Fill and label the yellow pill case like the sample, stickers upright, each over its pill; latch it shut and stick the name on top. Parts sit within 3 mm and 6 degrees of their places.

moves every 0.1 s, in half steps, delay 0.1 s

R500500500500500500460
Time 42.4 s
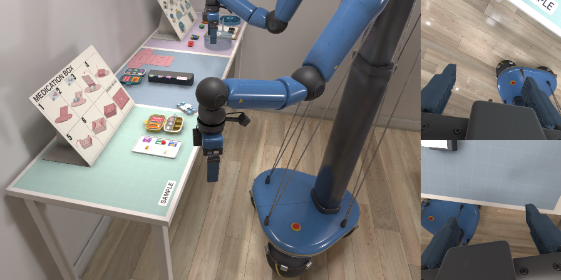C539 R503657641500600500488500599094e571623607 L502658419500600500489500599094e569614459

R498500490500506500460
R491502472500514500460
R484504447500526500500
R475508423500540500460
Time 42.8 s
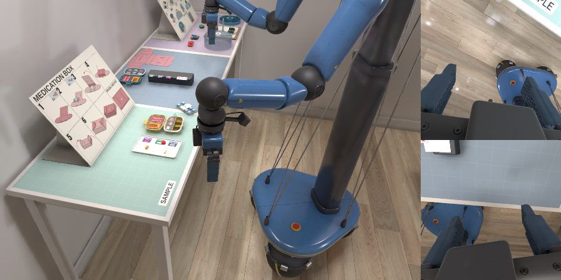C539 R502658637500600500496500600076e571624606 L502658419500600500489500599094e569614459

R468510403500550500461
R466510387500556500500
R469510381500560500500
R473510379498562502500
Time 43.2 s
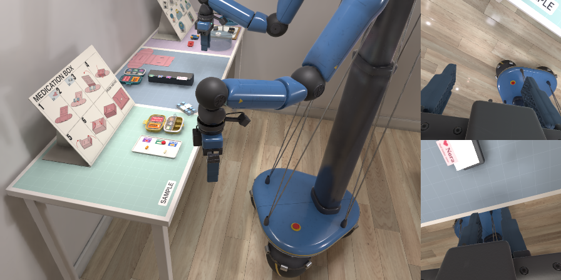C539 R495660615501600501534499594030e570624599 L502658419500600500489500599094e569614459

R479510377498562502500
R487510376498562500500
R495510376498562500500
R503510376500560502500
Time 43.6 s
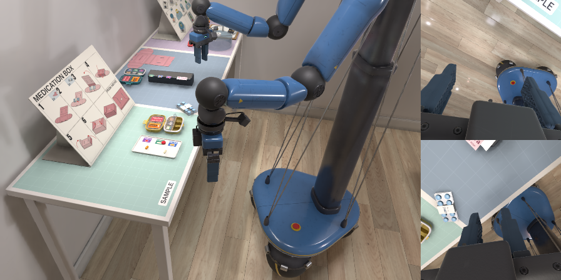C539 R492662591501600500569499572030e569624592 L502658419500600500489500599094e569614459

R511510375500560502500
R517510377498558500500
R517510383498554500500
R518510395498550500500
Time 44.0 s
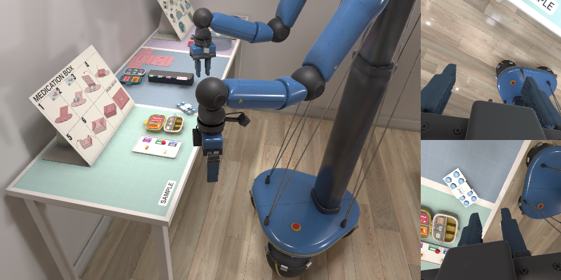C539 R494665560500600501595499530030e569623584 L502658419500600500489500599094e569614459

R515506415498540502500
R510504442498528502500
R505502468498516500500
R502500488
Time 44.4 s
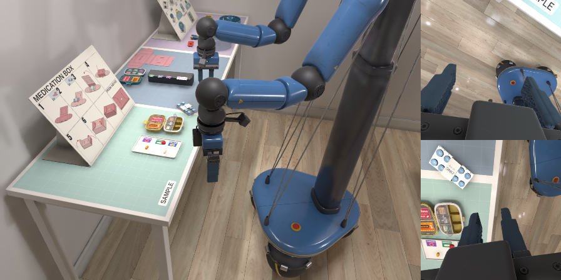C539 R497667544500600500600500504030e569623578 L502658419500600500489500599094e569614459

hold
R500498502500500500500
hold
B501501500
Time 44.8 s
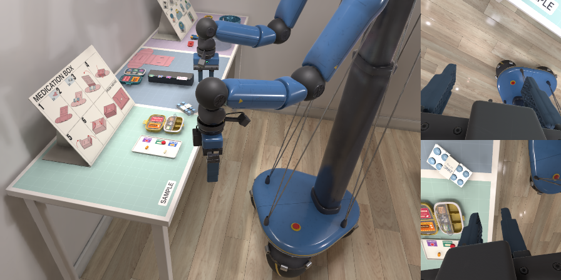C539 R497667543500600500600500503030e568622577 L502658419500600500489500599094e569614459

B505505500
B511509501
B516514502
R496504494 B520518502
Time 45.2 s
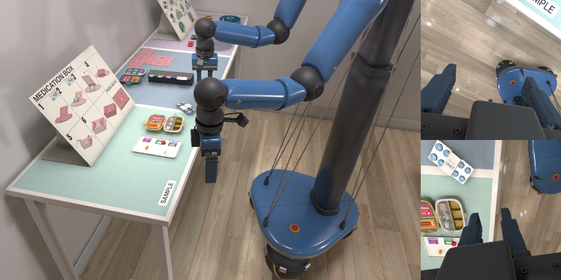C539 R495666541500600500600500503030e566622575 L500657416500600500488500599094e567614457

B524521502
B528524502
B530526502
B532527502
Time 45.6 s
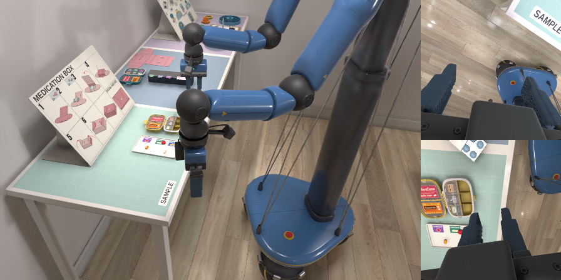C539 R486667530500600500600500504030e557622565 L492658405500600500488500599094e559614447

B533528503
B533529503
B532528503
B530527503
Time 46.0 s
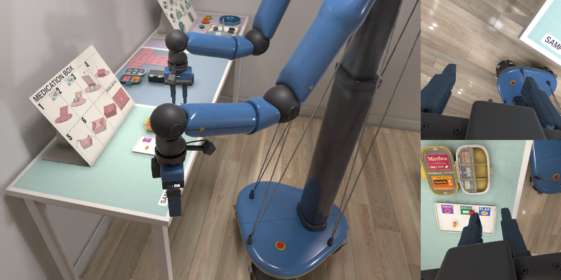C539 R472667513500600500600500504030e544622550 L478658389500600500487500599094e546614432

B528525503
B525522502
B522518501
R502498504 B518515501
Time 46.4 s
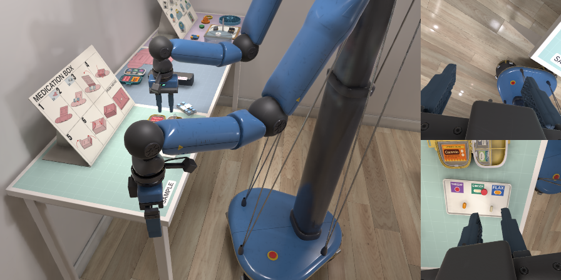C539 R461667499500600500600500505030e533622537 L469658375500600500486500599094e536614419

L502496504 B513511501
B507507501
hold
hold
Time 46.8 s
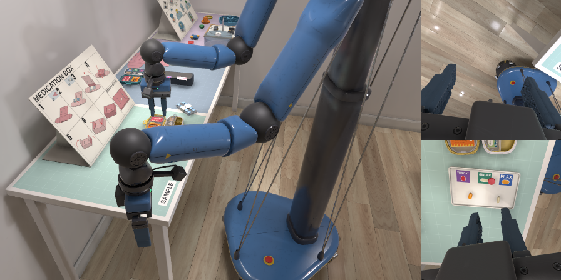C539 R457667494500600500600500506030e527622531 L464658370500600500486500599094e531614413

hold
hold
hold
hold
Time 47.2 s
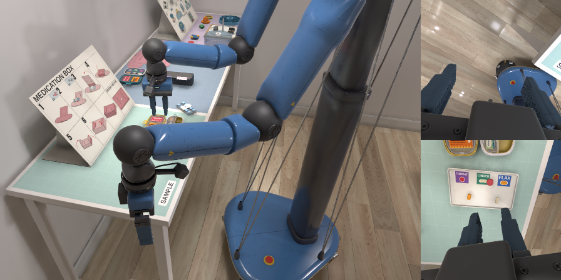C539 R458666495500600500600500506030e527622531 L465657371500600500486500599094e531614413

hold
hold
hold
hold
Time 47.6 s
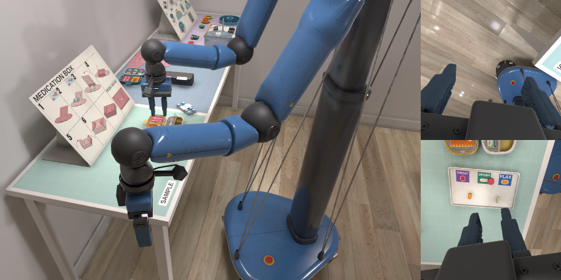C539 R457667495500600500600500506030e527622531 L465658370500600500486500599094e531614413

L500500502
R500512500e500512500 L500512500e500512500
R500530500e500530500 L500530500e500530500
R500542500e500542500 L500542500e500542500
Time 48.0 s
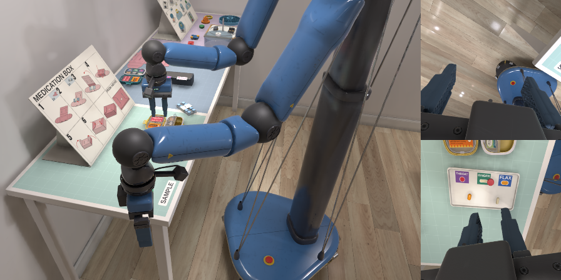C539 R457669495500600500600500506030e527623531 L465660371500600500486500599094e531615413

R500544500e500542500 L500544500e500542500
R500538500e500540500 L500538500e500540500
R500526500e498532500 L502524500e500532500
L500508500
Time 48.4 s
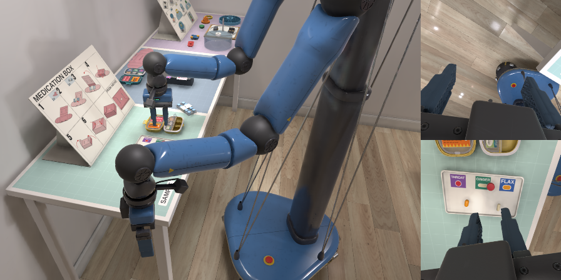C539 R457678495500600500600500506030e527632531 L465669370500600500486500599094e531624413

L500500500
hold
hold
hold
R502514502
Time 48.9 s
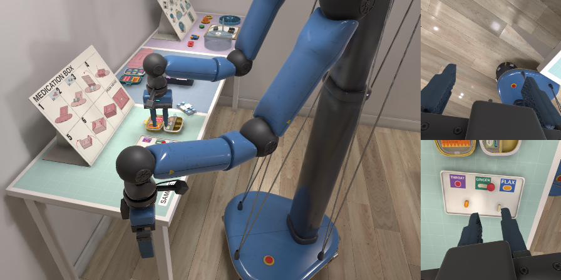C539 R457678495500600500600500506030e527634531 L465669370500600500486500599094e531626413

R502530506
R502548508
R504558510
R504550510500502500500
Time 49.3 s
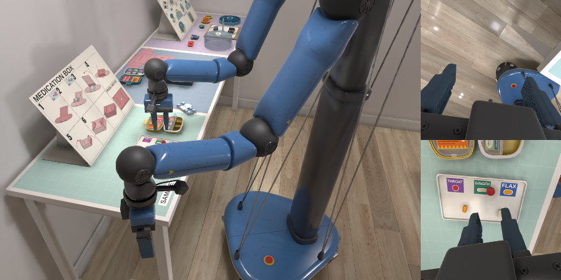C539 R458685496500600500600500505030e528635531 L465669370500600500486500599094e531626413

R502536506
R500518504
hold
R500500500
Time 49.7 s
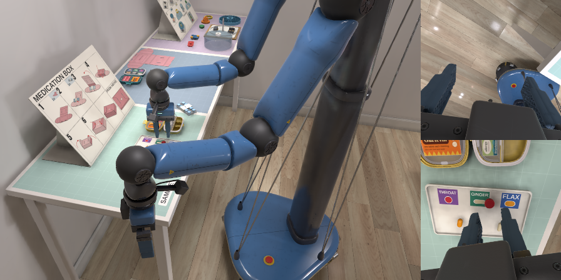C539 R458693497500600500600500505030e530635532 L465669370500600500486500599094e531626413

hold
R502502500
R500516500
R500532500
R500540500
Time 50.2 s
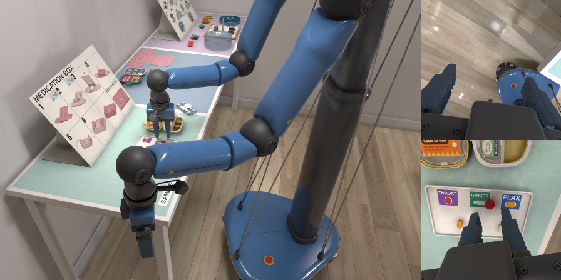C539 R458695497500600500600500505030e530635532 L465669370500600500486500599094e531626413

R500538500
R500526500
R500514500
hold
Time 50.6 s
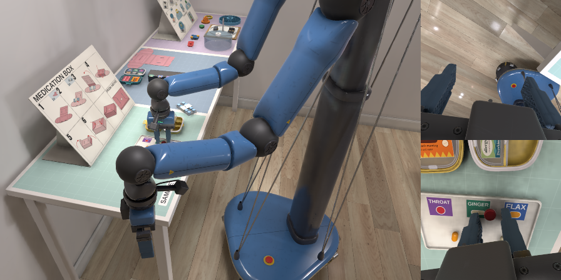C539 R458702497500600500600500505030e529635532 L465669370500600500486500599094e531626413

hold
R500498500498500500486
R500500500
hold
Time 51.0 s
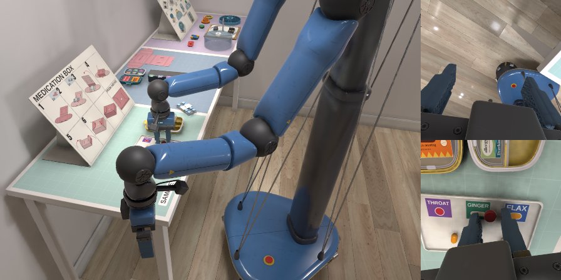C539 R458703497500600500600500505030e529635532 L465669370500600500486500599094e531626413

hold
hold
hold
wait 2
R502482500500498500500
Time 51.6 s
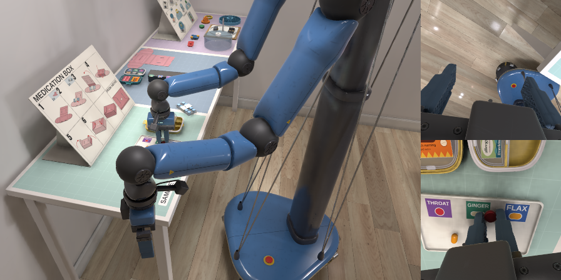C539 R458703497500600500600500505017e529635532 L465669370500600500486500599094e531626413

R504464504500492500500
R511460518500464500500
R519466533502436500500
R522476541502422500500
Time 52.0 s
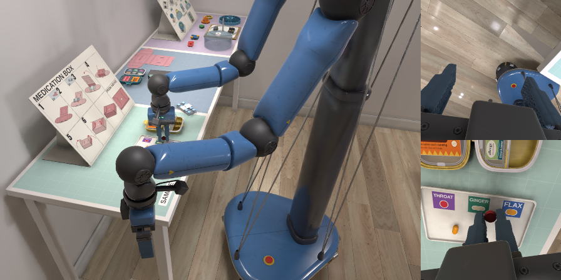C539 R459697499500600499599500517017e531636534 L465669370500600500486500599094e531626413

R524486545500418500500
R524492543500418500500
R522492543500418500500
R522492541502418500500
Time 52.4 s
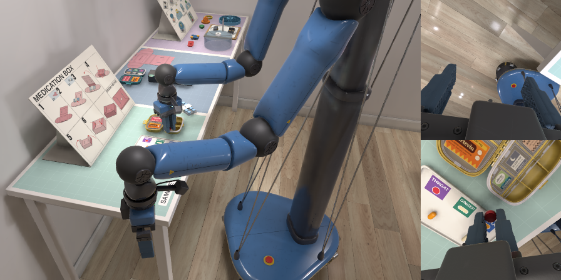C539 R463693507500600500576500564017e538638538 L465669370500600500486500599094e531626413

R522492539502422500500
R519494533500434500500
R513496526500452500500
R506498512502474500500
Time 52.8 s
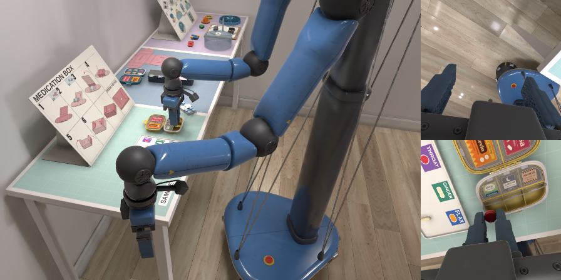C539 R468692516499600500527500596017e544640542 L465669370500600500486500599094e531626413

R502498504
hold
hold
R500514500
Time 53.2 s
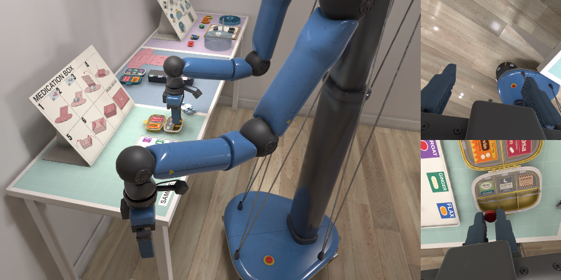C539 R469691518499600500511500599017e546640542 L465669370500600500486500599094e531626413

R500528502500500498500
R500534502
R498530500
R500522500
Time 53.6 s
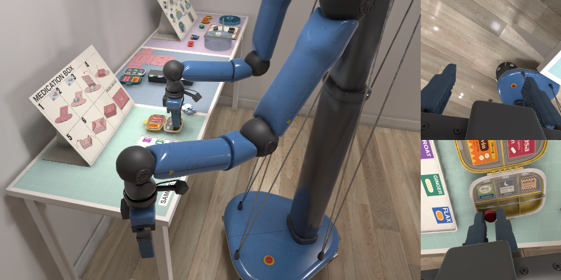C539 R469696519500600500511500599017e545640542 L465669370500600500486500599094e531626413

R500510500500500500506
hold
R500500500
hold
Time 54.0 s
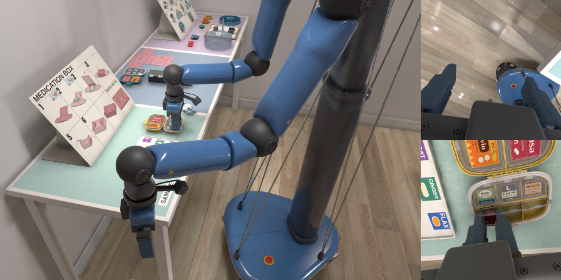C539 R469699518501600500511500599017e545640542 L465669370500600500486500599094e531626413

hold
hold
hold
hold
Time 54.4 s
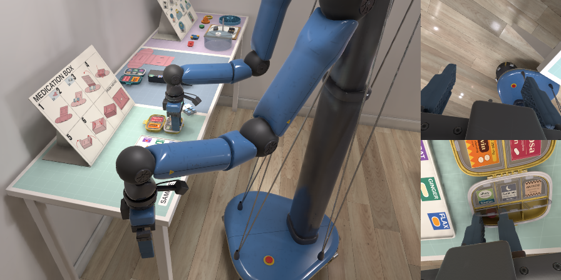C539 R469700518501600500511500599023e545640542 L465669370500600500486500599094e531626413

hold
R500480500
R498462496500502500505
R483448481500506502500
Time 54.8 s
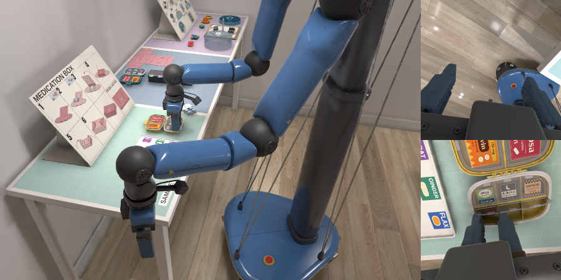C539 R469698518501600500511500599023e545640542 L465669370500600500486500599094e531626413

R464448459500512500500
R439474434500518500500
R423504415500524500500
R423516413498524500500
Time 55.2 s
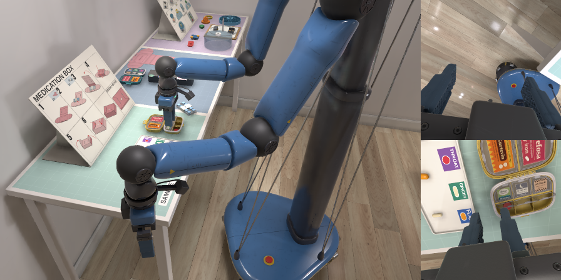C539 R461689510500600500519500598028e536638538 L465669371500600500486500599094e531626413

R431516421498522500500
R450510442500518500500
R467506463500512502500
R483504483
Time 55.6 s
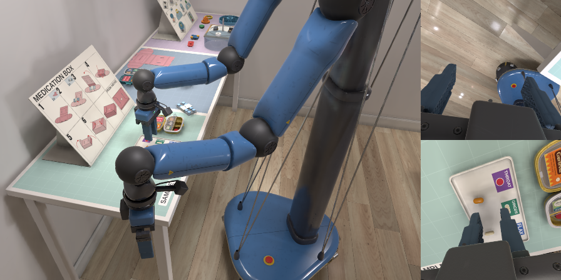C539 R447692493501600501535499594028e519630527 L465670370500600500486500599094e531626413

R496500494
R502500500498500500500
hold
hold
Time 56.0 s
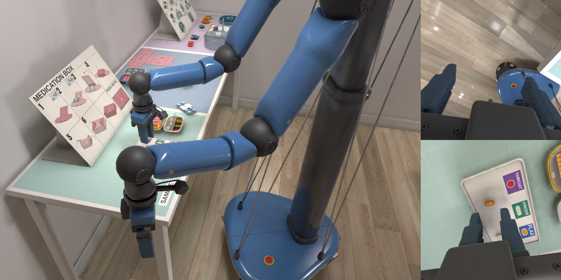C539 R445693491500600500537500593028e516628526 L465669371500600500486500599094e531626413

R498518500
R498536500
R500540502
R502536502
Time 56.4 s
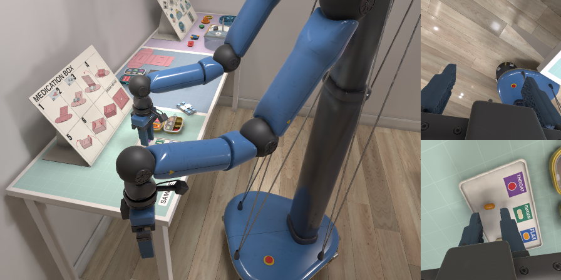C539 R444697491500600500538500593028e516628526 L465669370500600500486500599094e531626413

R500526500
R500514500
hold
hold
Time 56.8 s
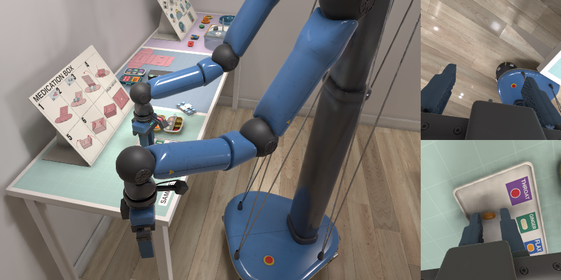C539 R444703491500600500538500593028e515627525 L465669370500600500486500599094e531626413

R500500500500500500489
hold
hold
hold
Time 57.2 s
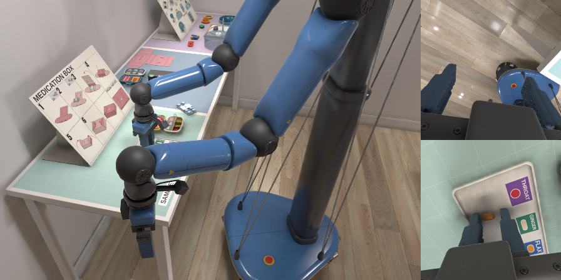C539 R444703491500600500538500593022e515627525 L465669370500600500486500599094e531626413

hold
hold
R500482500
R504464504500498500500
R517454525500494500500
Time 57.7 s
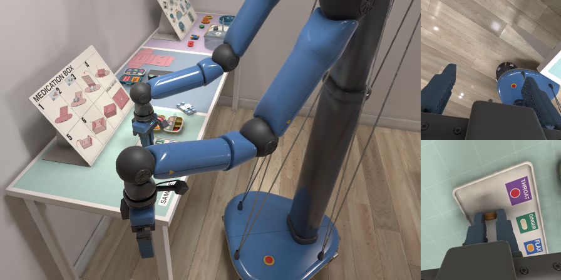C539 R444702491500600500537500593018e515627525 L465669370500600500486500599094e531626413

R532452551500490500500
R549466578500486500500
R562484598502484500500
R566496605502482500500
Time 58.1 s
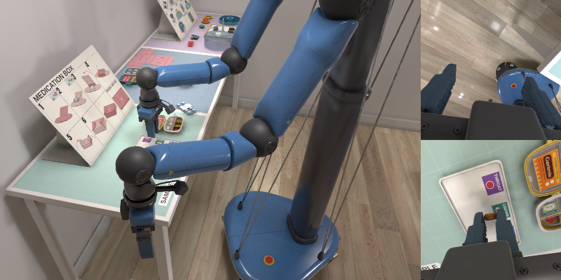C539 R451692501500600499531501595018e525633532 L465670370500600500486500599094e531626413

R566498603500480498500
R562500596500482498500
R553500584502484500500
R538500563502488500500
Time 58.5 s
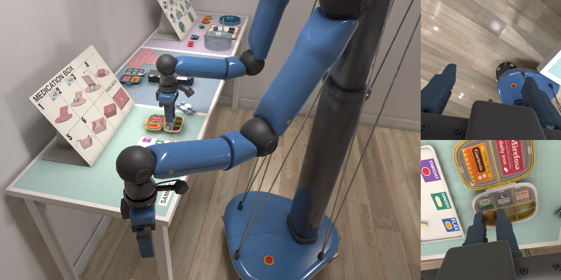C539 R464691523500600499517501598018e542639542 L465669371500600500486500599094e531626413

R528500541502492498500
R515500521
hold
hold
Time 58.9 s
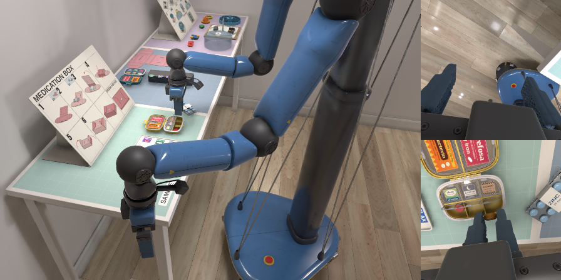C539 R471691533500600500511500599018e549640545 L465669370500600500486500599094e531626413

hold
R500514500
R500530502
R500534502
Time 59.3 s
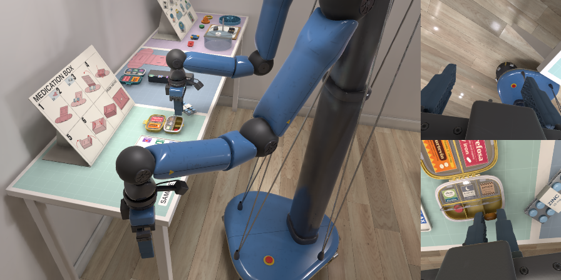C539 R471692533500600500511500599018e549640545 L465669370500600500486500599094e531626413

R500532500
R500522500500500502500
R502510500500500502505
R500502500
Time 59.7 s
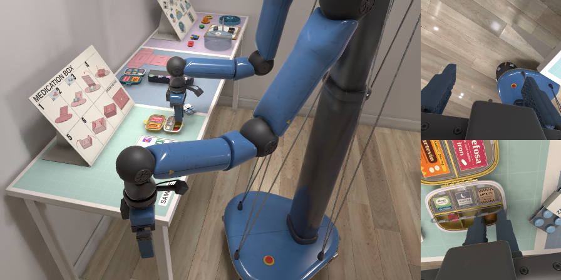C539 R471699533500600500511500599018e550641545 L465669370500600500486500599094e531626413

R500500500
hold
hold
hold
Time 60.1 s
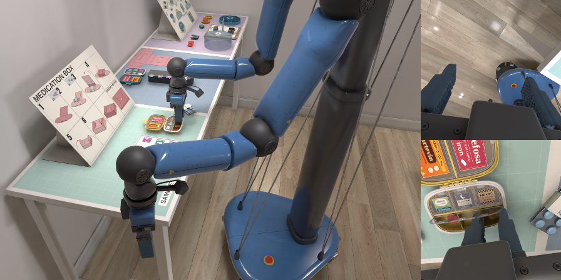C539 R471700533500600500511500599023e550641545 L465669370500600500486500599094e531626413

hold
hold
R500482500
R500464498500498500495
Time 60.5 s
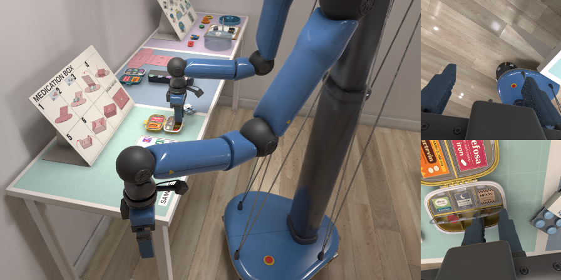C539 R471700533500600500511500599023e550641545 L465669370500600500486500599094e531626413

R497446484500486500500
R493440466500472500500
R488460440500450500500
R483490421500432498500
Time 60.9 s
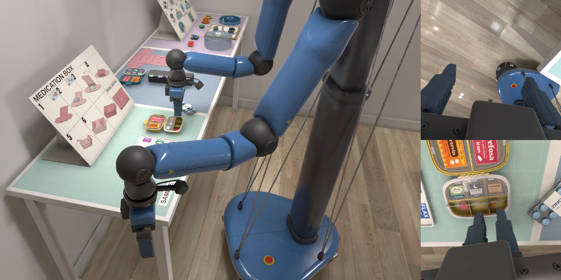C539 R470689529499600500500500600018e548640544 L465669371500600500486500599094e531626413

R480506411500424498500
R478512409500422500500
R480514411498424500500
R482514411498424500500
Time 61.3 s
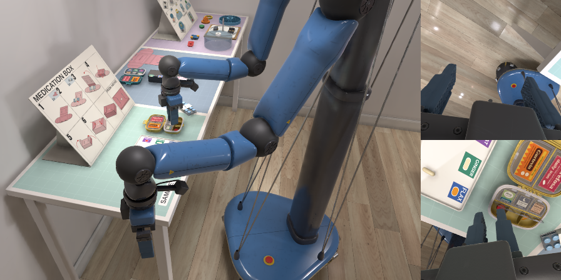C539 R466689511500600501447499585018e540639539 L465669370500600500486500599094e531626413

R483512413500426500500
R483512419500430500500
R485510437498446500500
R490506456498462500500
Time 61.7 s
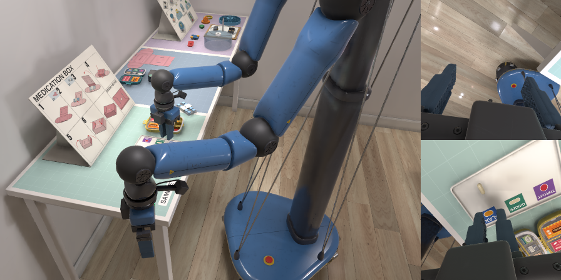C539 R462692492500600501410500544018e531636531 L465669370500600500486500599094e531626413

R495502478498480500500
hold
hold
hold
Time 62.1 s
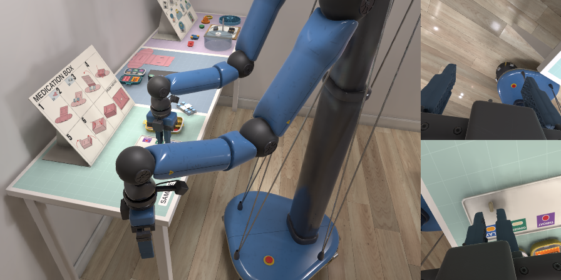C539 R461693485500600500404500527018e528634528 L465669370500600500486500599094e531626413

hold
R500518502
R500536502
R500540502502500502500
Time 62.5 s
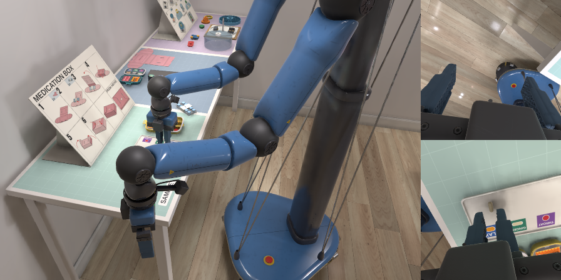C539 R461695486500600499404500527018e529634528 L465669370500600500486500599094e531626413

R500536500
R500526500500500500500
R500514500
hold
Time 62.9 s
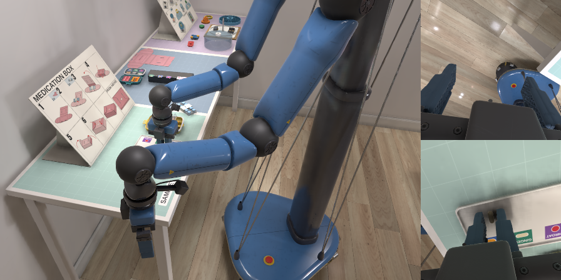C539 R461702486500600500404500527018e528634528 L465669370500600500486500599094e531626413

hold
R500500500500500500490
hold
hold
hold
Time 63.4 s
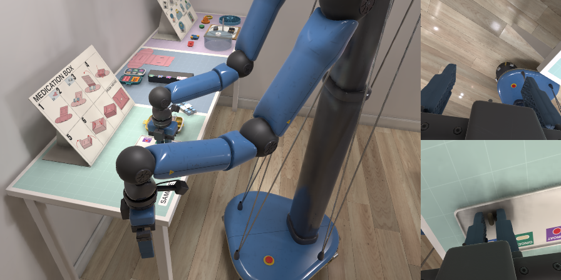C539 R461703486500600500404500527018e528634528 L465669370500600500486500599094e531626413

hold
hold
R504488508
R507482514
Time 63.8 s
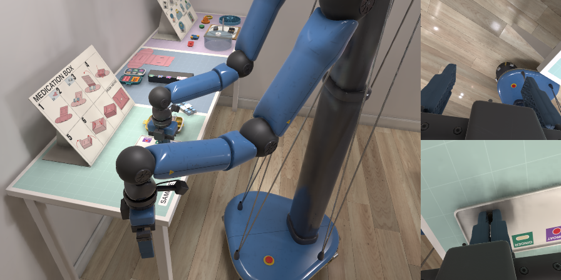C539 R461703486500600500404500527007e528634528 L465669370500600500486500599094e531626413

R505496514
R504512510500500500509
R502512506
R500506502
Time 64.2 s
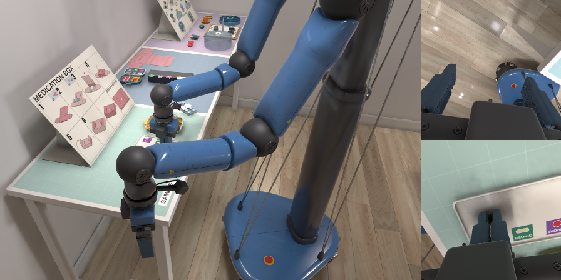C539 R462703489500600500404500527007e530635529 L465669371500600500486500599094e531626413

hold
hold
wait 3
R500480500500506500500
R500462500500518500516
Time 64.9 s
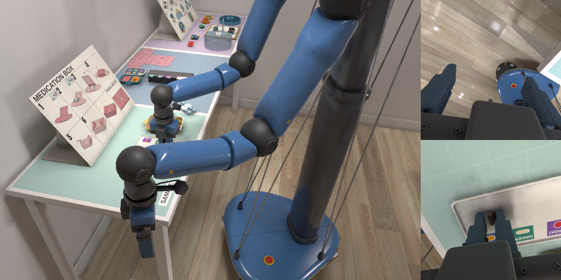C539 R462703489500600500404500527016e530635529 L465669370500600500486500599094e531626413

R502464500500546500500
R504476500500574500500
R504484500498586500500
R502488500498588500500
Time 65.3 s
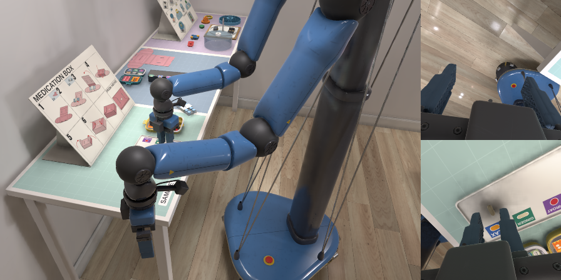C539 R462696489500600500418500557032e531635530 L465669370500600500486500599094e531626413

R502492500500588500500
R502492498500588500500
R504492498500586500500
R504494500500584500500
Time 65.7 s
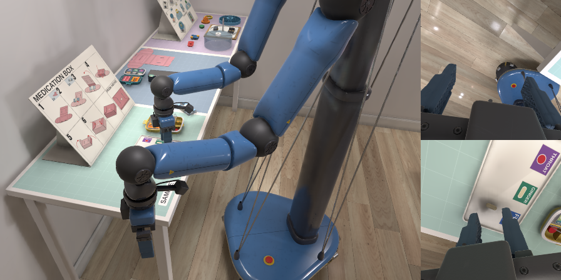C539 R462694488499600500472500596032e531635530 L465669370500600500486500599094e531626413

R504494500500570500500
R502496500500552500500
R500498500500528500500
hold
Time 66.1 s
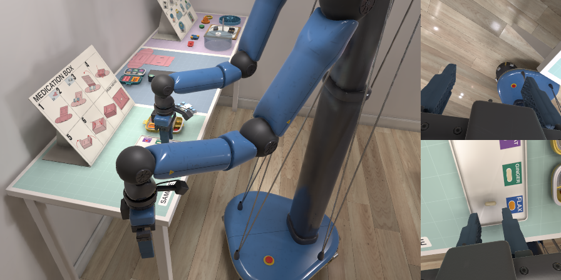C539 R463693488499600500520500598032e531635530 L465669370500600500486500599094e531626413

hold
R502516500498500500500
R502534500
R502542502500500498500
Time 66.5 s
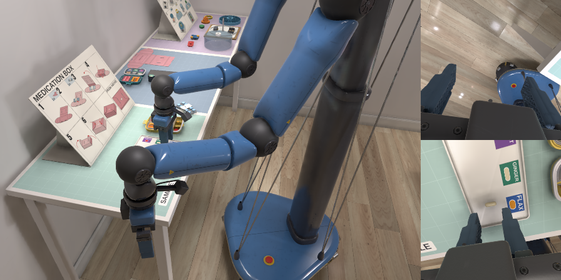C539 R463693488499600500527500596032e531635530 L465669370500600500486500599094e531626413

R500538500
R500526500
R500512500
R500504500
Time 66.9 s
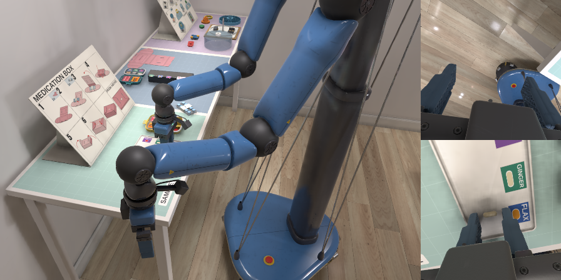C539 R463702488501600500528500596032e531635530 L465669370500600500486500599094e531626413

hold
hold
R500500500500500500486
hold
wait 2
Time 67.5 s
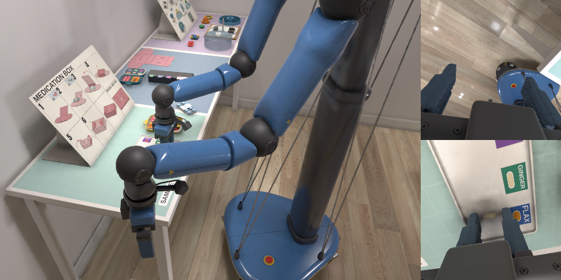C539 R463703488500600500528500596032e531635530 L465669370500600500486500599094e531626413

hold
hold
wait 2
R502482500
R502464506
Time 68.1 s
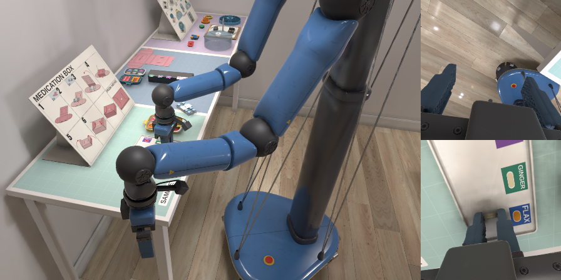C539 R463703488500600500528500596019e531635530 L465669370500600500486500599094e531626413

R507454534500496500500
R513456568500490500500
R518470597500488500500
R522484613500486500500
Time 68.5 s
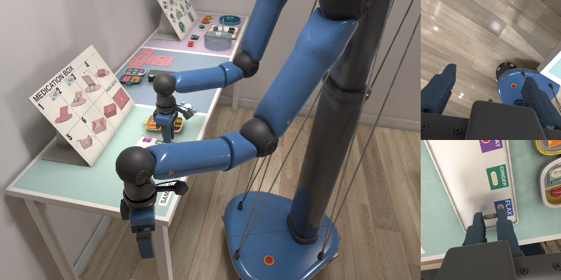C539 R464694496500600500524500597019e535637534 L465670370500600500486500599094e531626413

R522492613502486500500
R520494601502488500500
R515496575502490500500
R510498550502494500500
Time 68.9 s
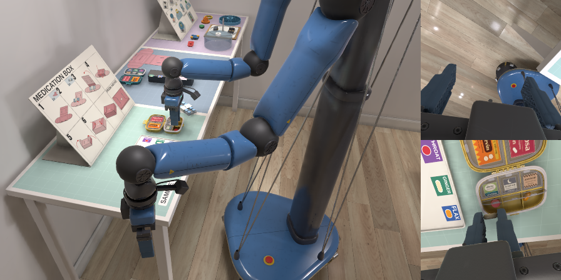C539 R469692519500600499514501599019e545640542 L465669371500600500486500599094e531626413

R505498526
R502500508500498500500
hold
R500500500
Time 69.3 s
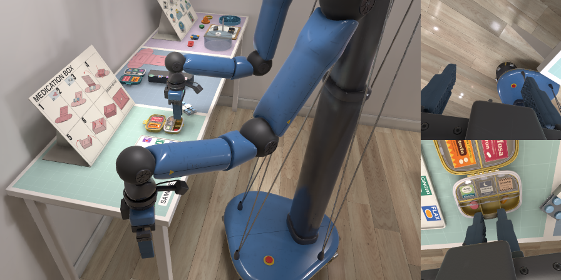C539 R470691526500600500511500599019e548640544 L465669370500600500486500599094e531626413

R500502500
R500514500502502500500
R498526500
R498532500
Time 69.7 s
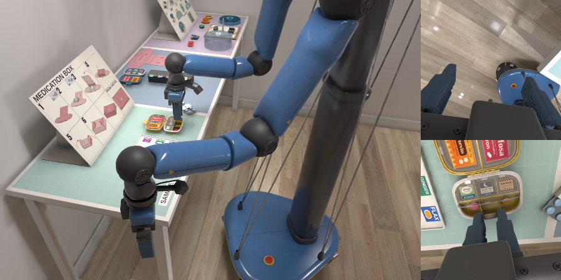C539 R470693526500600500512500599019e548640544 L465669370500600500486500599094e531626413

R500532500
R500524500
R500512500500500500506
hold
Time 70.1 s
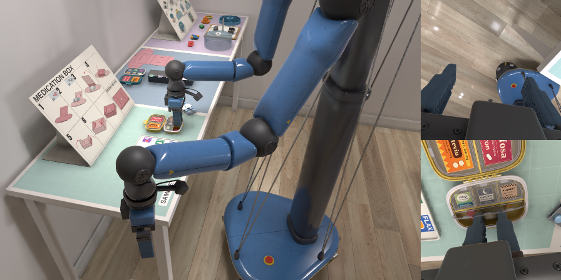C539 R470699526500600500512500599019e548640544 L465669370500600500486500599094e531626413

hold
hold
hold
hold
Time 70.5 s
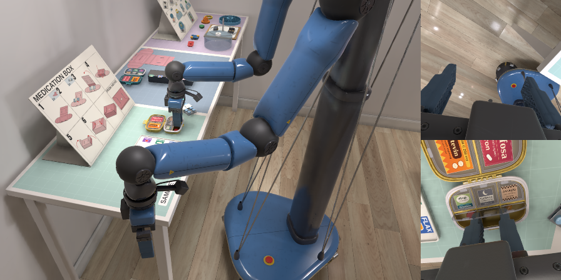C539 R470700526500600500512500599025e548640544 L465669370500600500486500599094e531626413

hold
hold
hold
hold
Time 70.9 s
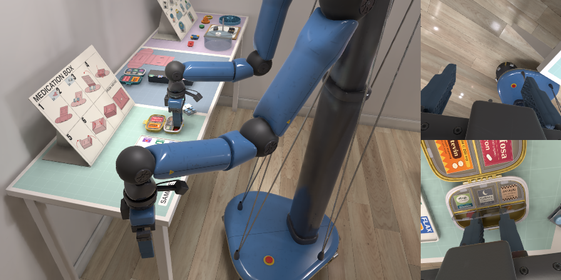C539 R470700526500600500512500599025e548640544 L465669370500600500486500599094e531626413

hold
R500480500
R496462500
R476456503
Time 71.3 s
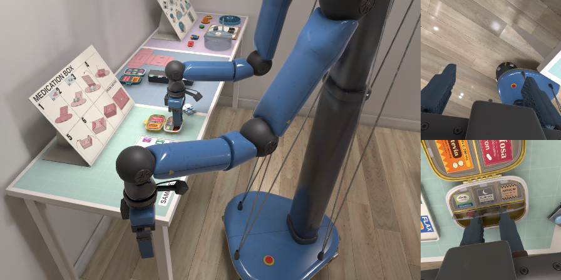C539 R470699526500600500512500599025e548640544 L465669370500600500486500599094e531626413

R454464506
R454494506
R466520505
R494520502
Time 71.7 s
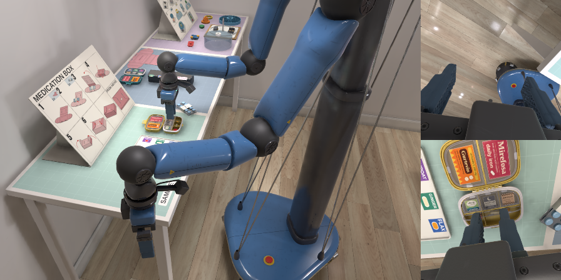C539 R463691526500600500512500599025e540639543 L465669370500600500486500599094e531626413

R520512497
R534518497498498500500
R536526497
R526536497
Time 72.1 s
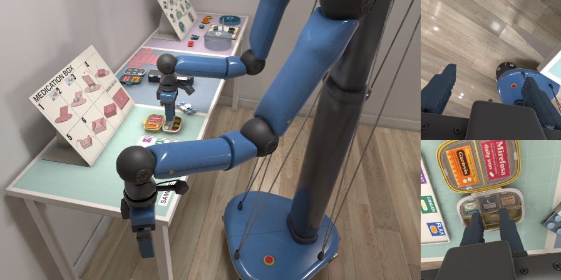C539 R464693526500600500511500599025e542639543 L465669370500600500486500599094e531626413

R514534497500500500500
R506516500
R504502500
R504500500
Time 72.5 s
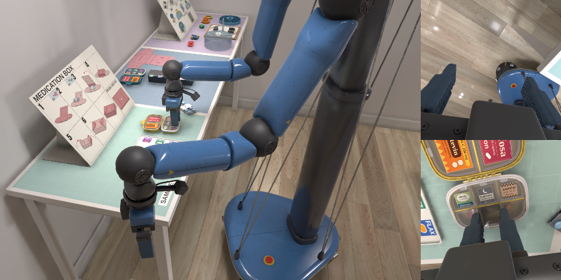C539 R467699526500600500511500599025e546640544 L465669370500600500486500599094e531626413

hold
hold
hold
R497498516500498500500
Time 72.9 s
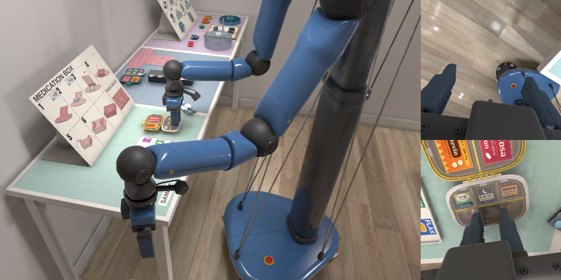C539 R468699526500600500511500599025e546640544 L465669370500600500486500599094e531626413

R493496528500496500500
R495504522
R498514508
R500522502
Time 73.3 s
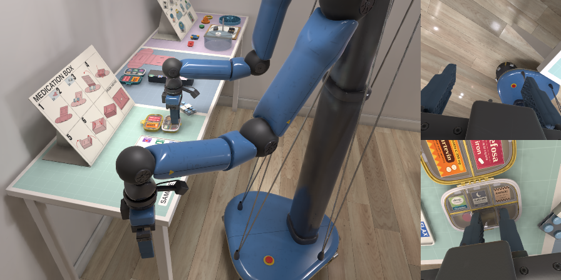C539 R467699530500600500509500600025e546640544 L465669370500600500486500599094e531626413

R500530500
hold
R500524500
R498506502
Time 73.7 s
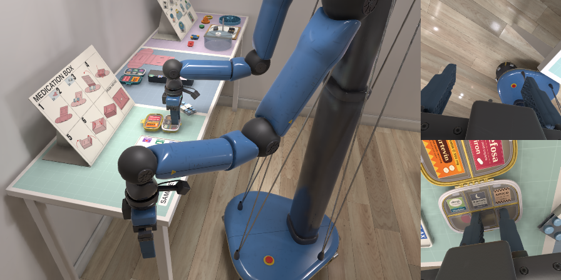C539 R467700530500600500509500600025e545640544 L466669370500600500486500599094e531626413

R498488496
R495486472
R496492448
R498504460
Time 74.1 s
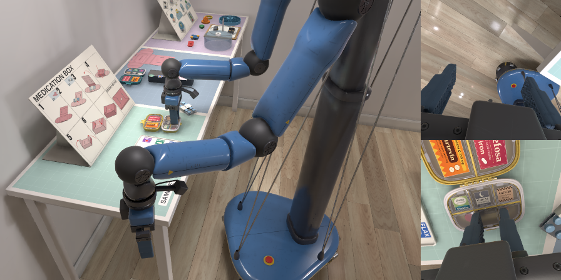C539 R466699528501600500510500600025e545640544 L465670371500600500486500599094e531626413

R499514486
R500520500
R500520502
R500522502
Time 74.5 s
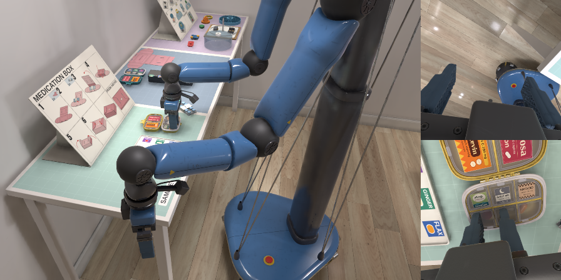C539 R466700522500600500509500600025e543640543 L465669370500600500486500599094e531626413

R498518502
R498504502
R498488502
R500486502
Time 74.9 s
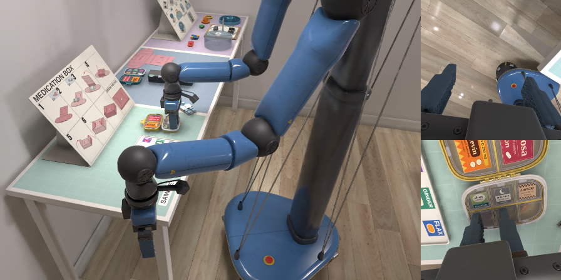C539 R466700522500600499509501600025e543640543 L466669370500600500486500599094e531626413

R502490502
hold
R502498500
R500500500
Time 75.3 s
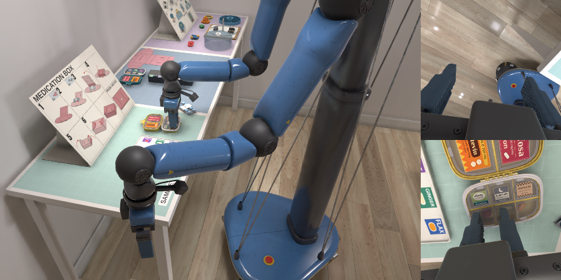C539 R466698523500600500509500600025e544640543 L465669370500600500486500599094e531626413

R498502506500498500500
R498504510500496500500
R500510508
R502516504
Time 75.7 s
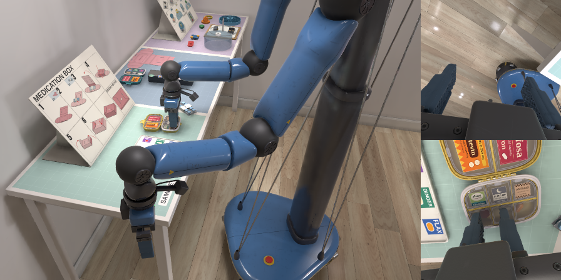C539 R466698524500600500508500600025e544640543 L465669370500600500486500599094e531626413

R502524502
R500532500
R500534502
R500530502
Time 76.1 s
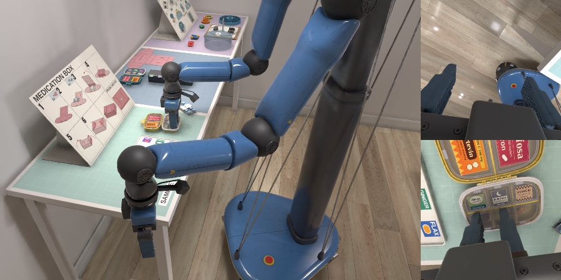C539 R466700524500600499508501600025e543639543 L466669370500600500486500599094e531626413

R500510502
R502490506
R503486530
R506492550
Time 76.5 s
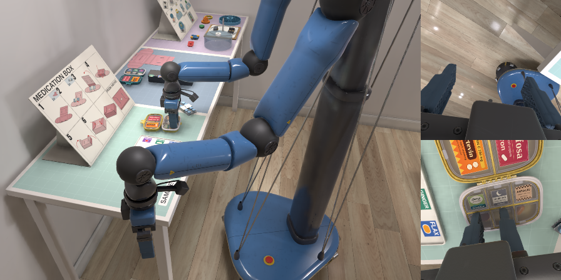C539 R466700524501600499508501600025e544640543 L465670370500600500486500599094e531626413

R507504538
R503514514
R500524502
R496532500
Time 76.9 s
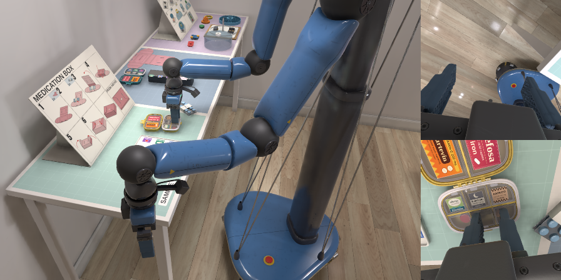C539 R467700531500600499508501600025e546640544 L465669371500600500486500599094e531626413

R496534500
R498530500
R496510500
R496490500
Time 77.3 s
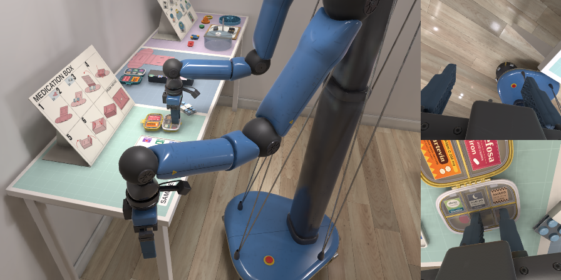C539 R467700532500600501508499600025e545640544 L466669370500600500486500599094e531626413

R498486500
R502488498
R504494498
hold
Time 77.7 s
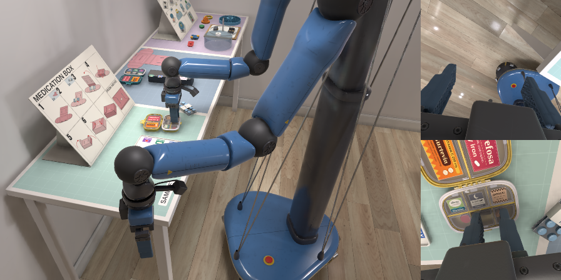C539 R466698532500600500508500600025e545640544 L464670371500600500486500599094e531626413

hold
hold
R496502500
hold
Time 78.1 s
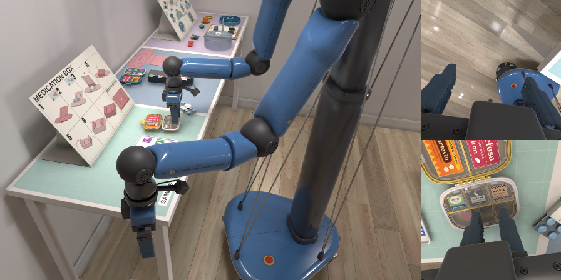C539 R467698531500600500508500600025e546640544 L465669370500600500486500599094e531626413

hold
R500498500
hold
hold
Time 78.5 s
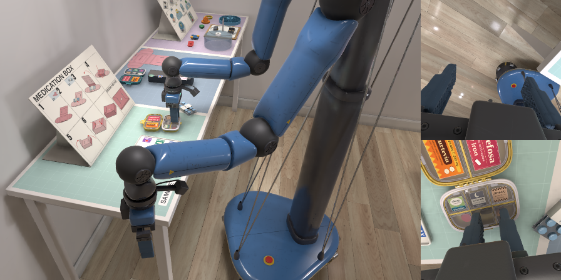C539 R466698531500600500508500600025e545640544 L465669370500600500486500599094e531626413

R498484504500502500500
R497466514500508500505
R488458541500524500500
R477458571500542500500
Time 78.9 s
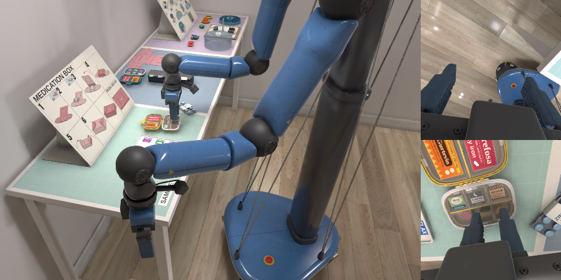C539 R466695533500600500510500599025e545640545 L465669370500600500486500599094e531626413

R468470595500558500500
R464486611500568500500
R463492620502572500500
R463492620502574500500
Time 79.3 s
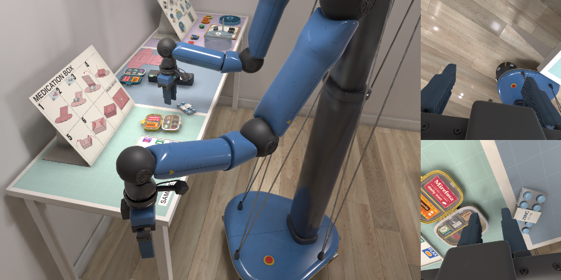C539 R459688552500600499549501587030e539639548 L465669370500600500486500599094e531626413

R463492618500574500500
R461494620500574500500
R461494620502572500500
R463492618502570500500
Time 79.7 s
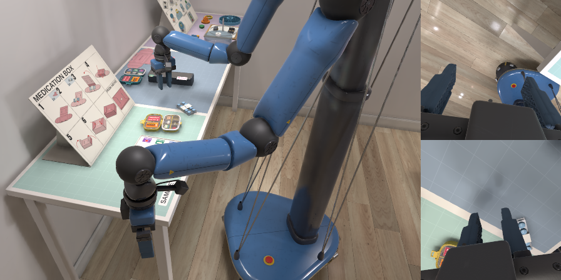C539 R451687579500600499588500547030e527635556 L465669370500600500486500599094e531626413

R464492607502566500500
R470494593502558500500
R477496571502544500500
R486496547500530502500
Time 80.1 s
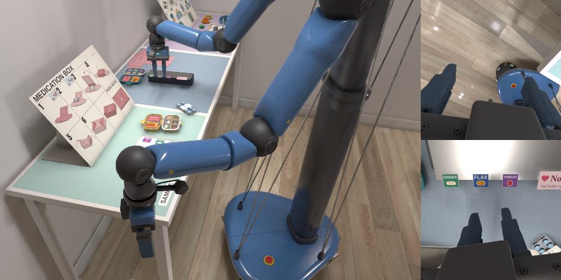C539 R443685602501600500600499499030e515627567 L465669371500600500486500599094e531626413

R493496522500514502500
hold
hold
hold
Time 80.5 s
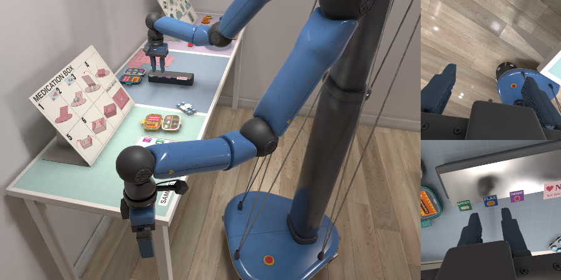C539 R441685609500600499599500485030e512624571 L465669371500600500486500599094e531626413

hold
hold
hold
R502498498
hold
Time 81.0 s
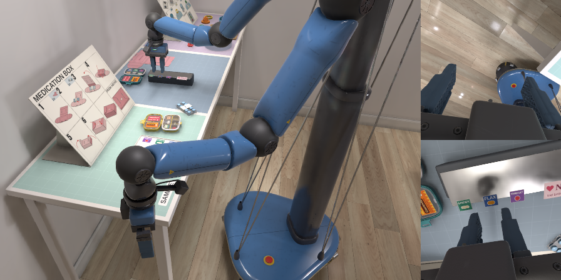C539 R441685608500600500599500485030e512624571 L465669371500600500486500599094e531626413

R502500500
hold
hold
R502514498
R502530498
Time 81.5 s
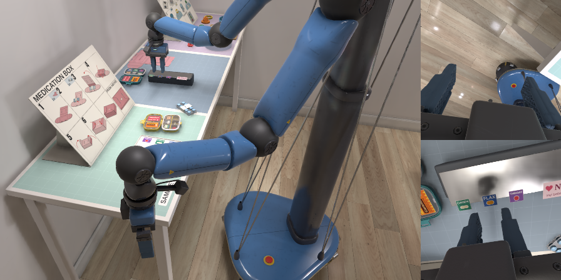C539 R441685608500600500599500485030e512624571 L465669370500600500486500599094e531626413

R502536498
R500532500
R500522500
R500512500
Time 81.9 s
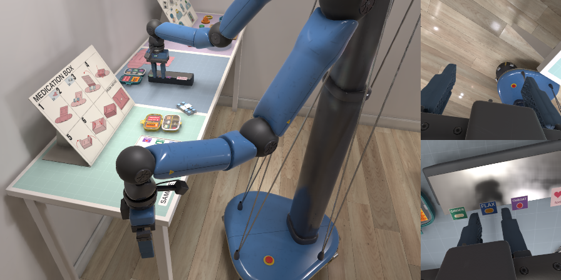C539 R441692608500600500599500485030e512624571 L465669370500600500486500599094e531626413

hold
hold
R500498500502500500489
R500500500
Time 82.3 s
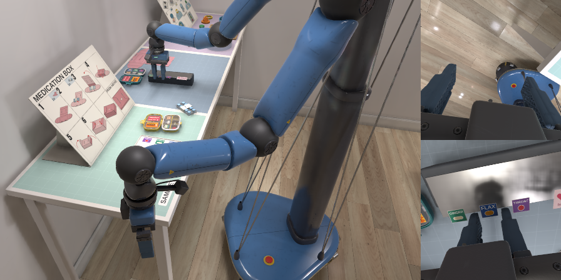C539 R441693608500600500599500485030e512624571 L465669370500600500486500599094e531626413

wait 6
R502500502
hold
hold
R502494502
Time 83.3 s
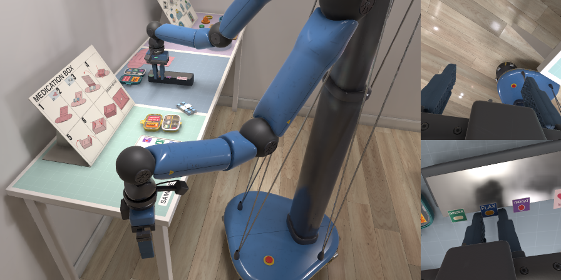C539 R441693608500600500599500486022e512624571 L465669370500600500486500599094e531626413

R502486502
R502472498
R505462486500494500500
R516462457500474498500
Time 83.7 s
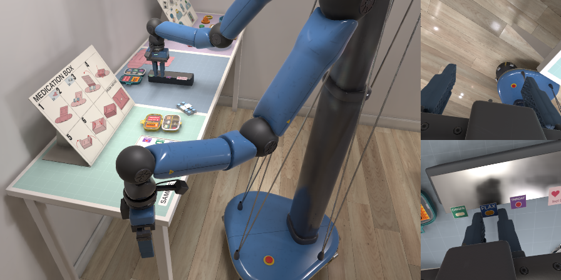C539 R442689608500600501599500486022e512625571 L465669371500600500486500599094e531626413

R527470427500454498500
R536488404498438500500
R544506392498430500500
R546514386500428498500
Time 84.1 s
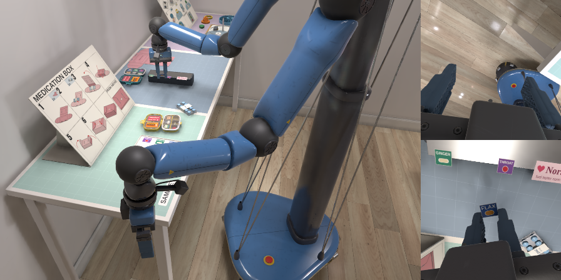C539 R448684591500600500597500523022e520631563 L465669370500600500486500599094e531626413

R544516386500428498500
R544516386498426500500
R544516388498426500500
R544516388500428498500
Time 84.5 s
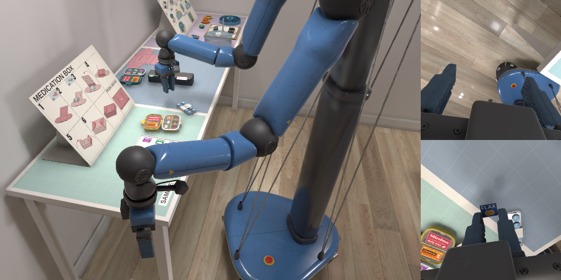C539 R458688566500600500570500571022e534638552 L465669370500600500486500599094e531626413

R544514388500430498500
R540514398498434500500
R535512413498444500500
R525510435498458500500
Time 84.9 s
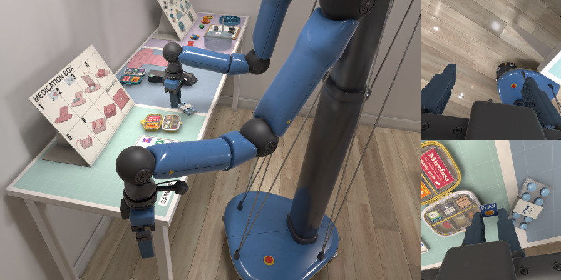C539 R467691543500600501526499597022e546640546 L465669370500600500486500599094e531626413

R516506455498472500500
R507504478498486498500
hold
R500500500
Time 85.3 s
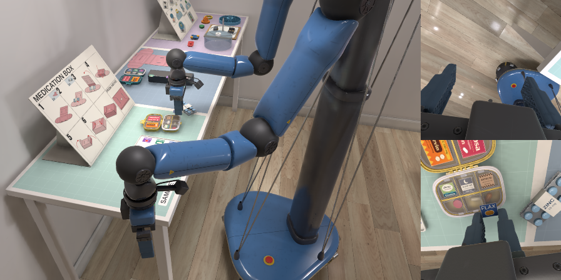C539 R470692535500600500508500600022e549640545 L465669370500600500486500599094e531626413

hold
R500500502500500500500
R500508504500494502500
R498518508500490502500
R498528506
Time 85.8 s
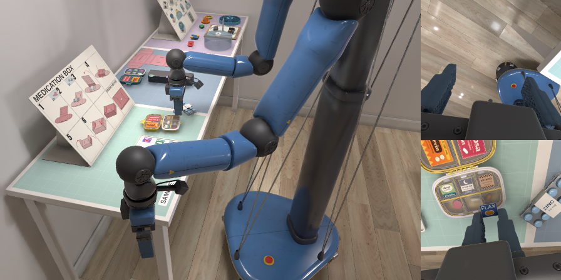C539 R470693535500600500506500600022e549640545 L465669370500600500486500599094e531626413

R498532502500498500500
R500524500
R500512500500500500505
hold
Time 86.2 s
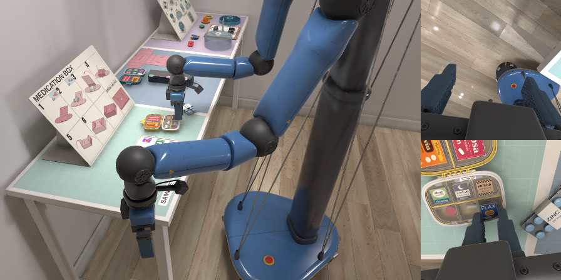C539 R470699536500600500503500600022e549640545 L465669370500600500486500599094e531626413

hold
hold
hold
hold
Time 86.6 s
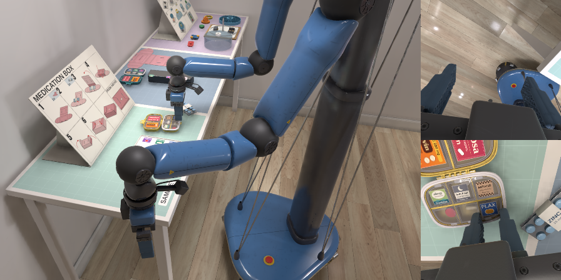C539 R470699536500600500503500600027e549640545 L465669370500600500486500599094e531626413

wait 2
R500484502
R500466508500504500504
R493454530500522500500
R486452557500540500500
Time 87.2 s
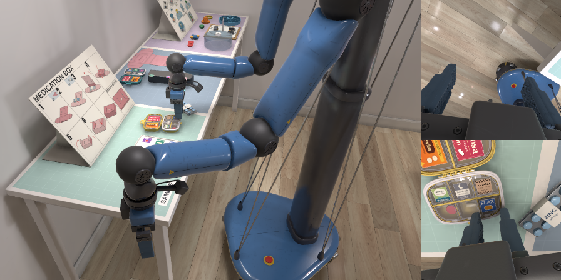C539 R470697536500600500503500600027e549640545 L465669370500600500486500599094e531626413

R477462585500558500500
R474478603500570500500
R472490611500576500500
R472492611502576500500
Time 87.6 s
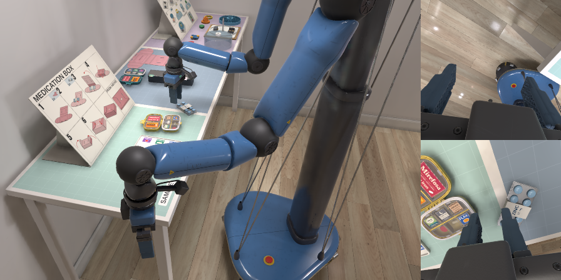C539 R465688554500600499544501590031e545640548 L465669370500600500486500599094e531626413

R472492611502576500500
R472492611500576500500
R472492611500576500500
R472492609502576500500
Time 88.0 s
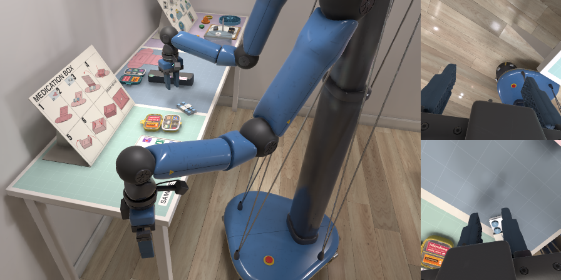C539 R459686578500600499586500551031e535638554 L465669370500600500486500599094e531626413

R474494601502570500500
R477494589502562500500
R483494567502546500500
R490496544502530502500
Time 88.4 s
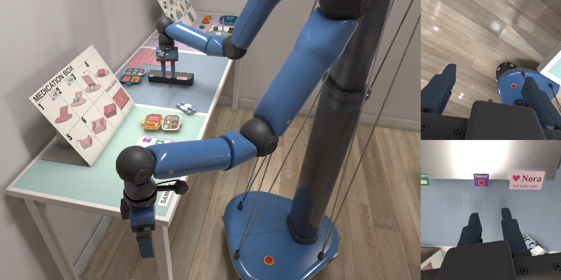C539 R453685600500600500600500499031e524633564 L465669371500600500486500599094e531626413

R495498522500516502500
R498498506500504500500
hold
hold
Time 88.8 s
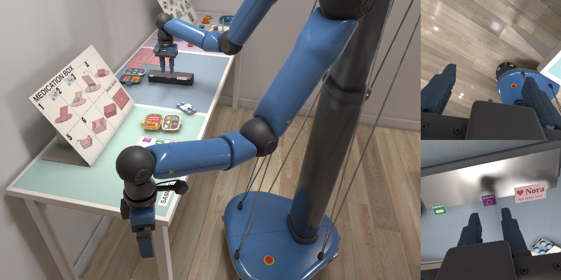C539 R452684607500600500599500485031e521630567 L465669371500600500486500599094e531626413

hold
hold
R500516500
R500530500
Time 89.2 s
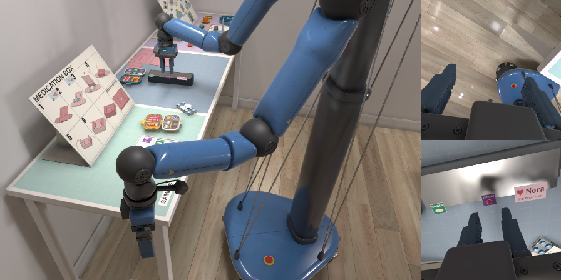C539 R452685607500600500599500485031e521631567 L465669370500600500486500599094e531626413

R500534500
R500532500
R502524500
R500512500
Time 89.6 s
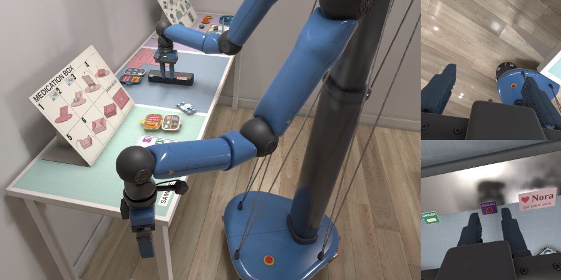C539 R452692606500600500599500485031e521631567 L465669370500600500486500599094e531626413

R500504500
R500500500
R500500500500500500489
hold
R500500500
hold
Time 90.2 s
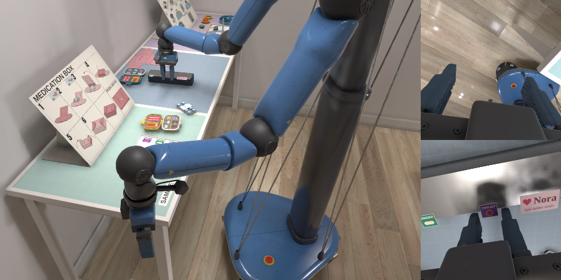C539 R452693606500600500599500485031e521630567 L465669370500600500486500599094e531626413

hold
hold
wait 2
R502494500
R502484498
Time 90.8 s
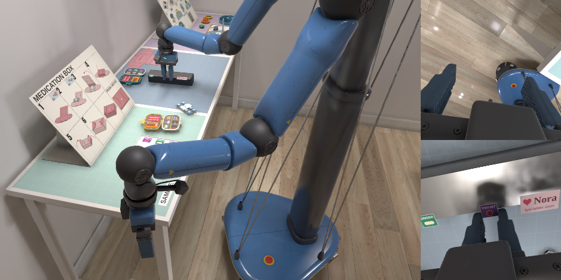C539 R452694606500600500599500485022e521630567 L465669370500600500486500599094e531626413

R502468494500496500500
R503458482500490500500
R512462445500470500500
R518474409500450500500
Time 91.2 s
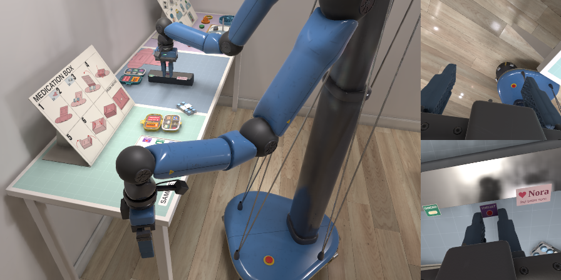C539 R452687605500600500599500489022e522631566 L465669371500600500486500599094e531626413

R523492385500436500500
R525506375500428500500
R527514373500428500500
R527516373500428498500
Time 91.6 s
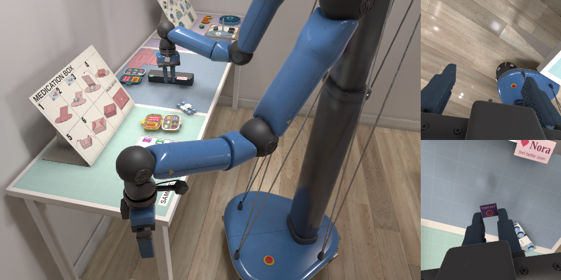C539 R457685581499600501594500534022e532637555 L465669370500600500486500599094e531626413

R525516373498428498500
R525516373498426500500
R525516373498426500500
R525516375500428500500
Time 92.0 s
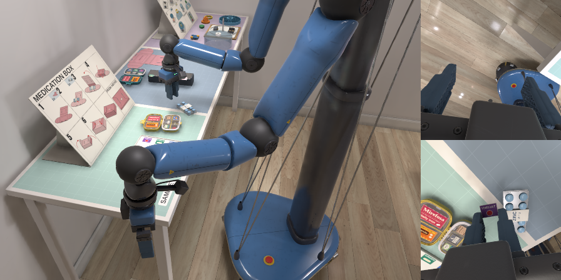C539 R463688554500600500562500578022e542639548 L465669371500600500486500599094e531626413

R523514383500434500500
R522512395498442498500
R517510421498454498500
R510508448498470500500
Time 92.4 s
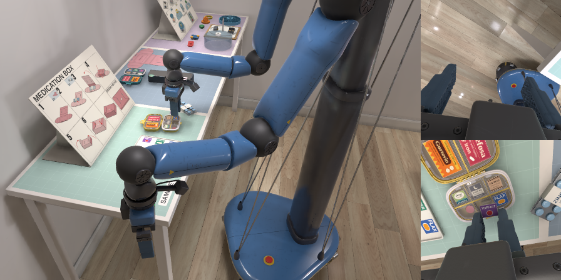C539 R468691528500600501517499598022e546640544 L465669370500600500486500599094e531626413

R505504474498486500500
R502502492
hold
R500500500500500500500
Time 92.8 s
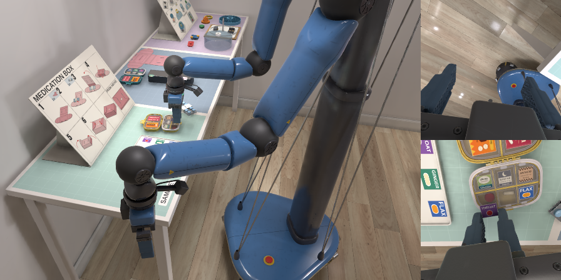C539 R470692521500600500503500600022e546640543 L465669370500600500486500599094e531626413

R500500500
R500512500
R500524500
R500528500
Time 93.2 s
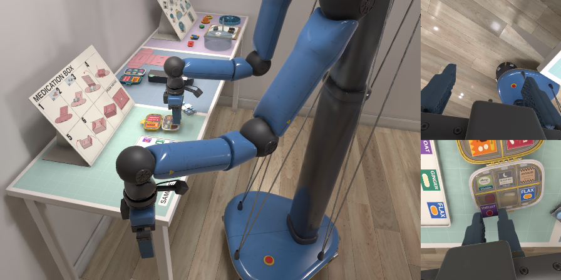C539 R470694521500600500503500600022e546640543 L465669370500600500486500599094e531626413

R500526500
R500520500
R500510500500500500505
hold
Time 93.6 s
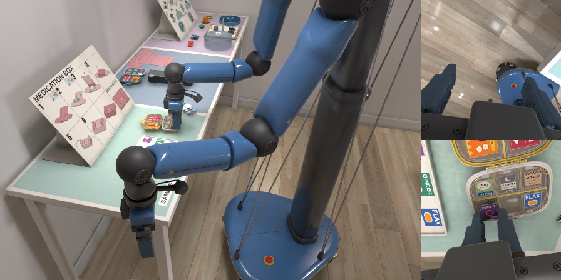C539 R469699521500600500503500600022e546640543 L465669370500600500486500599094e531626413

R500500500
hold
hold
hold
R500482502500502500500
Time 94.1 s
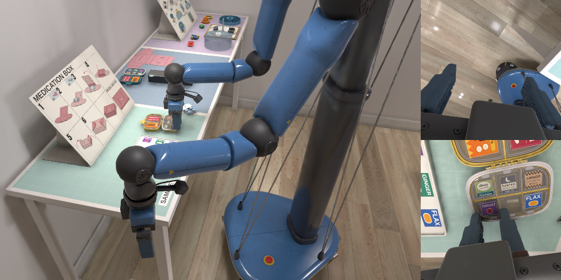C539 R469700521500600500503500600027e546640543 L465669370500600500486500599094e531626413

R496462508500506500504
R485452537500520500500
R473452567500536500500
R460466592500550500500
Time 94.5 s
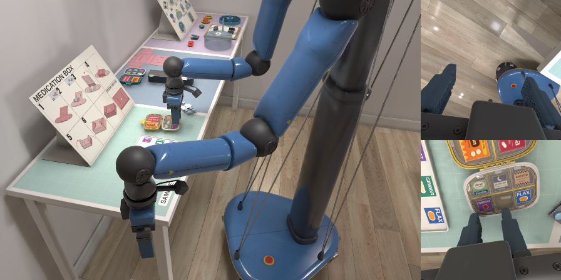C539 R468693525500600500510500599031e546640543 L465669370500600500486500599094e531626413

R452482610500560500500
R451492618500564500500
R449494618500564500500
R449492618502564500500
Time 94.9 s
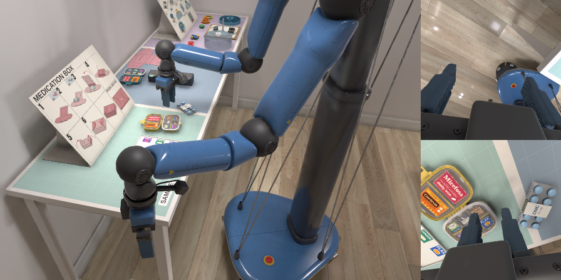C539 R458688547500600499551501586031e538639547 L465669370500600500486500599094e531626413

R449492618502564500500
R449494618502564500500
R449494618502564502500
R449494618502564502500
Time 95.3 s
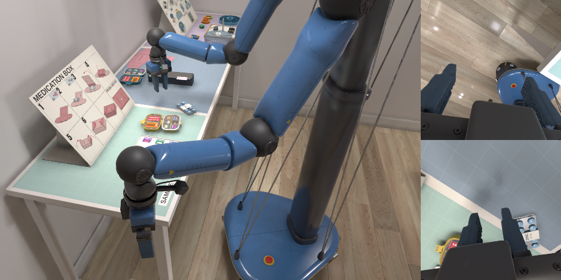C539 R447686573500600499585500552031e524634555 L465669370500600500486500599094e531626413

R451492616500564500500
R454492606500560500500
R458494594502552502500
R467496571502538502500
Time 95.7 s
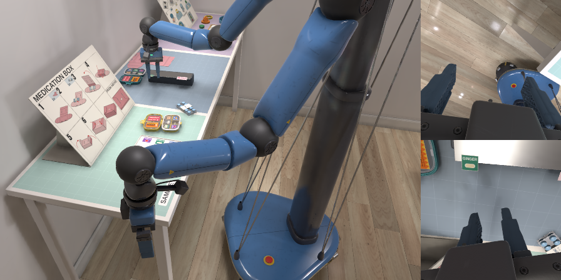C539 R436685598500600499600500507031e509624567 L465669371500600500486500599094e531626413

R478496547502526500500
R491498522500514500500
hold
R500500498
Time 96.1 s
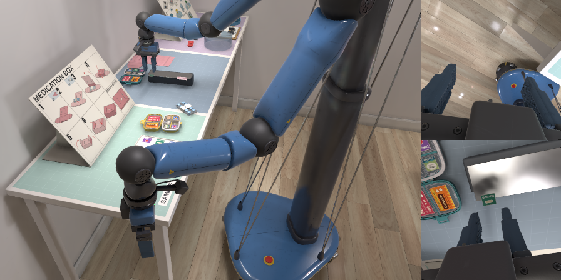C539 R431684610500600500599500485031e502616575 L465669371500600500486500599094e531626413

hold
R500502498
R500516500502498500500
R500530500
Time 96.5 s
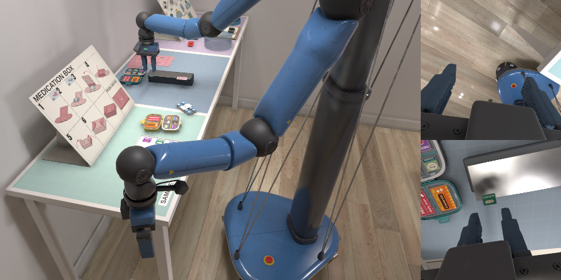C539 R431685610500600500599500485031e502616574 L465669370500600500486500599094e531626413

R500534500
R500532500
R498522500
R500512500
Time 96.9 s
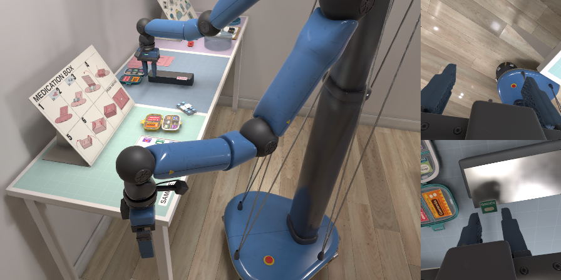C539 R431692610500600500599500486031e501614575 L465669370500600500486500599094e531626413

hold
hold
R500500500500500500489
hold
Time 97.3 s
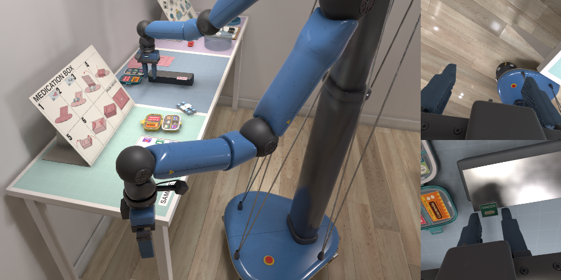C539 R431693610500600500599500486031e500614575 L465669370500600500486500599094e531626413

hold
hold
hold
hold
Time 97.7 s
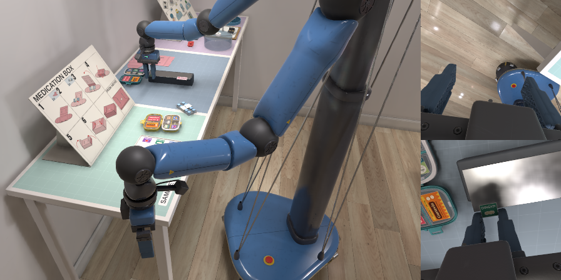C539 R431694609500600500599500486022e500614575 L465669370500600500486500599094e531626413

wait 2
R500492500
R500484498
R504468494500496500500
R511458482500488500500
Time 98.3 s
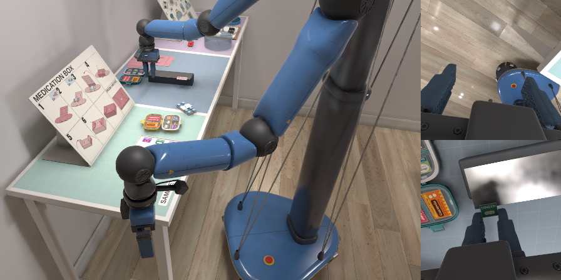C539 R431691609500600500599500486022e500614575 L465669371500600500486500599094e531626413

R524462449500470500500
R541476414500450500500
R552494394500438500500
R557508384500432498500
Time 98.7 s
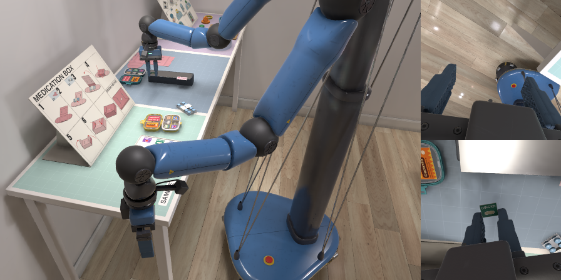C539 R437684596499600501599501514022e510624567 L465669371500600500486500599094e531626413

R559514380500428498500
R559516380500428498500
R559518380498428498500
R559518380498428498500
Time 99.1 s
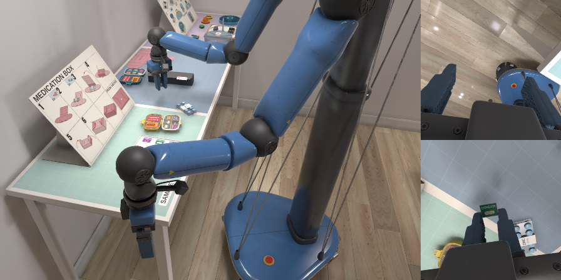C539 R450687570500600501578500562022e526635554 L465669370500600500486500599094e531626413

R559516380500428500500
R557516380500428500500
R554514388498434498500
R548514400498440498500
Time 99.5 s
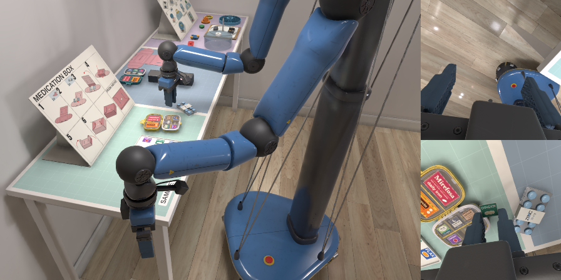C539 R463690544499600501535499594022e541639546 L465669370500600500486500599094e531626413

R537512422498454498500
R526508447498468500500
R515504473500482500500
hold
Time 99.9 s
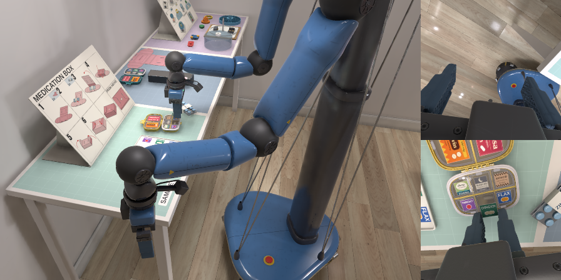C539 R470692530500600500506500600022e548640544 L465669370500600500486500599094e531626413

R500500498
hold
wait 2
R500512500498500500500
R500524500
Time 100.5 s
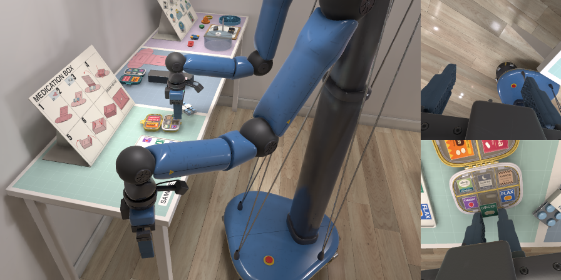C539 R470692529500600501503499600022e548640544 L465669370500600500486500599094e531626413

R500530500
R500528500
R500520500
R500510500500500500505
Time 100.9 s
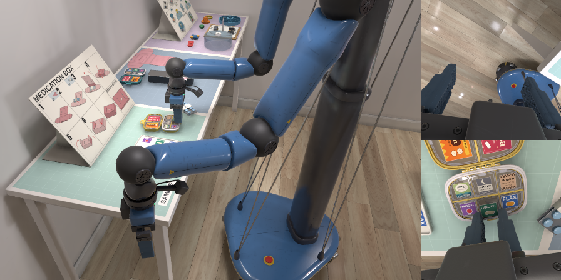C539 R470698529500600500503500600022e549640544 L465669370500600500486500599094e531626413

hold
hold
hold
hold
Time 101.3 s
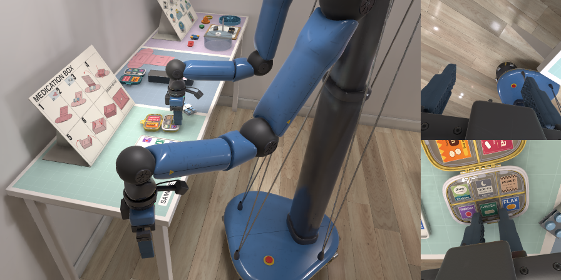C539 R470700529500600500503500600024e548640544 L465669370500600500486500599094e531626413

hold
R500496500
R498492504
R485492517
R471496527
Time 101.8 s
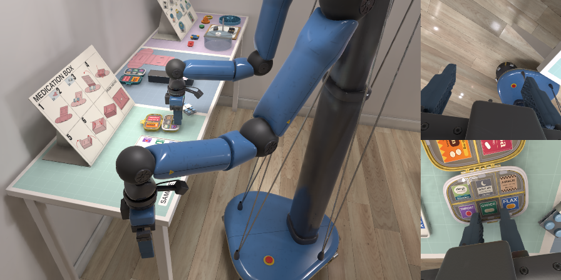C539 R470699529500600500503500600027e548640544 L465669370500600500486500599094e531626413

R479506519
R492516506
R500518502
R500514500
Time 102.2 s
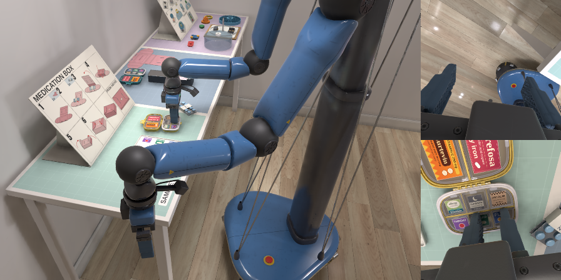C539 R466700533500600500503500600027e545640544 L465669371500600500486500599094e531626413

R502514500
R502512500
R502498500
R502486496
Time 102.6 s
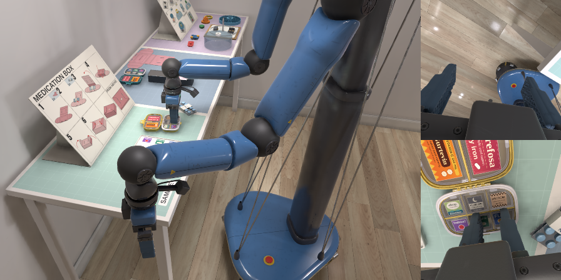C539 R465700533499600500503500600027e545640544 L466669370500600500486500599094e531626413

R499484470
R500494450
R501506462
R501514486
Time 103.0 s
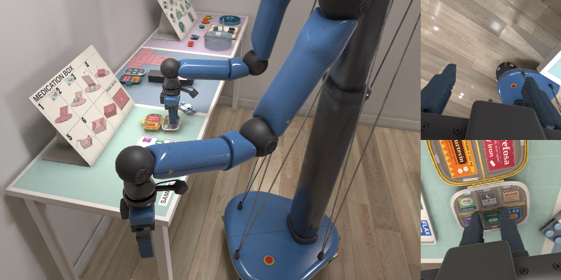C539 R465699527500600500503500600027e544640543 L465669371500600500486500599094e531626413

R500516498
R500516502
R500514502
R500512502
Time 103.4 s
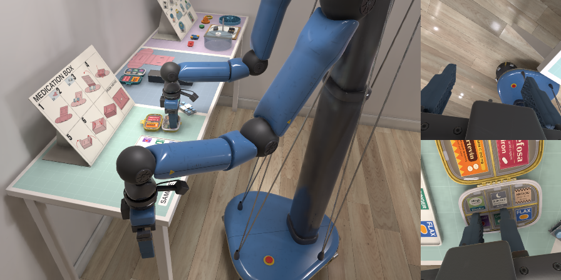C539 R465700525500600500503500600027e543640543 L465669370500600500486500599094e531626413

R500498502
R500486502
R500484502
hold
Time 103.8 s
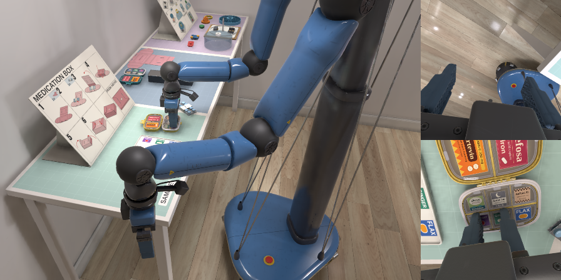C539 R465699525500600500503500600027e543640543 L465670370500600500486500599094e531626413

hold
hold
R494486500500500500503
R484474503500500502500
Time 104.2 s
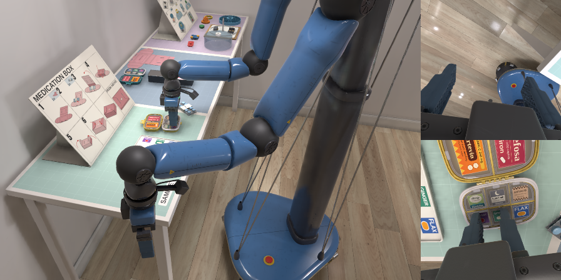C539 R466698525500600500503500600027e544640543 L465669370500600500486500599094e531626413

R458474508500500508500
R437482515500500512500
R425486517501500514500
R425488517501500514500
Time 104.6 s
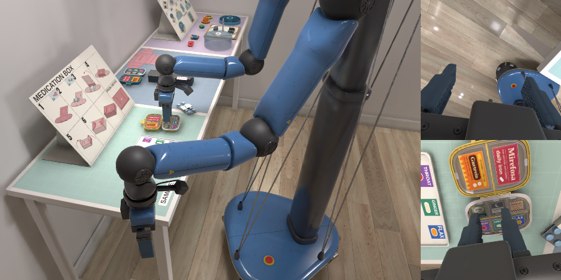C539 R459694526496600500503500600030e539639543 L465669370500600500486500599094e531626413

R440492512500500510500
R460496508500500508500
R482496505
hold
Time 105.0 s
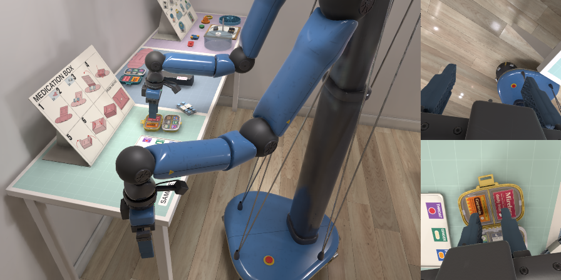C539 R444692529487599500503500600030e531637542 L465669370500600500486500599094e531626413

R500498500
hold
R498500500
R486502501
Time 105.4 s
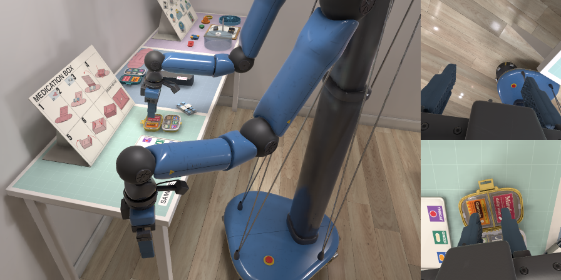C539 R443691530486599500503500600030e530636542 L465669370500600500486500599094e531626413

R470504501
R450506502
R438508502
R450518502
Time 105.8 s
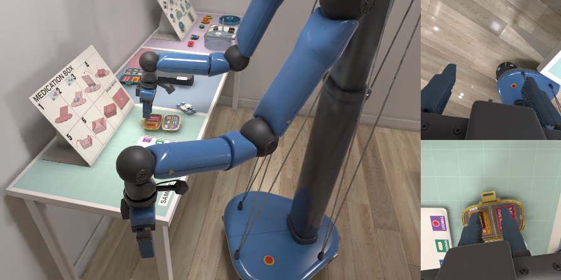C539 R437692530486599500503500600030e524634541 L465669370500600500486500599094e531626413

R470530501
R488532500
R498524500
R502518500
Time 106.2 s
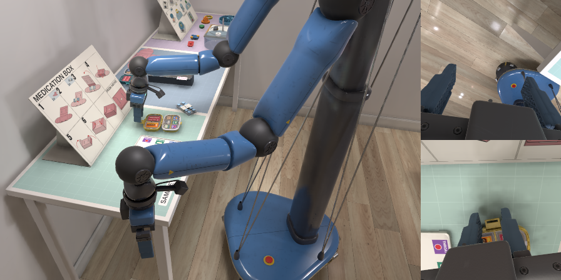C539 R429698530487599500503500600030e516630541 L465669370500600500486500599094e531626413

R500514500500500502497
R500512500500500500496
hold
R500502500500500500497
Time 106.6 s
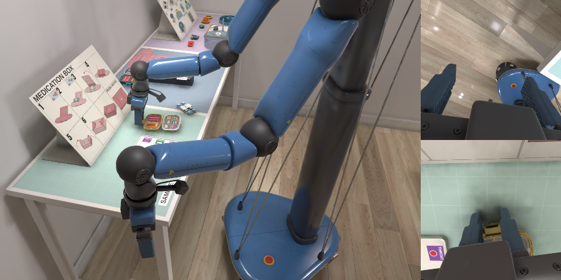C539 R429702530486599500503500600026e515630541 L465669370500600500486500599094e531626413

hold
hold
hold
hold
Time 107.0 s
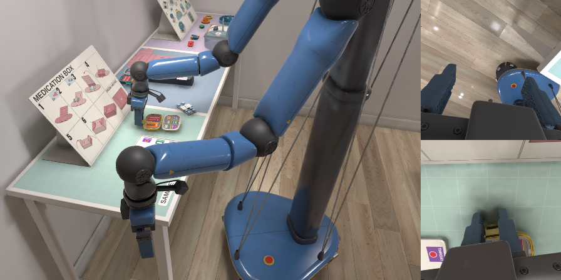C539 R429702530486599500503500600023e515630541 L465669370500600500486500599094e531626413

R500494500
R502486500
R502476500
R504468500
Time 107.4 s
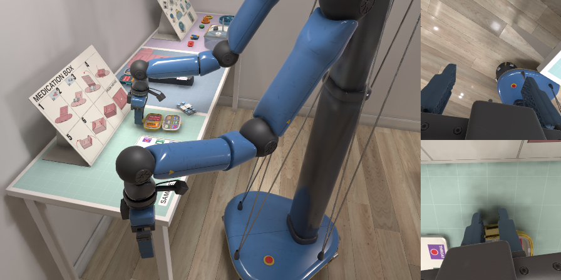C539 R429700530486599500503500600023e516630541 L465669370500600500486500599094e531626413

R508464500
R514462499
R518462499500500504500
R520462499500500512500
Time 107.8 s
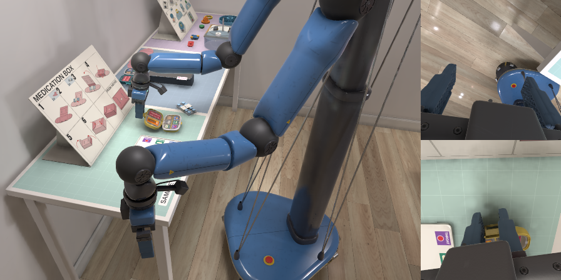C539 R431692530486599500503500600023e518632541 L465669370500600500486500599094e531626413

R526464499501500530500
R530462499502500550500
R536464499502500560500
R540466498503500564500
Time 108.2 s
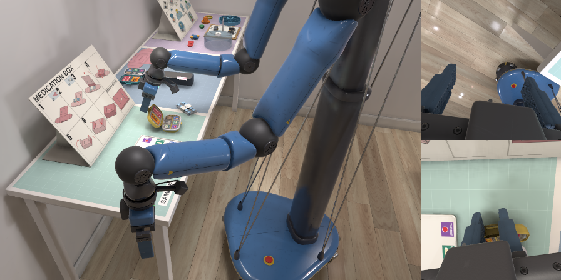C539 R437684530459591501503500600023e536638543 L465670370500600500486500599094e531626413

R544472498503502566500
R544478498503502564500
R540484498502500556500
R536490499502498548500
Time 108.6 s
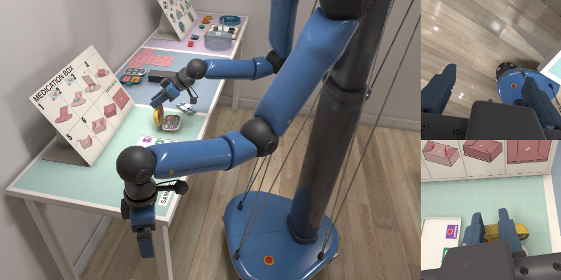C539 R447678530422563503504500600023e566641549 L465669370500600500486500599094e531626413

R534496499502500544500
R538500499501500536500
R540504496501498528500
R542508494501498518500
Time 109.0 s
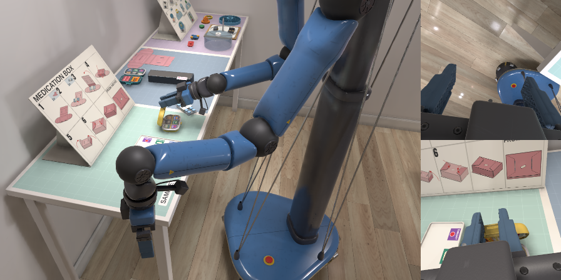C539 R455677529407537504504500600023e581638555 L465669370500600500486500599094e531626413

R546514496
R548522500500500494500
R548528500499500486500
R540530498499500480500
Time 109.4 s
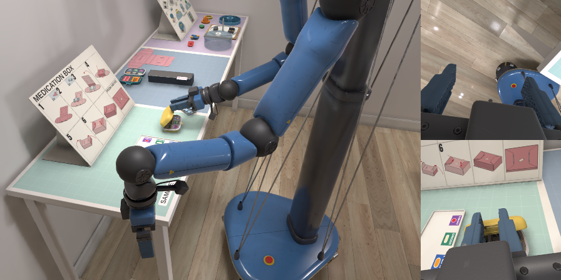C539 R465681529406535503503500600023e587635560 L465669370500600500486500599094e531626413

R532530499499500476500
R524530499499500474500
R520532499499500474500
R514530499499500478500
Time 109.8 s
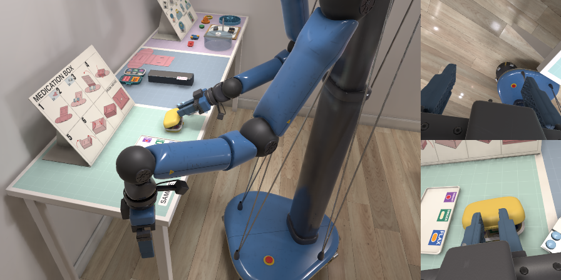C539 R471688529414551503503500600023e589634563 L465669370500600500486500599094e531626413

R510524500499500482500
R508520500499500484500
R506516500500500488500
R504512500500500492500
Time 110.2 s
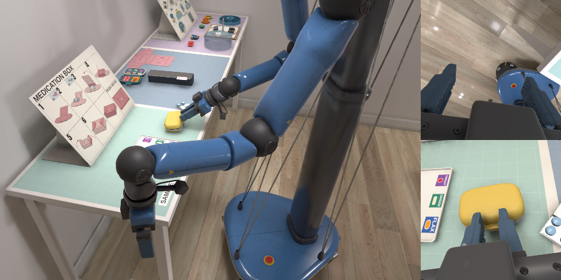C539 R474693528422562502503500600023e588634562 L465669370500600500486500599094e531626413

R502510500500500494500
R502508500500500496500
R502506500500500496511
hold
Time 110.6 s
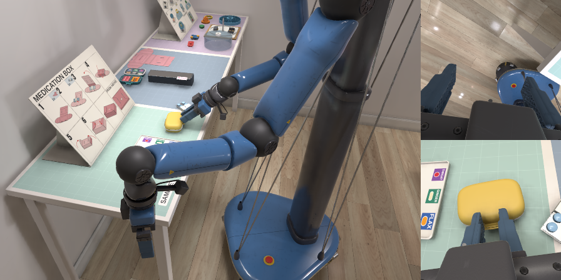C539 R474695528424565502503500600023e588635561 L465669370500600500486500599094e531626413

hold
hold
hold
hold
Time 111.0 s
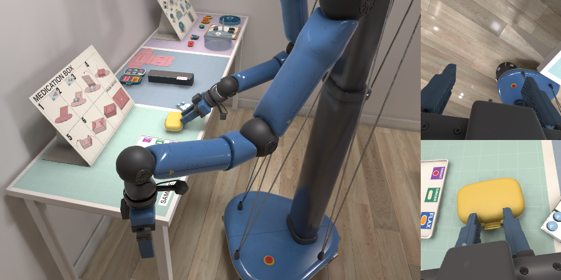C539 R474696528425566502503500600034e588635561 L465669370500600500486500599094e531626413

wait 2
R498486500494506498500
R496474500486512495540
R492476500471528487540
R488482502457544480540
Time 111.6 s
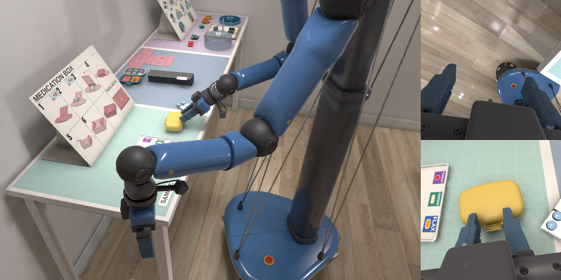C539 R474694528425567502506503600034e588635560 L465669370500600500486500599094e531626413

R484488501451552478540
R484492501453554478540
R484494501455558476537
R486494501459560476500
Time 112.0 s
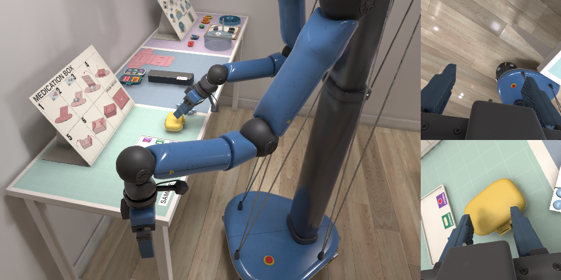C539 R471690529439579502545533583061e582637555 L465669370500600500486500599094e531626413

R486494501463560475500
R486496501465562477500
R486496501467564477500
R488494500471562477500
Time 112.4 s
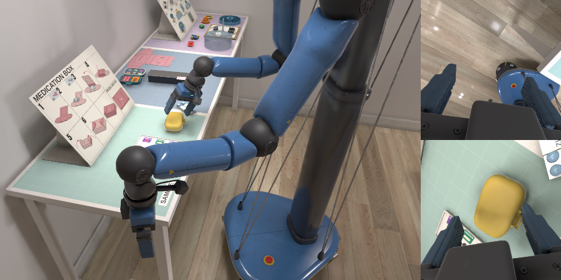C539 R468689529456590502582540541084e570640550 L465669370500600500486500599094e531626413

R490496502479552481500
R492498502487538486500
R496498500494520492500
hold
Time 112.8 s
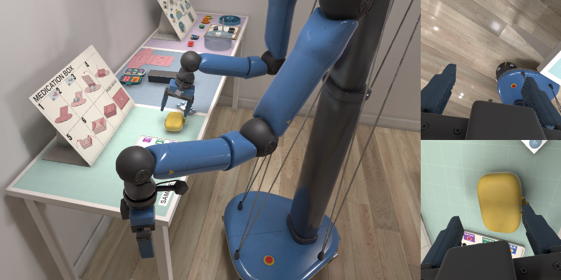C539 R465688529470595501595530500084e560641547 L465669370500600500486500599094e531626413

hold
hold
R502514500
R504530498
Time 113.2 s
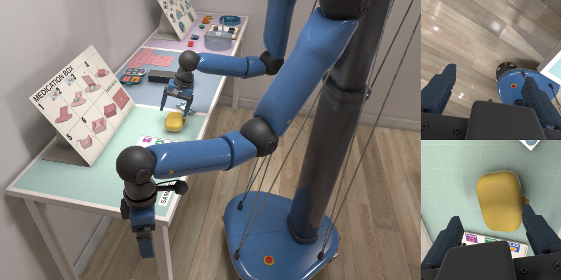C539 R465688529471596501596529497084e560641547 L465669370500600500486500599094e531626413

R508528498
R512518500
R512516502
R508516500
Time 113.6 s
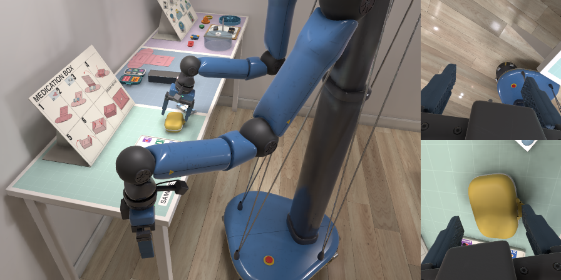C539 R467693528471596501596529497084e561641547 L465669370500600500486500599094e531626413

R504516500
R500516500
R498514500
R494512500
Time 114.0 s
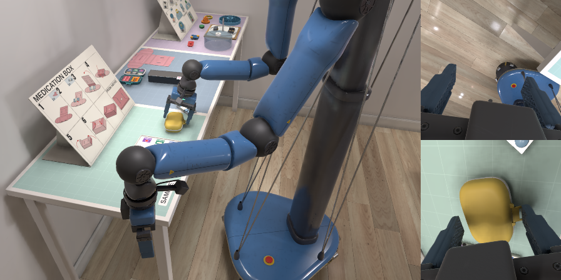C539 R468697528471596501596529497084e562641547 L465669370500600500486500599094e531626413

R492508500
R494508500500500500480
R498506500
R500504500
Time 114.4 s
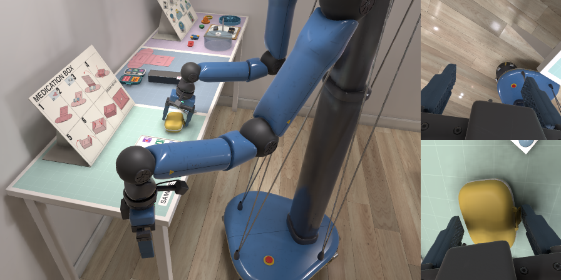C539 R466699528471596501596529497084e561641547 L465669370500600500486500599094e531626413

R502504500
hold
R502506500
hold
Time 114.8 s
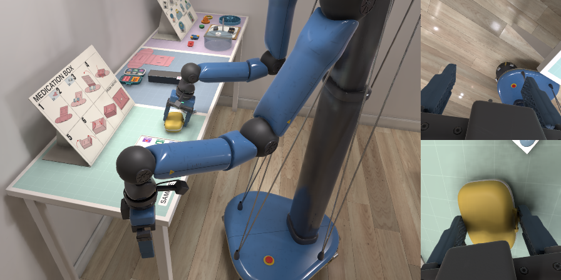C539 R466700528470595501595530497075e561641547 L465669370500600500486500599094e531626413

hold
R502504500498500498515
hold
R502502500
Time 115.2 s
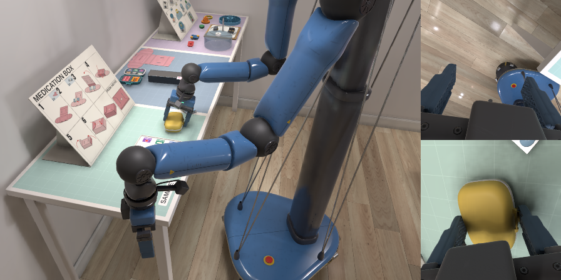C539 R466700528469595501595531497075e562641547 L465669370500600500486500599094e531626413

hold
hold
hold
hold
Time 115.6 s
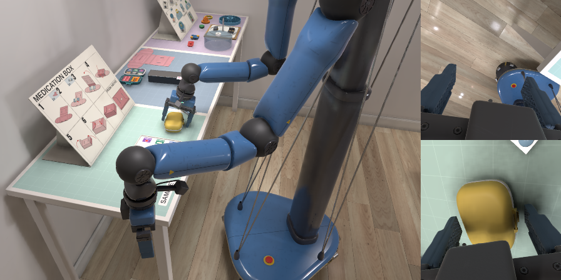C539 R466700528470595501595530497090e562641547 L465669370500600500486500599094e531626413

hold
hold
R502480500
R500458504500500500460
R499436516502500500460
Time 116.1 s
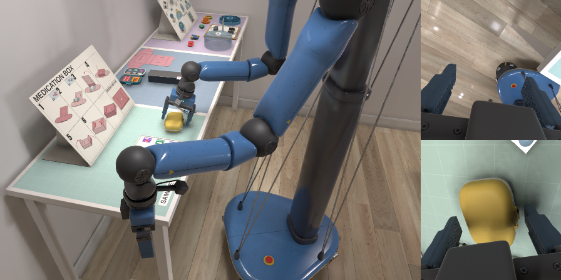C539 R467697528470596500595530497090e562641547 L465669370500600500486500599094e531626413

R493424534502500502460
R485440571500502506460
R480468607500506508460
R481488625502506510465
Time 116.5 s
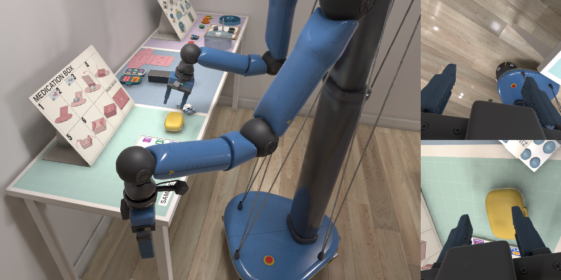C539 R464684540468595501594532496051e562641547 L465669370500600500486500599094e531626413

R487498629502506510500
R499502630502506510500
R511502630502506512500
R527502627502506512500
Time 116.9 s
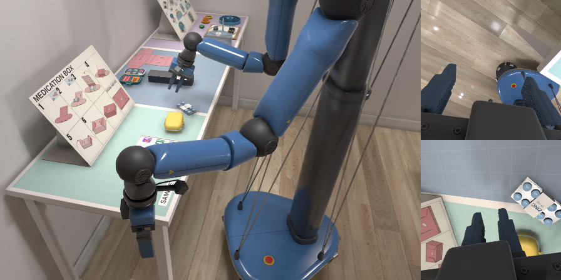C539 R462683568460592503591540492023e562641546 L465669371500600500486500599094e531626413

R541502620502506512500
R546502610502506510500
R546502596502506510500
R535502573
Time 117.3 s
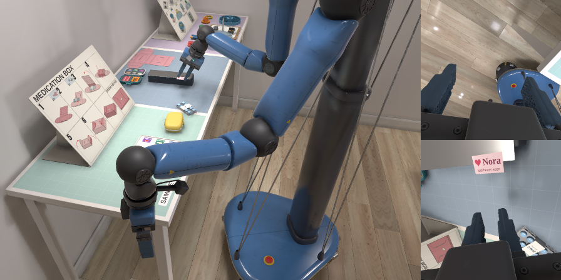C539 R470683593453588506587547489023e562641543 L465669370500600500486500599094e531626413

R524504547502504504500
R511502524
hold
hold
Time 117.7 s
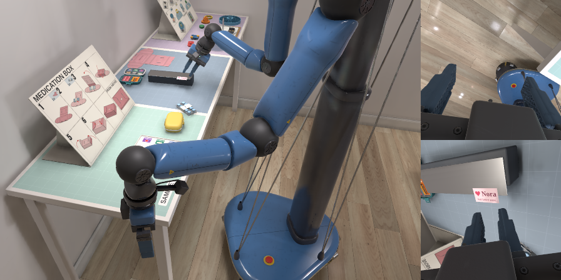C539 R475683602450586507586550487023e562641543 L465669371500600500486500599094e531626413

hold
R496512500
R490524502
R488530502
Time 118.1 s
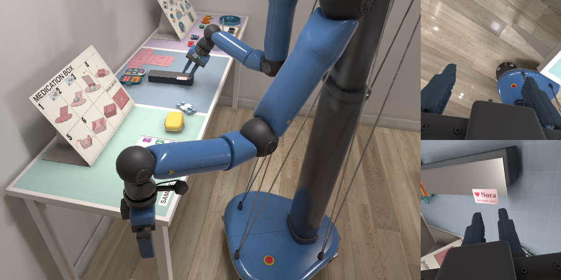C539 R474684602450587508586550487023e561641543 L465669370500600500486500599094e531626413

R488530502
R492526500
R496518500
R494512500
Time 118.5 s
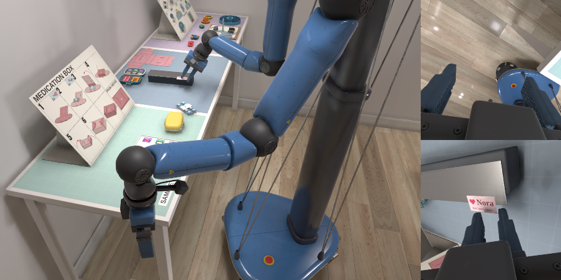C539 R472691603451587508586550487023e560641544 L465669371500600500486500599094e531626413

R492508502
hold
R498500500
R500492500
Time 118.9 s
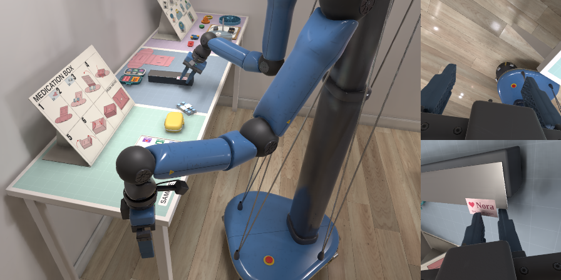C539 R471693603451587508586550487023e559641545 L465669370500600500486500599094e531626413

R500488500
hold
R500498500
R500498500498498500478
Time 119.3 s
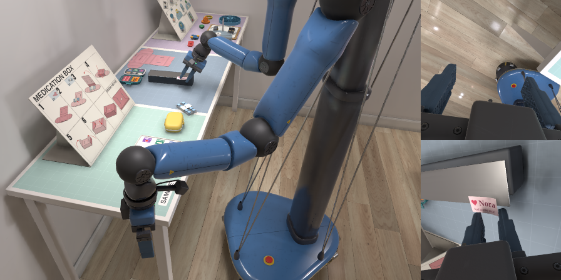C539 R471691603451587508586550487023e559641545 L465669370500600500486500599094e531626413

hold
R500500500500500500500
hold
hold
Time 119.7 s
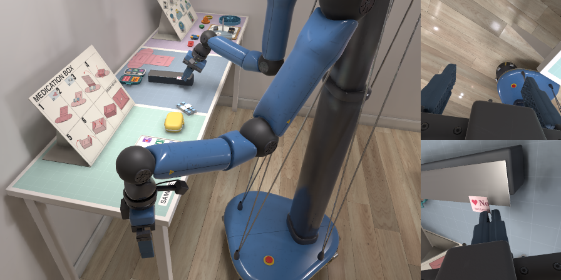C539 R471691603451587507586550488000e559641545 L465669371500600500486500599094e531626413

hold
hold
hold
R502494500
R502486502
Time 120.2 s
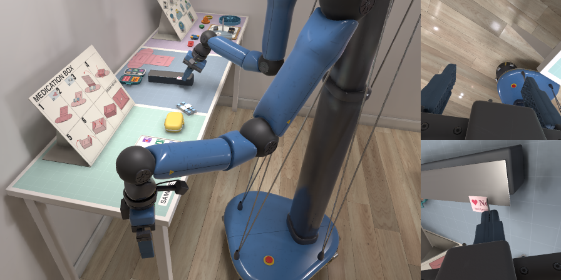C539 R471691603450587507586550488000e559641545 L465669370500600500486500599094e531626413

R500480502
R496474500
R496466500
R496456496502498498500
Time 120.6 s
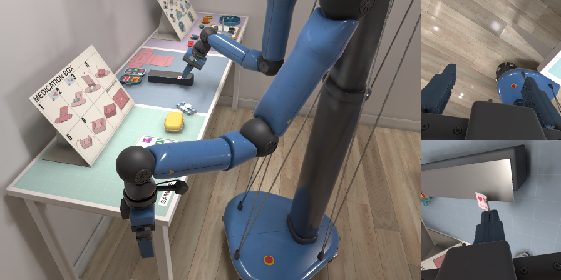C539 R470687603450587507586550488000e559641546 L465669370500600500486500599094e531626413

R497444474506486494500
R498440444510468488500
R498464410511448482500
R500492386513434477500
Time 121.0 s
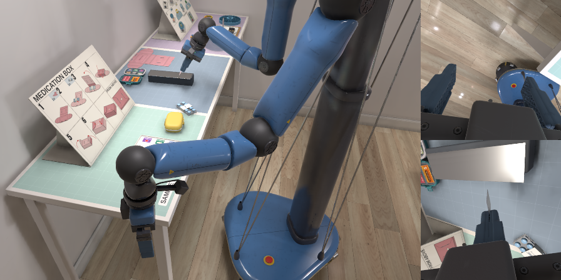C539 R470676597454589505589546500000e559641546 L465669371500600500486500599094e531626413

R499508376513426477500
R499512374511422480500
R501514374507422482500
R501516376503420484500
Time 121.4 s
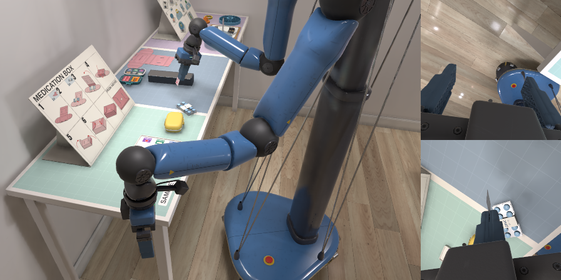C539 R470676571469595494581529551000e559641546 L465669370500600500486500599094e531626413

R499516374499420486500
R499514374496422488500
R501514382494426490500
R500512394492432494500
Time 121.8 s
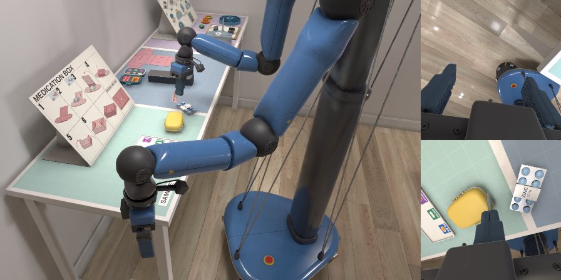C539 R470679544487598483541521588000e555641547 L465669371500600500486500599094e531626413

R499508420492448496500
R500506446492466496500
R501504474494482498500
R502502492
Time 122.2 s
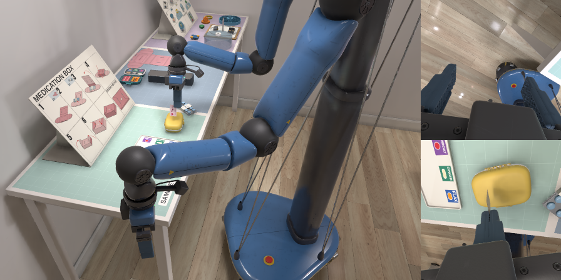C539 R470681526499597475505525597000e549640546 L465669370500600500486500599094e531626413

hold
hold
R498508500
R498518500500502502500
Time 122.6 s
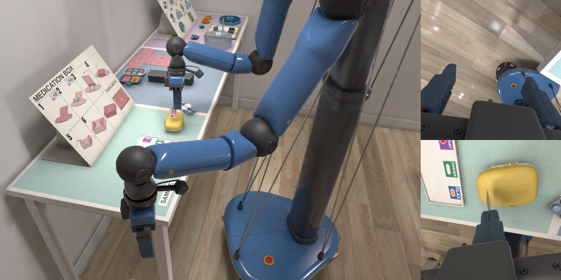C539 R470681525500597474503526597000e548640546 L465669371500600500486500599094e531626413

R498522500
R500520502
R500512508
R500508512
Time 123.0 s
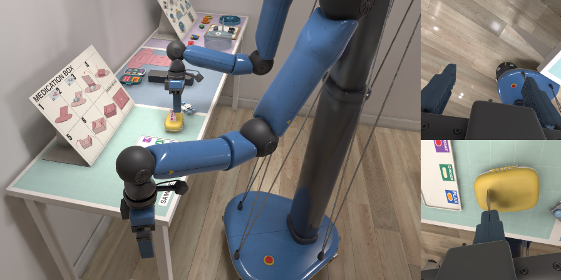C539 R470685525499597474503526597000e549640546 L465669370500600500486500599094e531626413

R501508514
R501510516
R501514516
R501516514
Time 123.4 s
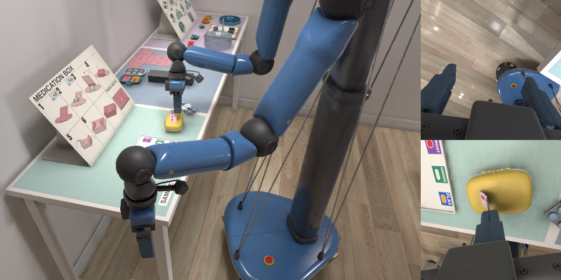C539 R470687528499597474503526596000e550641546 L465669370500600500486500599094e531626413

R500510508
hold
hold
hold
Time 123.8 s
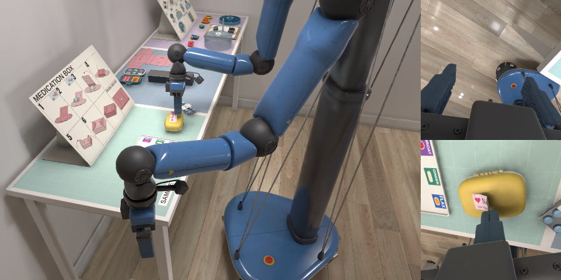C539 R470690530499597474503526596000e550641546 L465669371500600500486500599094e531626413

hold
R502504502
R504508504
R502510506
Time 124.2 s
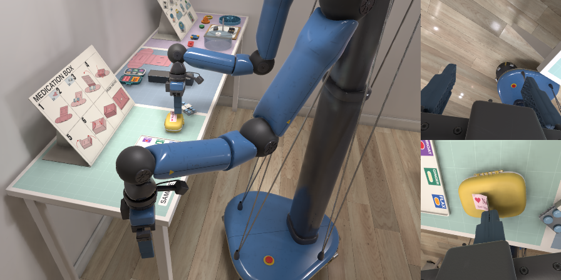C539 R470690530499597474503526597000e550641546 L465669370500600500486500599094e531626413

R502510504
R500510502
R500510502500500498510
hold
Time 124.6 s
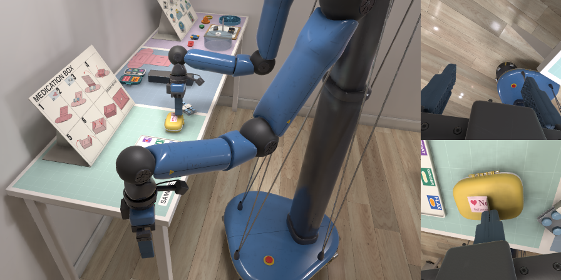C539 R470692531499597474503526597000e551641546 L465669370500600500486500599094e531626413

R500500500
hold
hold
hold
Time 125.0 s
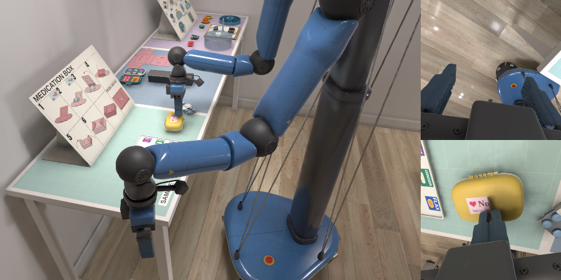C539 R470693531500597474503526596010e550641546 L465669370500600500486500599094e531626413

hold
R500502500506500500500
R500504502512500502500
R500504504520500501500
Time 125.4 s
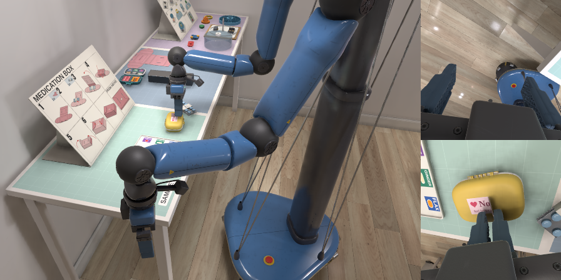C539 R470693531500597476503524597010e550641546 L465669370500600500486500599094e531626413

R500504508526500499500
R500504508526500499500
R500506506524500499500
R500508504516500499500
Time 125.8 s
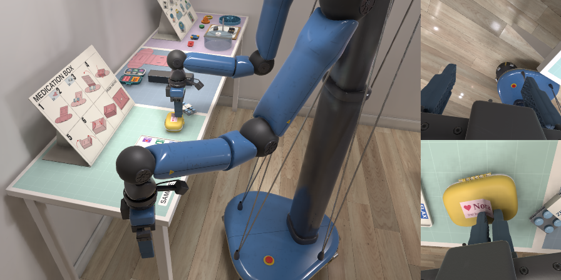C539 R470694532499600491503509599010e550641545 L465669370500600500486500599094e531626413

R502508502506500500508
R502510506
R502510508
R502508508
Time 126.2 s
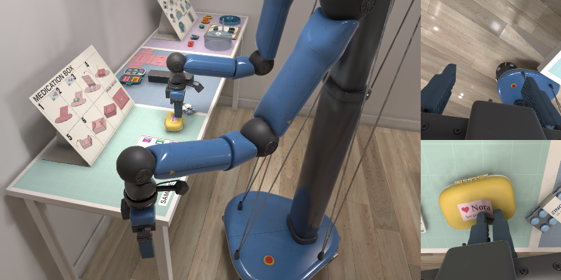C539 R470695533499600500503500600011e549640545 L465669370500600500486500599094e531626413

hold
R502498502
R500490500
R486488489
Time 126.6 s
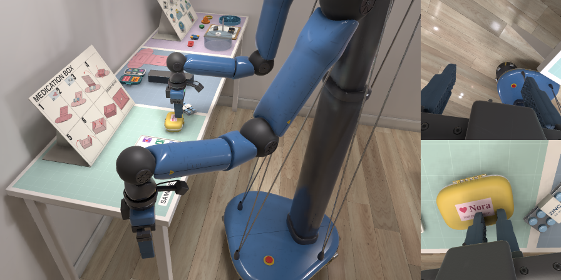C539 R470695534499600500503500600018e550641545 L465669370500600500486500599094e531626413

R475496477
R479506481
R490512490
R498512498
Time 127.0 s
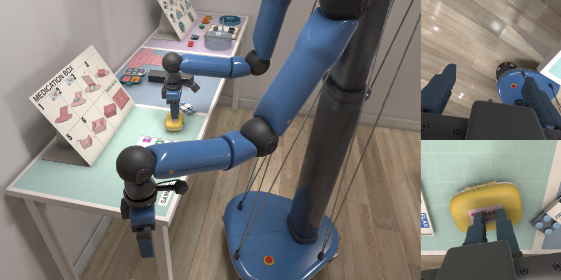C539 R467694531500600500503500600018e545640544 L465669371500600500486500599094e531626413

R500508500
hold
R500506502
R500500502
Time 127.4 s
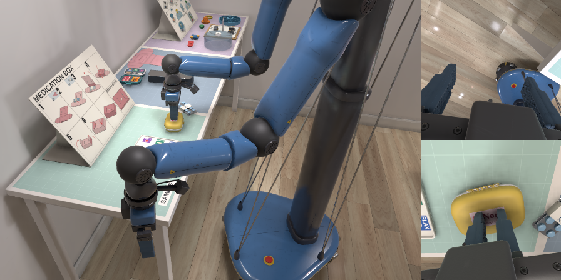C539 R466695530499600500503500600018e545640544 L465669370500600500486500599094e531626413

R500494500
R500490490
R501494482500500500500
R501504486
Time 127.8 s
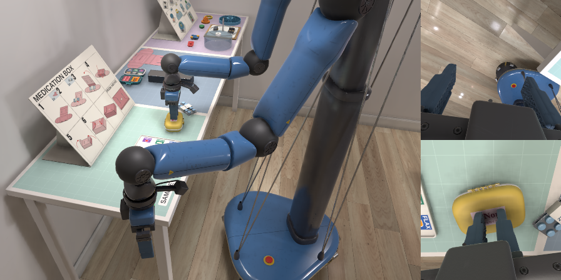C539 R466694529500600500503500600018e545640544 L465669370500600500486500599094e531626413

R500510494
R500510500
R500508500
hold
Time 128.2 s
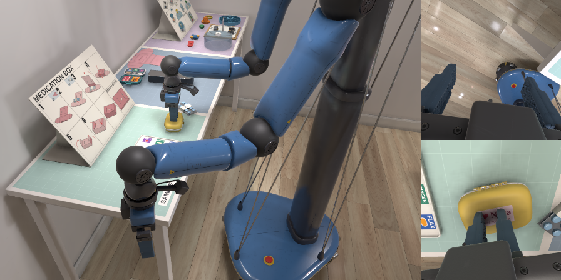C539 R466695527500600500503500600018e544640544 L465669370500600500486500599094e531626413

R500506500
R500500500
R500494500
hold
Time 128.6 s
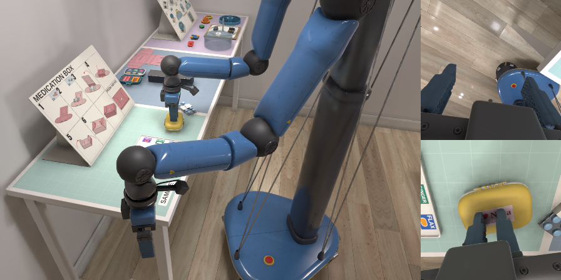C539 R466695527500600500503500600018e544640543 L465669370500600500486500599094e531626413

hold
hold
R502478502
R504452502500500502540
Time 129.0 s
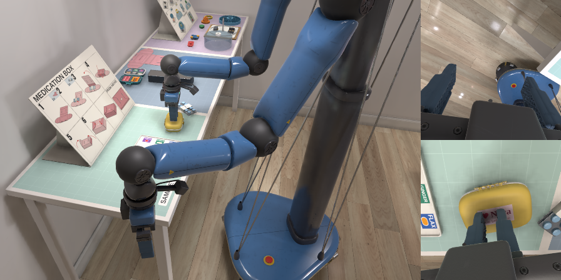C539 R466694527500600500503500600018e544640544 L465669370500600500486500599094e531626413

R512428502498500512540
R522416503495500522540
R528426507495500524540
R528448507495500524540
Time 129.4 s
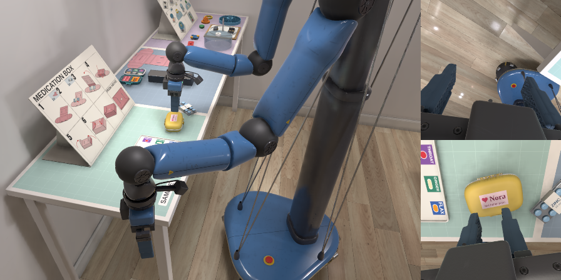C539 R468680528491600498503502600038e550641545 L465670370500600500486500599094e531626413

R516474503497500516540
R504494502498500504536
R498502500500500500500
hold
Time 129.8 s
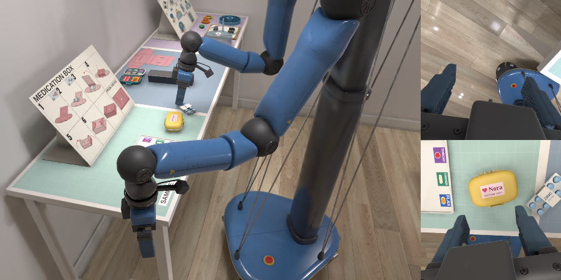C539 R472673529480598496503505600074e558641546 L465669371500600500486500599094e531626413

hold
R502498500
hold
hold
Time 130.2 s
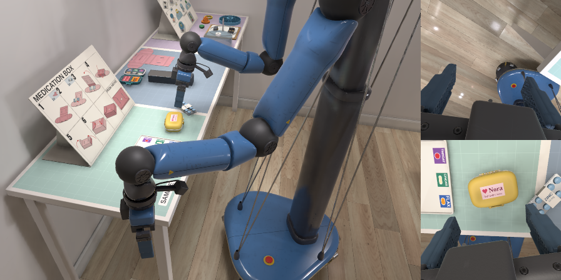C539 R472673529480598496503505600094e558641546 L465669370500600500486500599094e531626413

hold
hold
hold
hold
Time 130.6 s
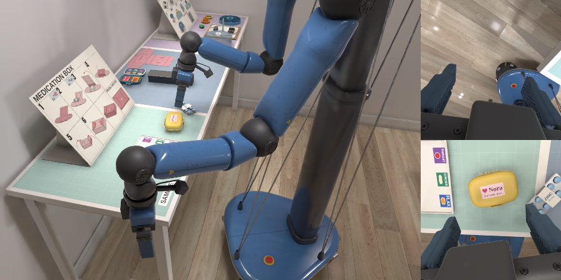C539 R472673529480598496503505600094e558641546 L465669370500600500486500599094e531626413

hold
hold
hold
hold
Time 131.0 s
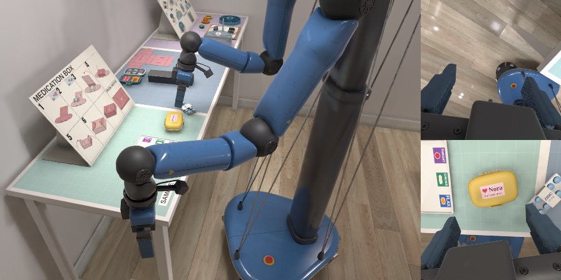C539 R472673529479598496503505600094e558641546 L465669370500600500486500599094e531626413

hold
hold
hold
hold
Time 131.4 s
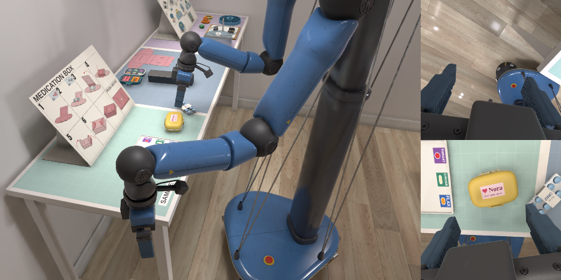C539 R472673529480598496503505600094e558641546 L465669370500600500486500599094e531626413

done
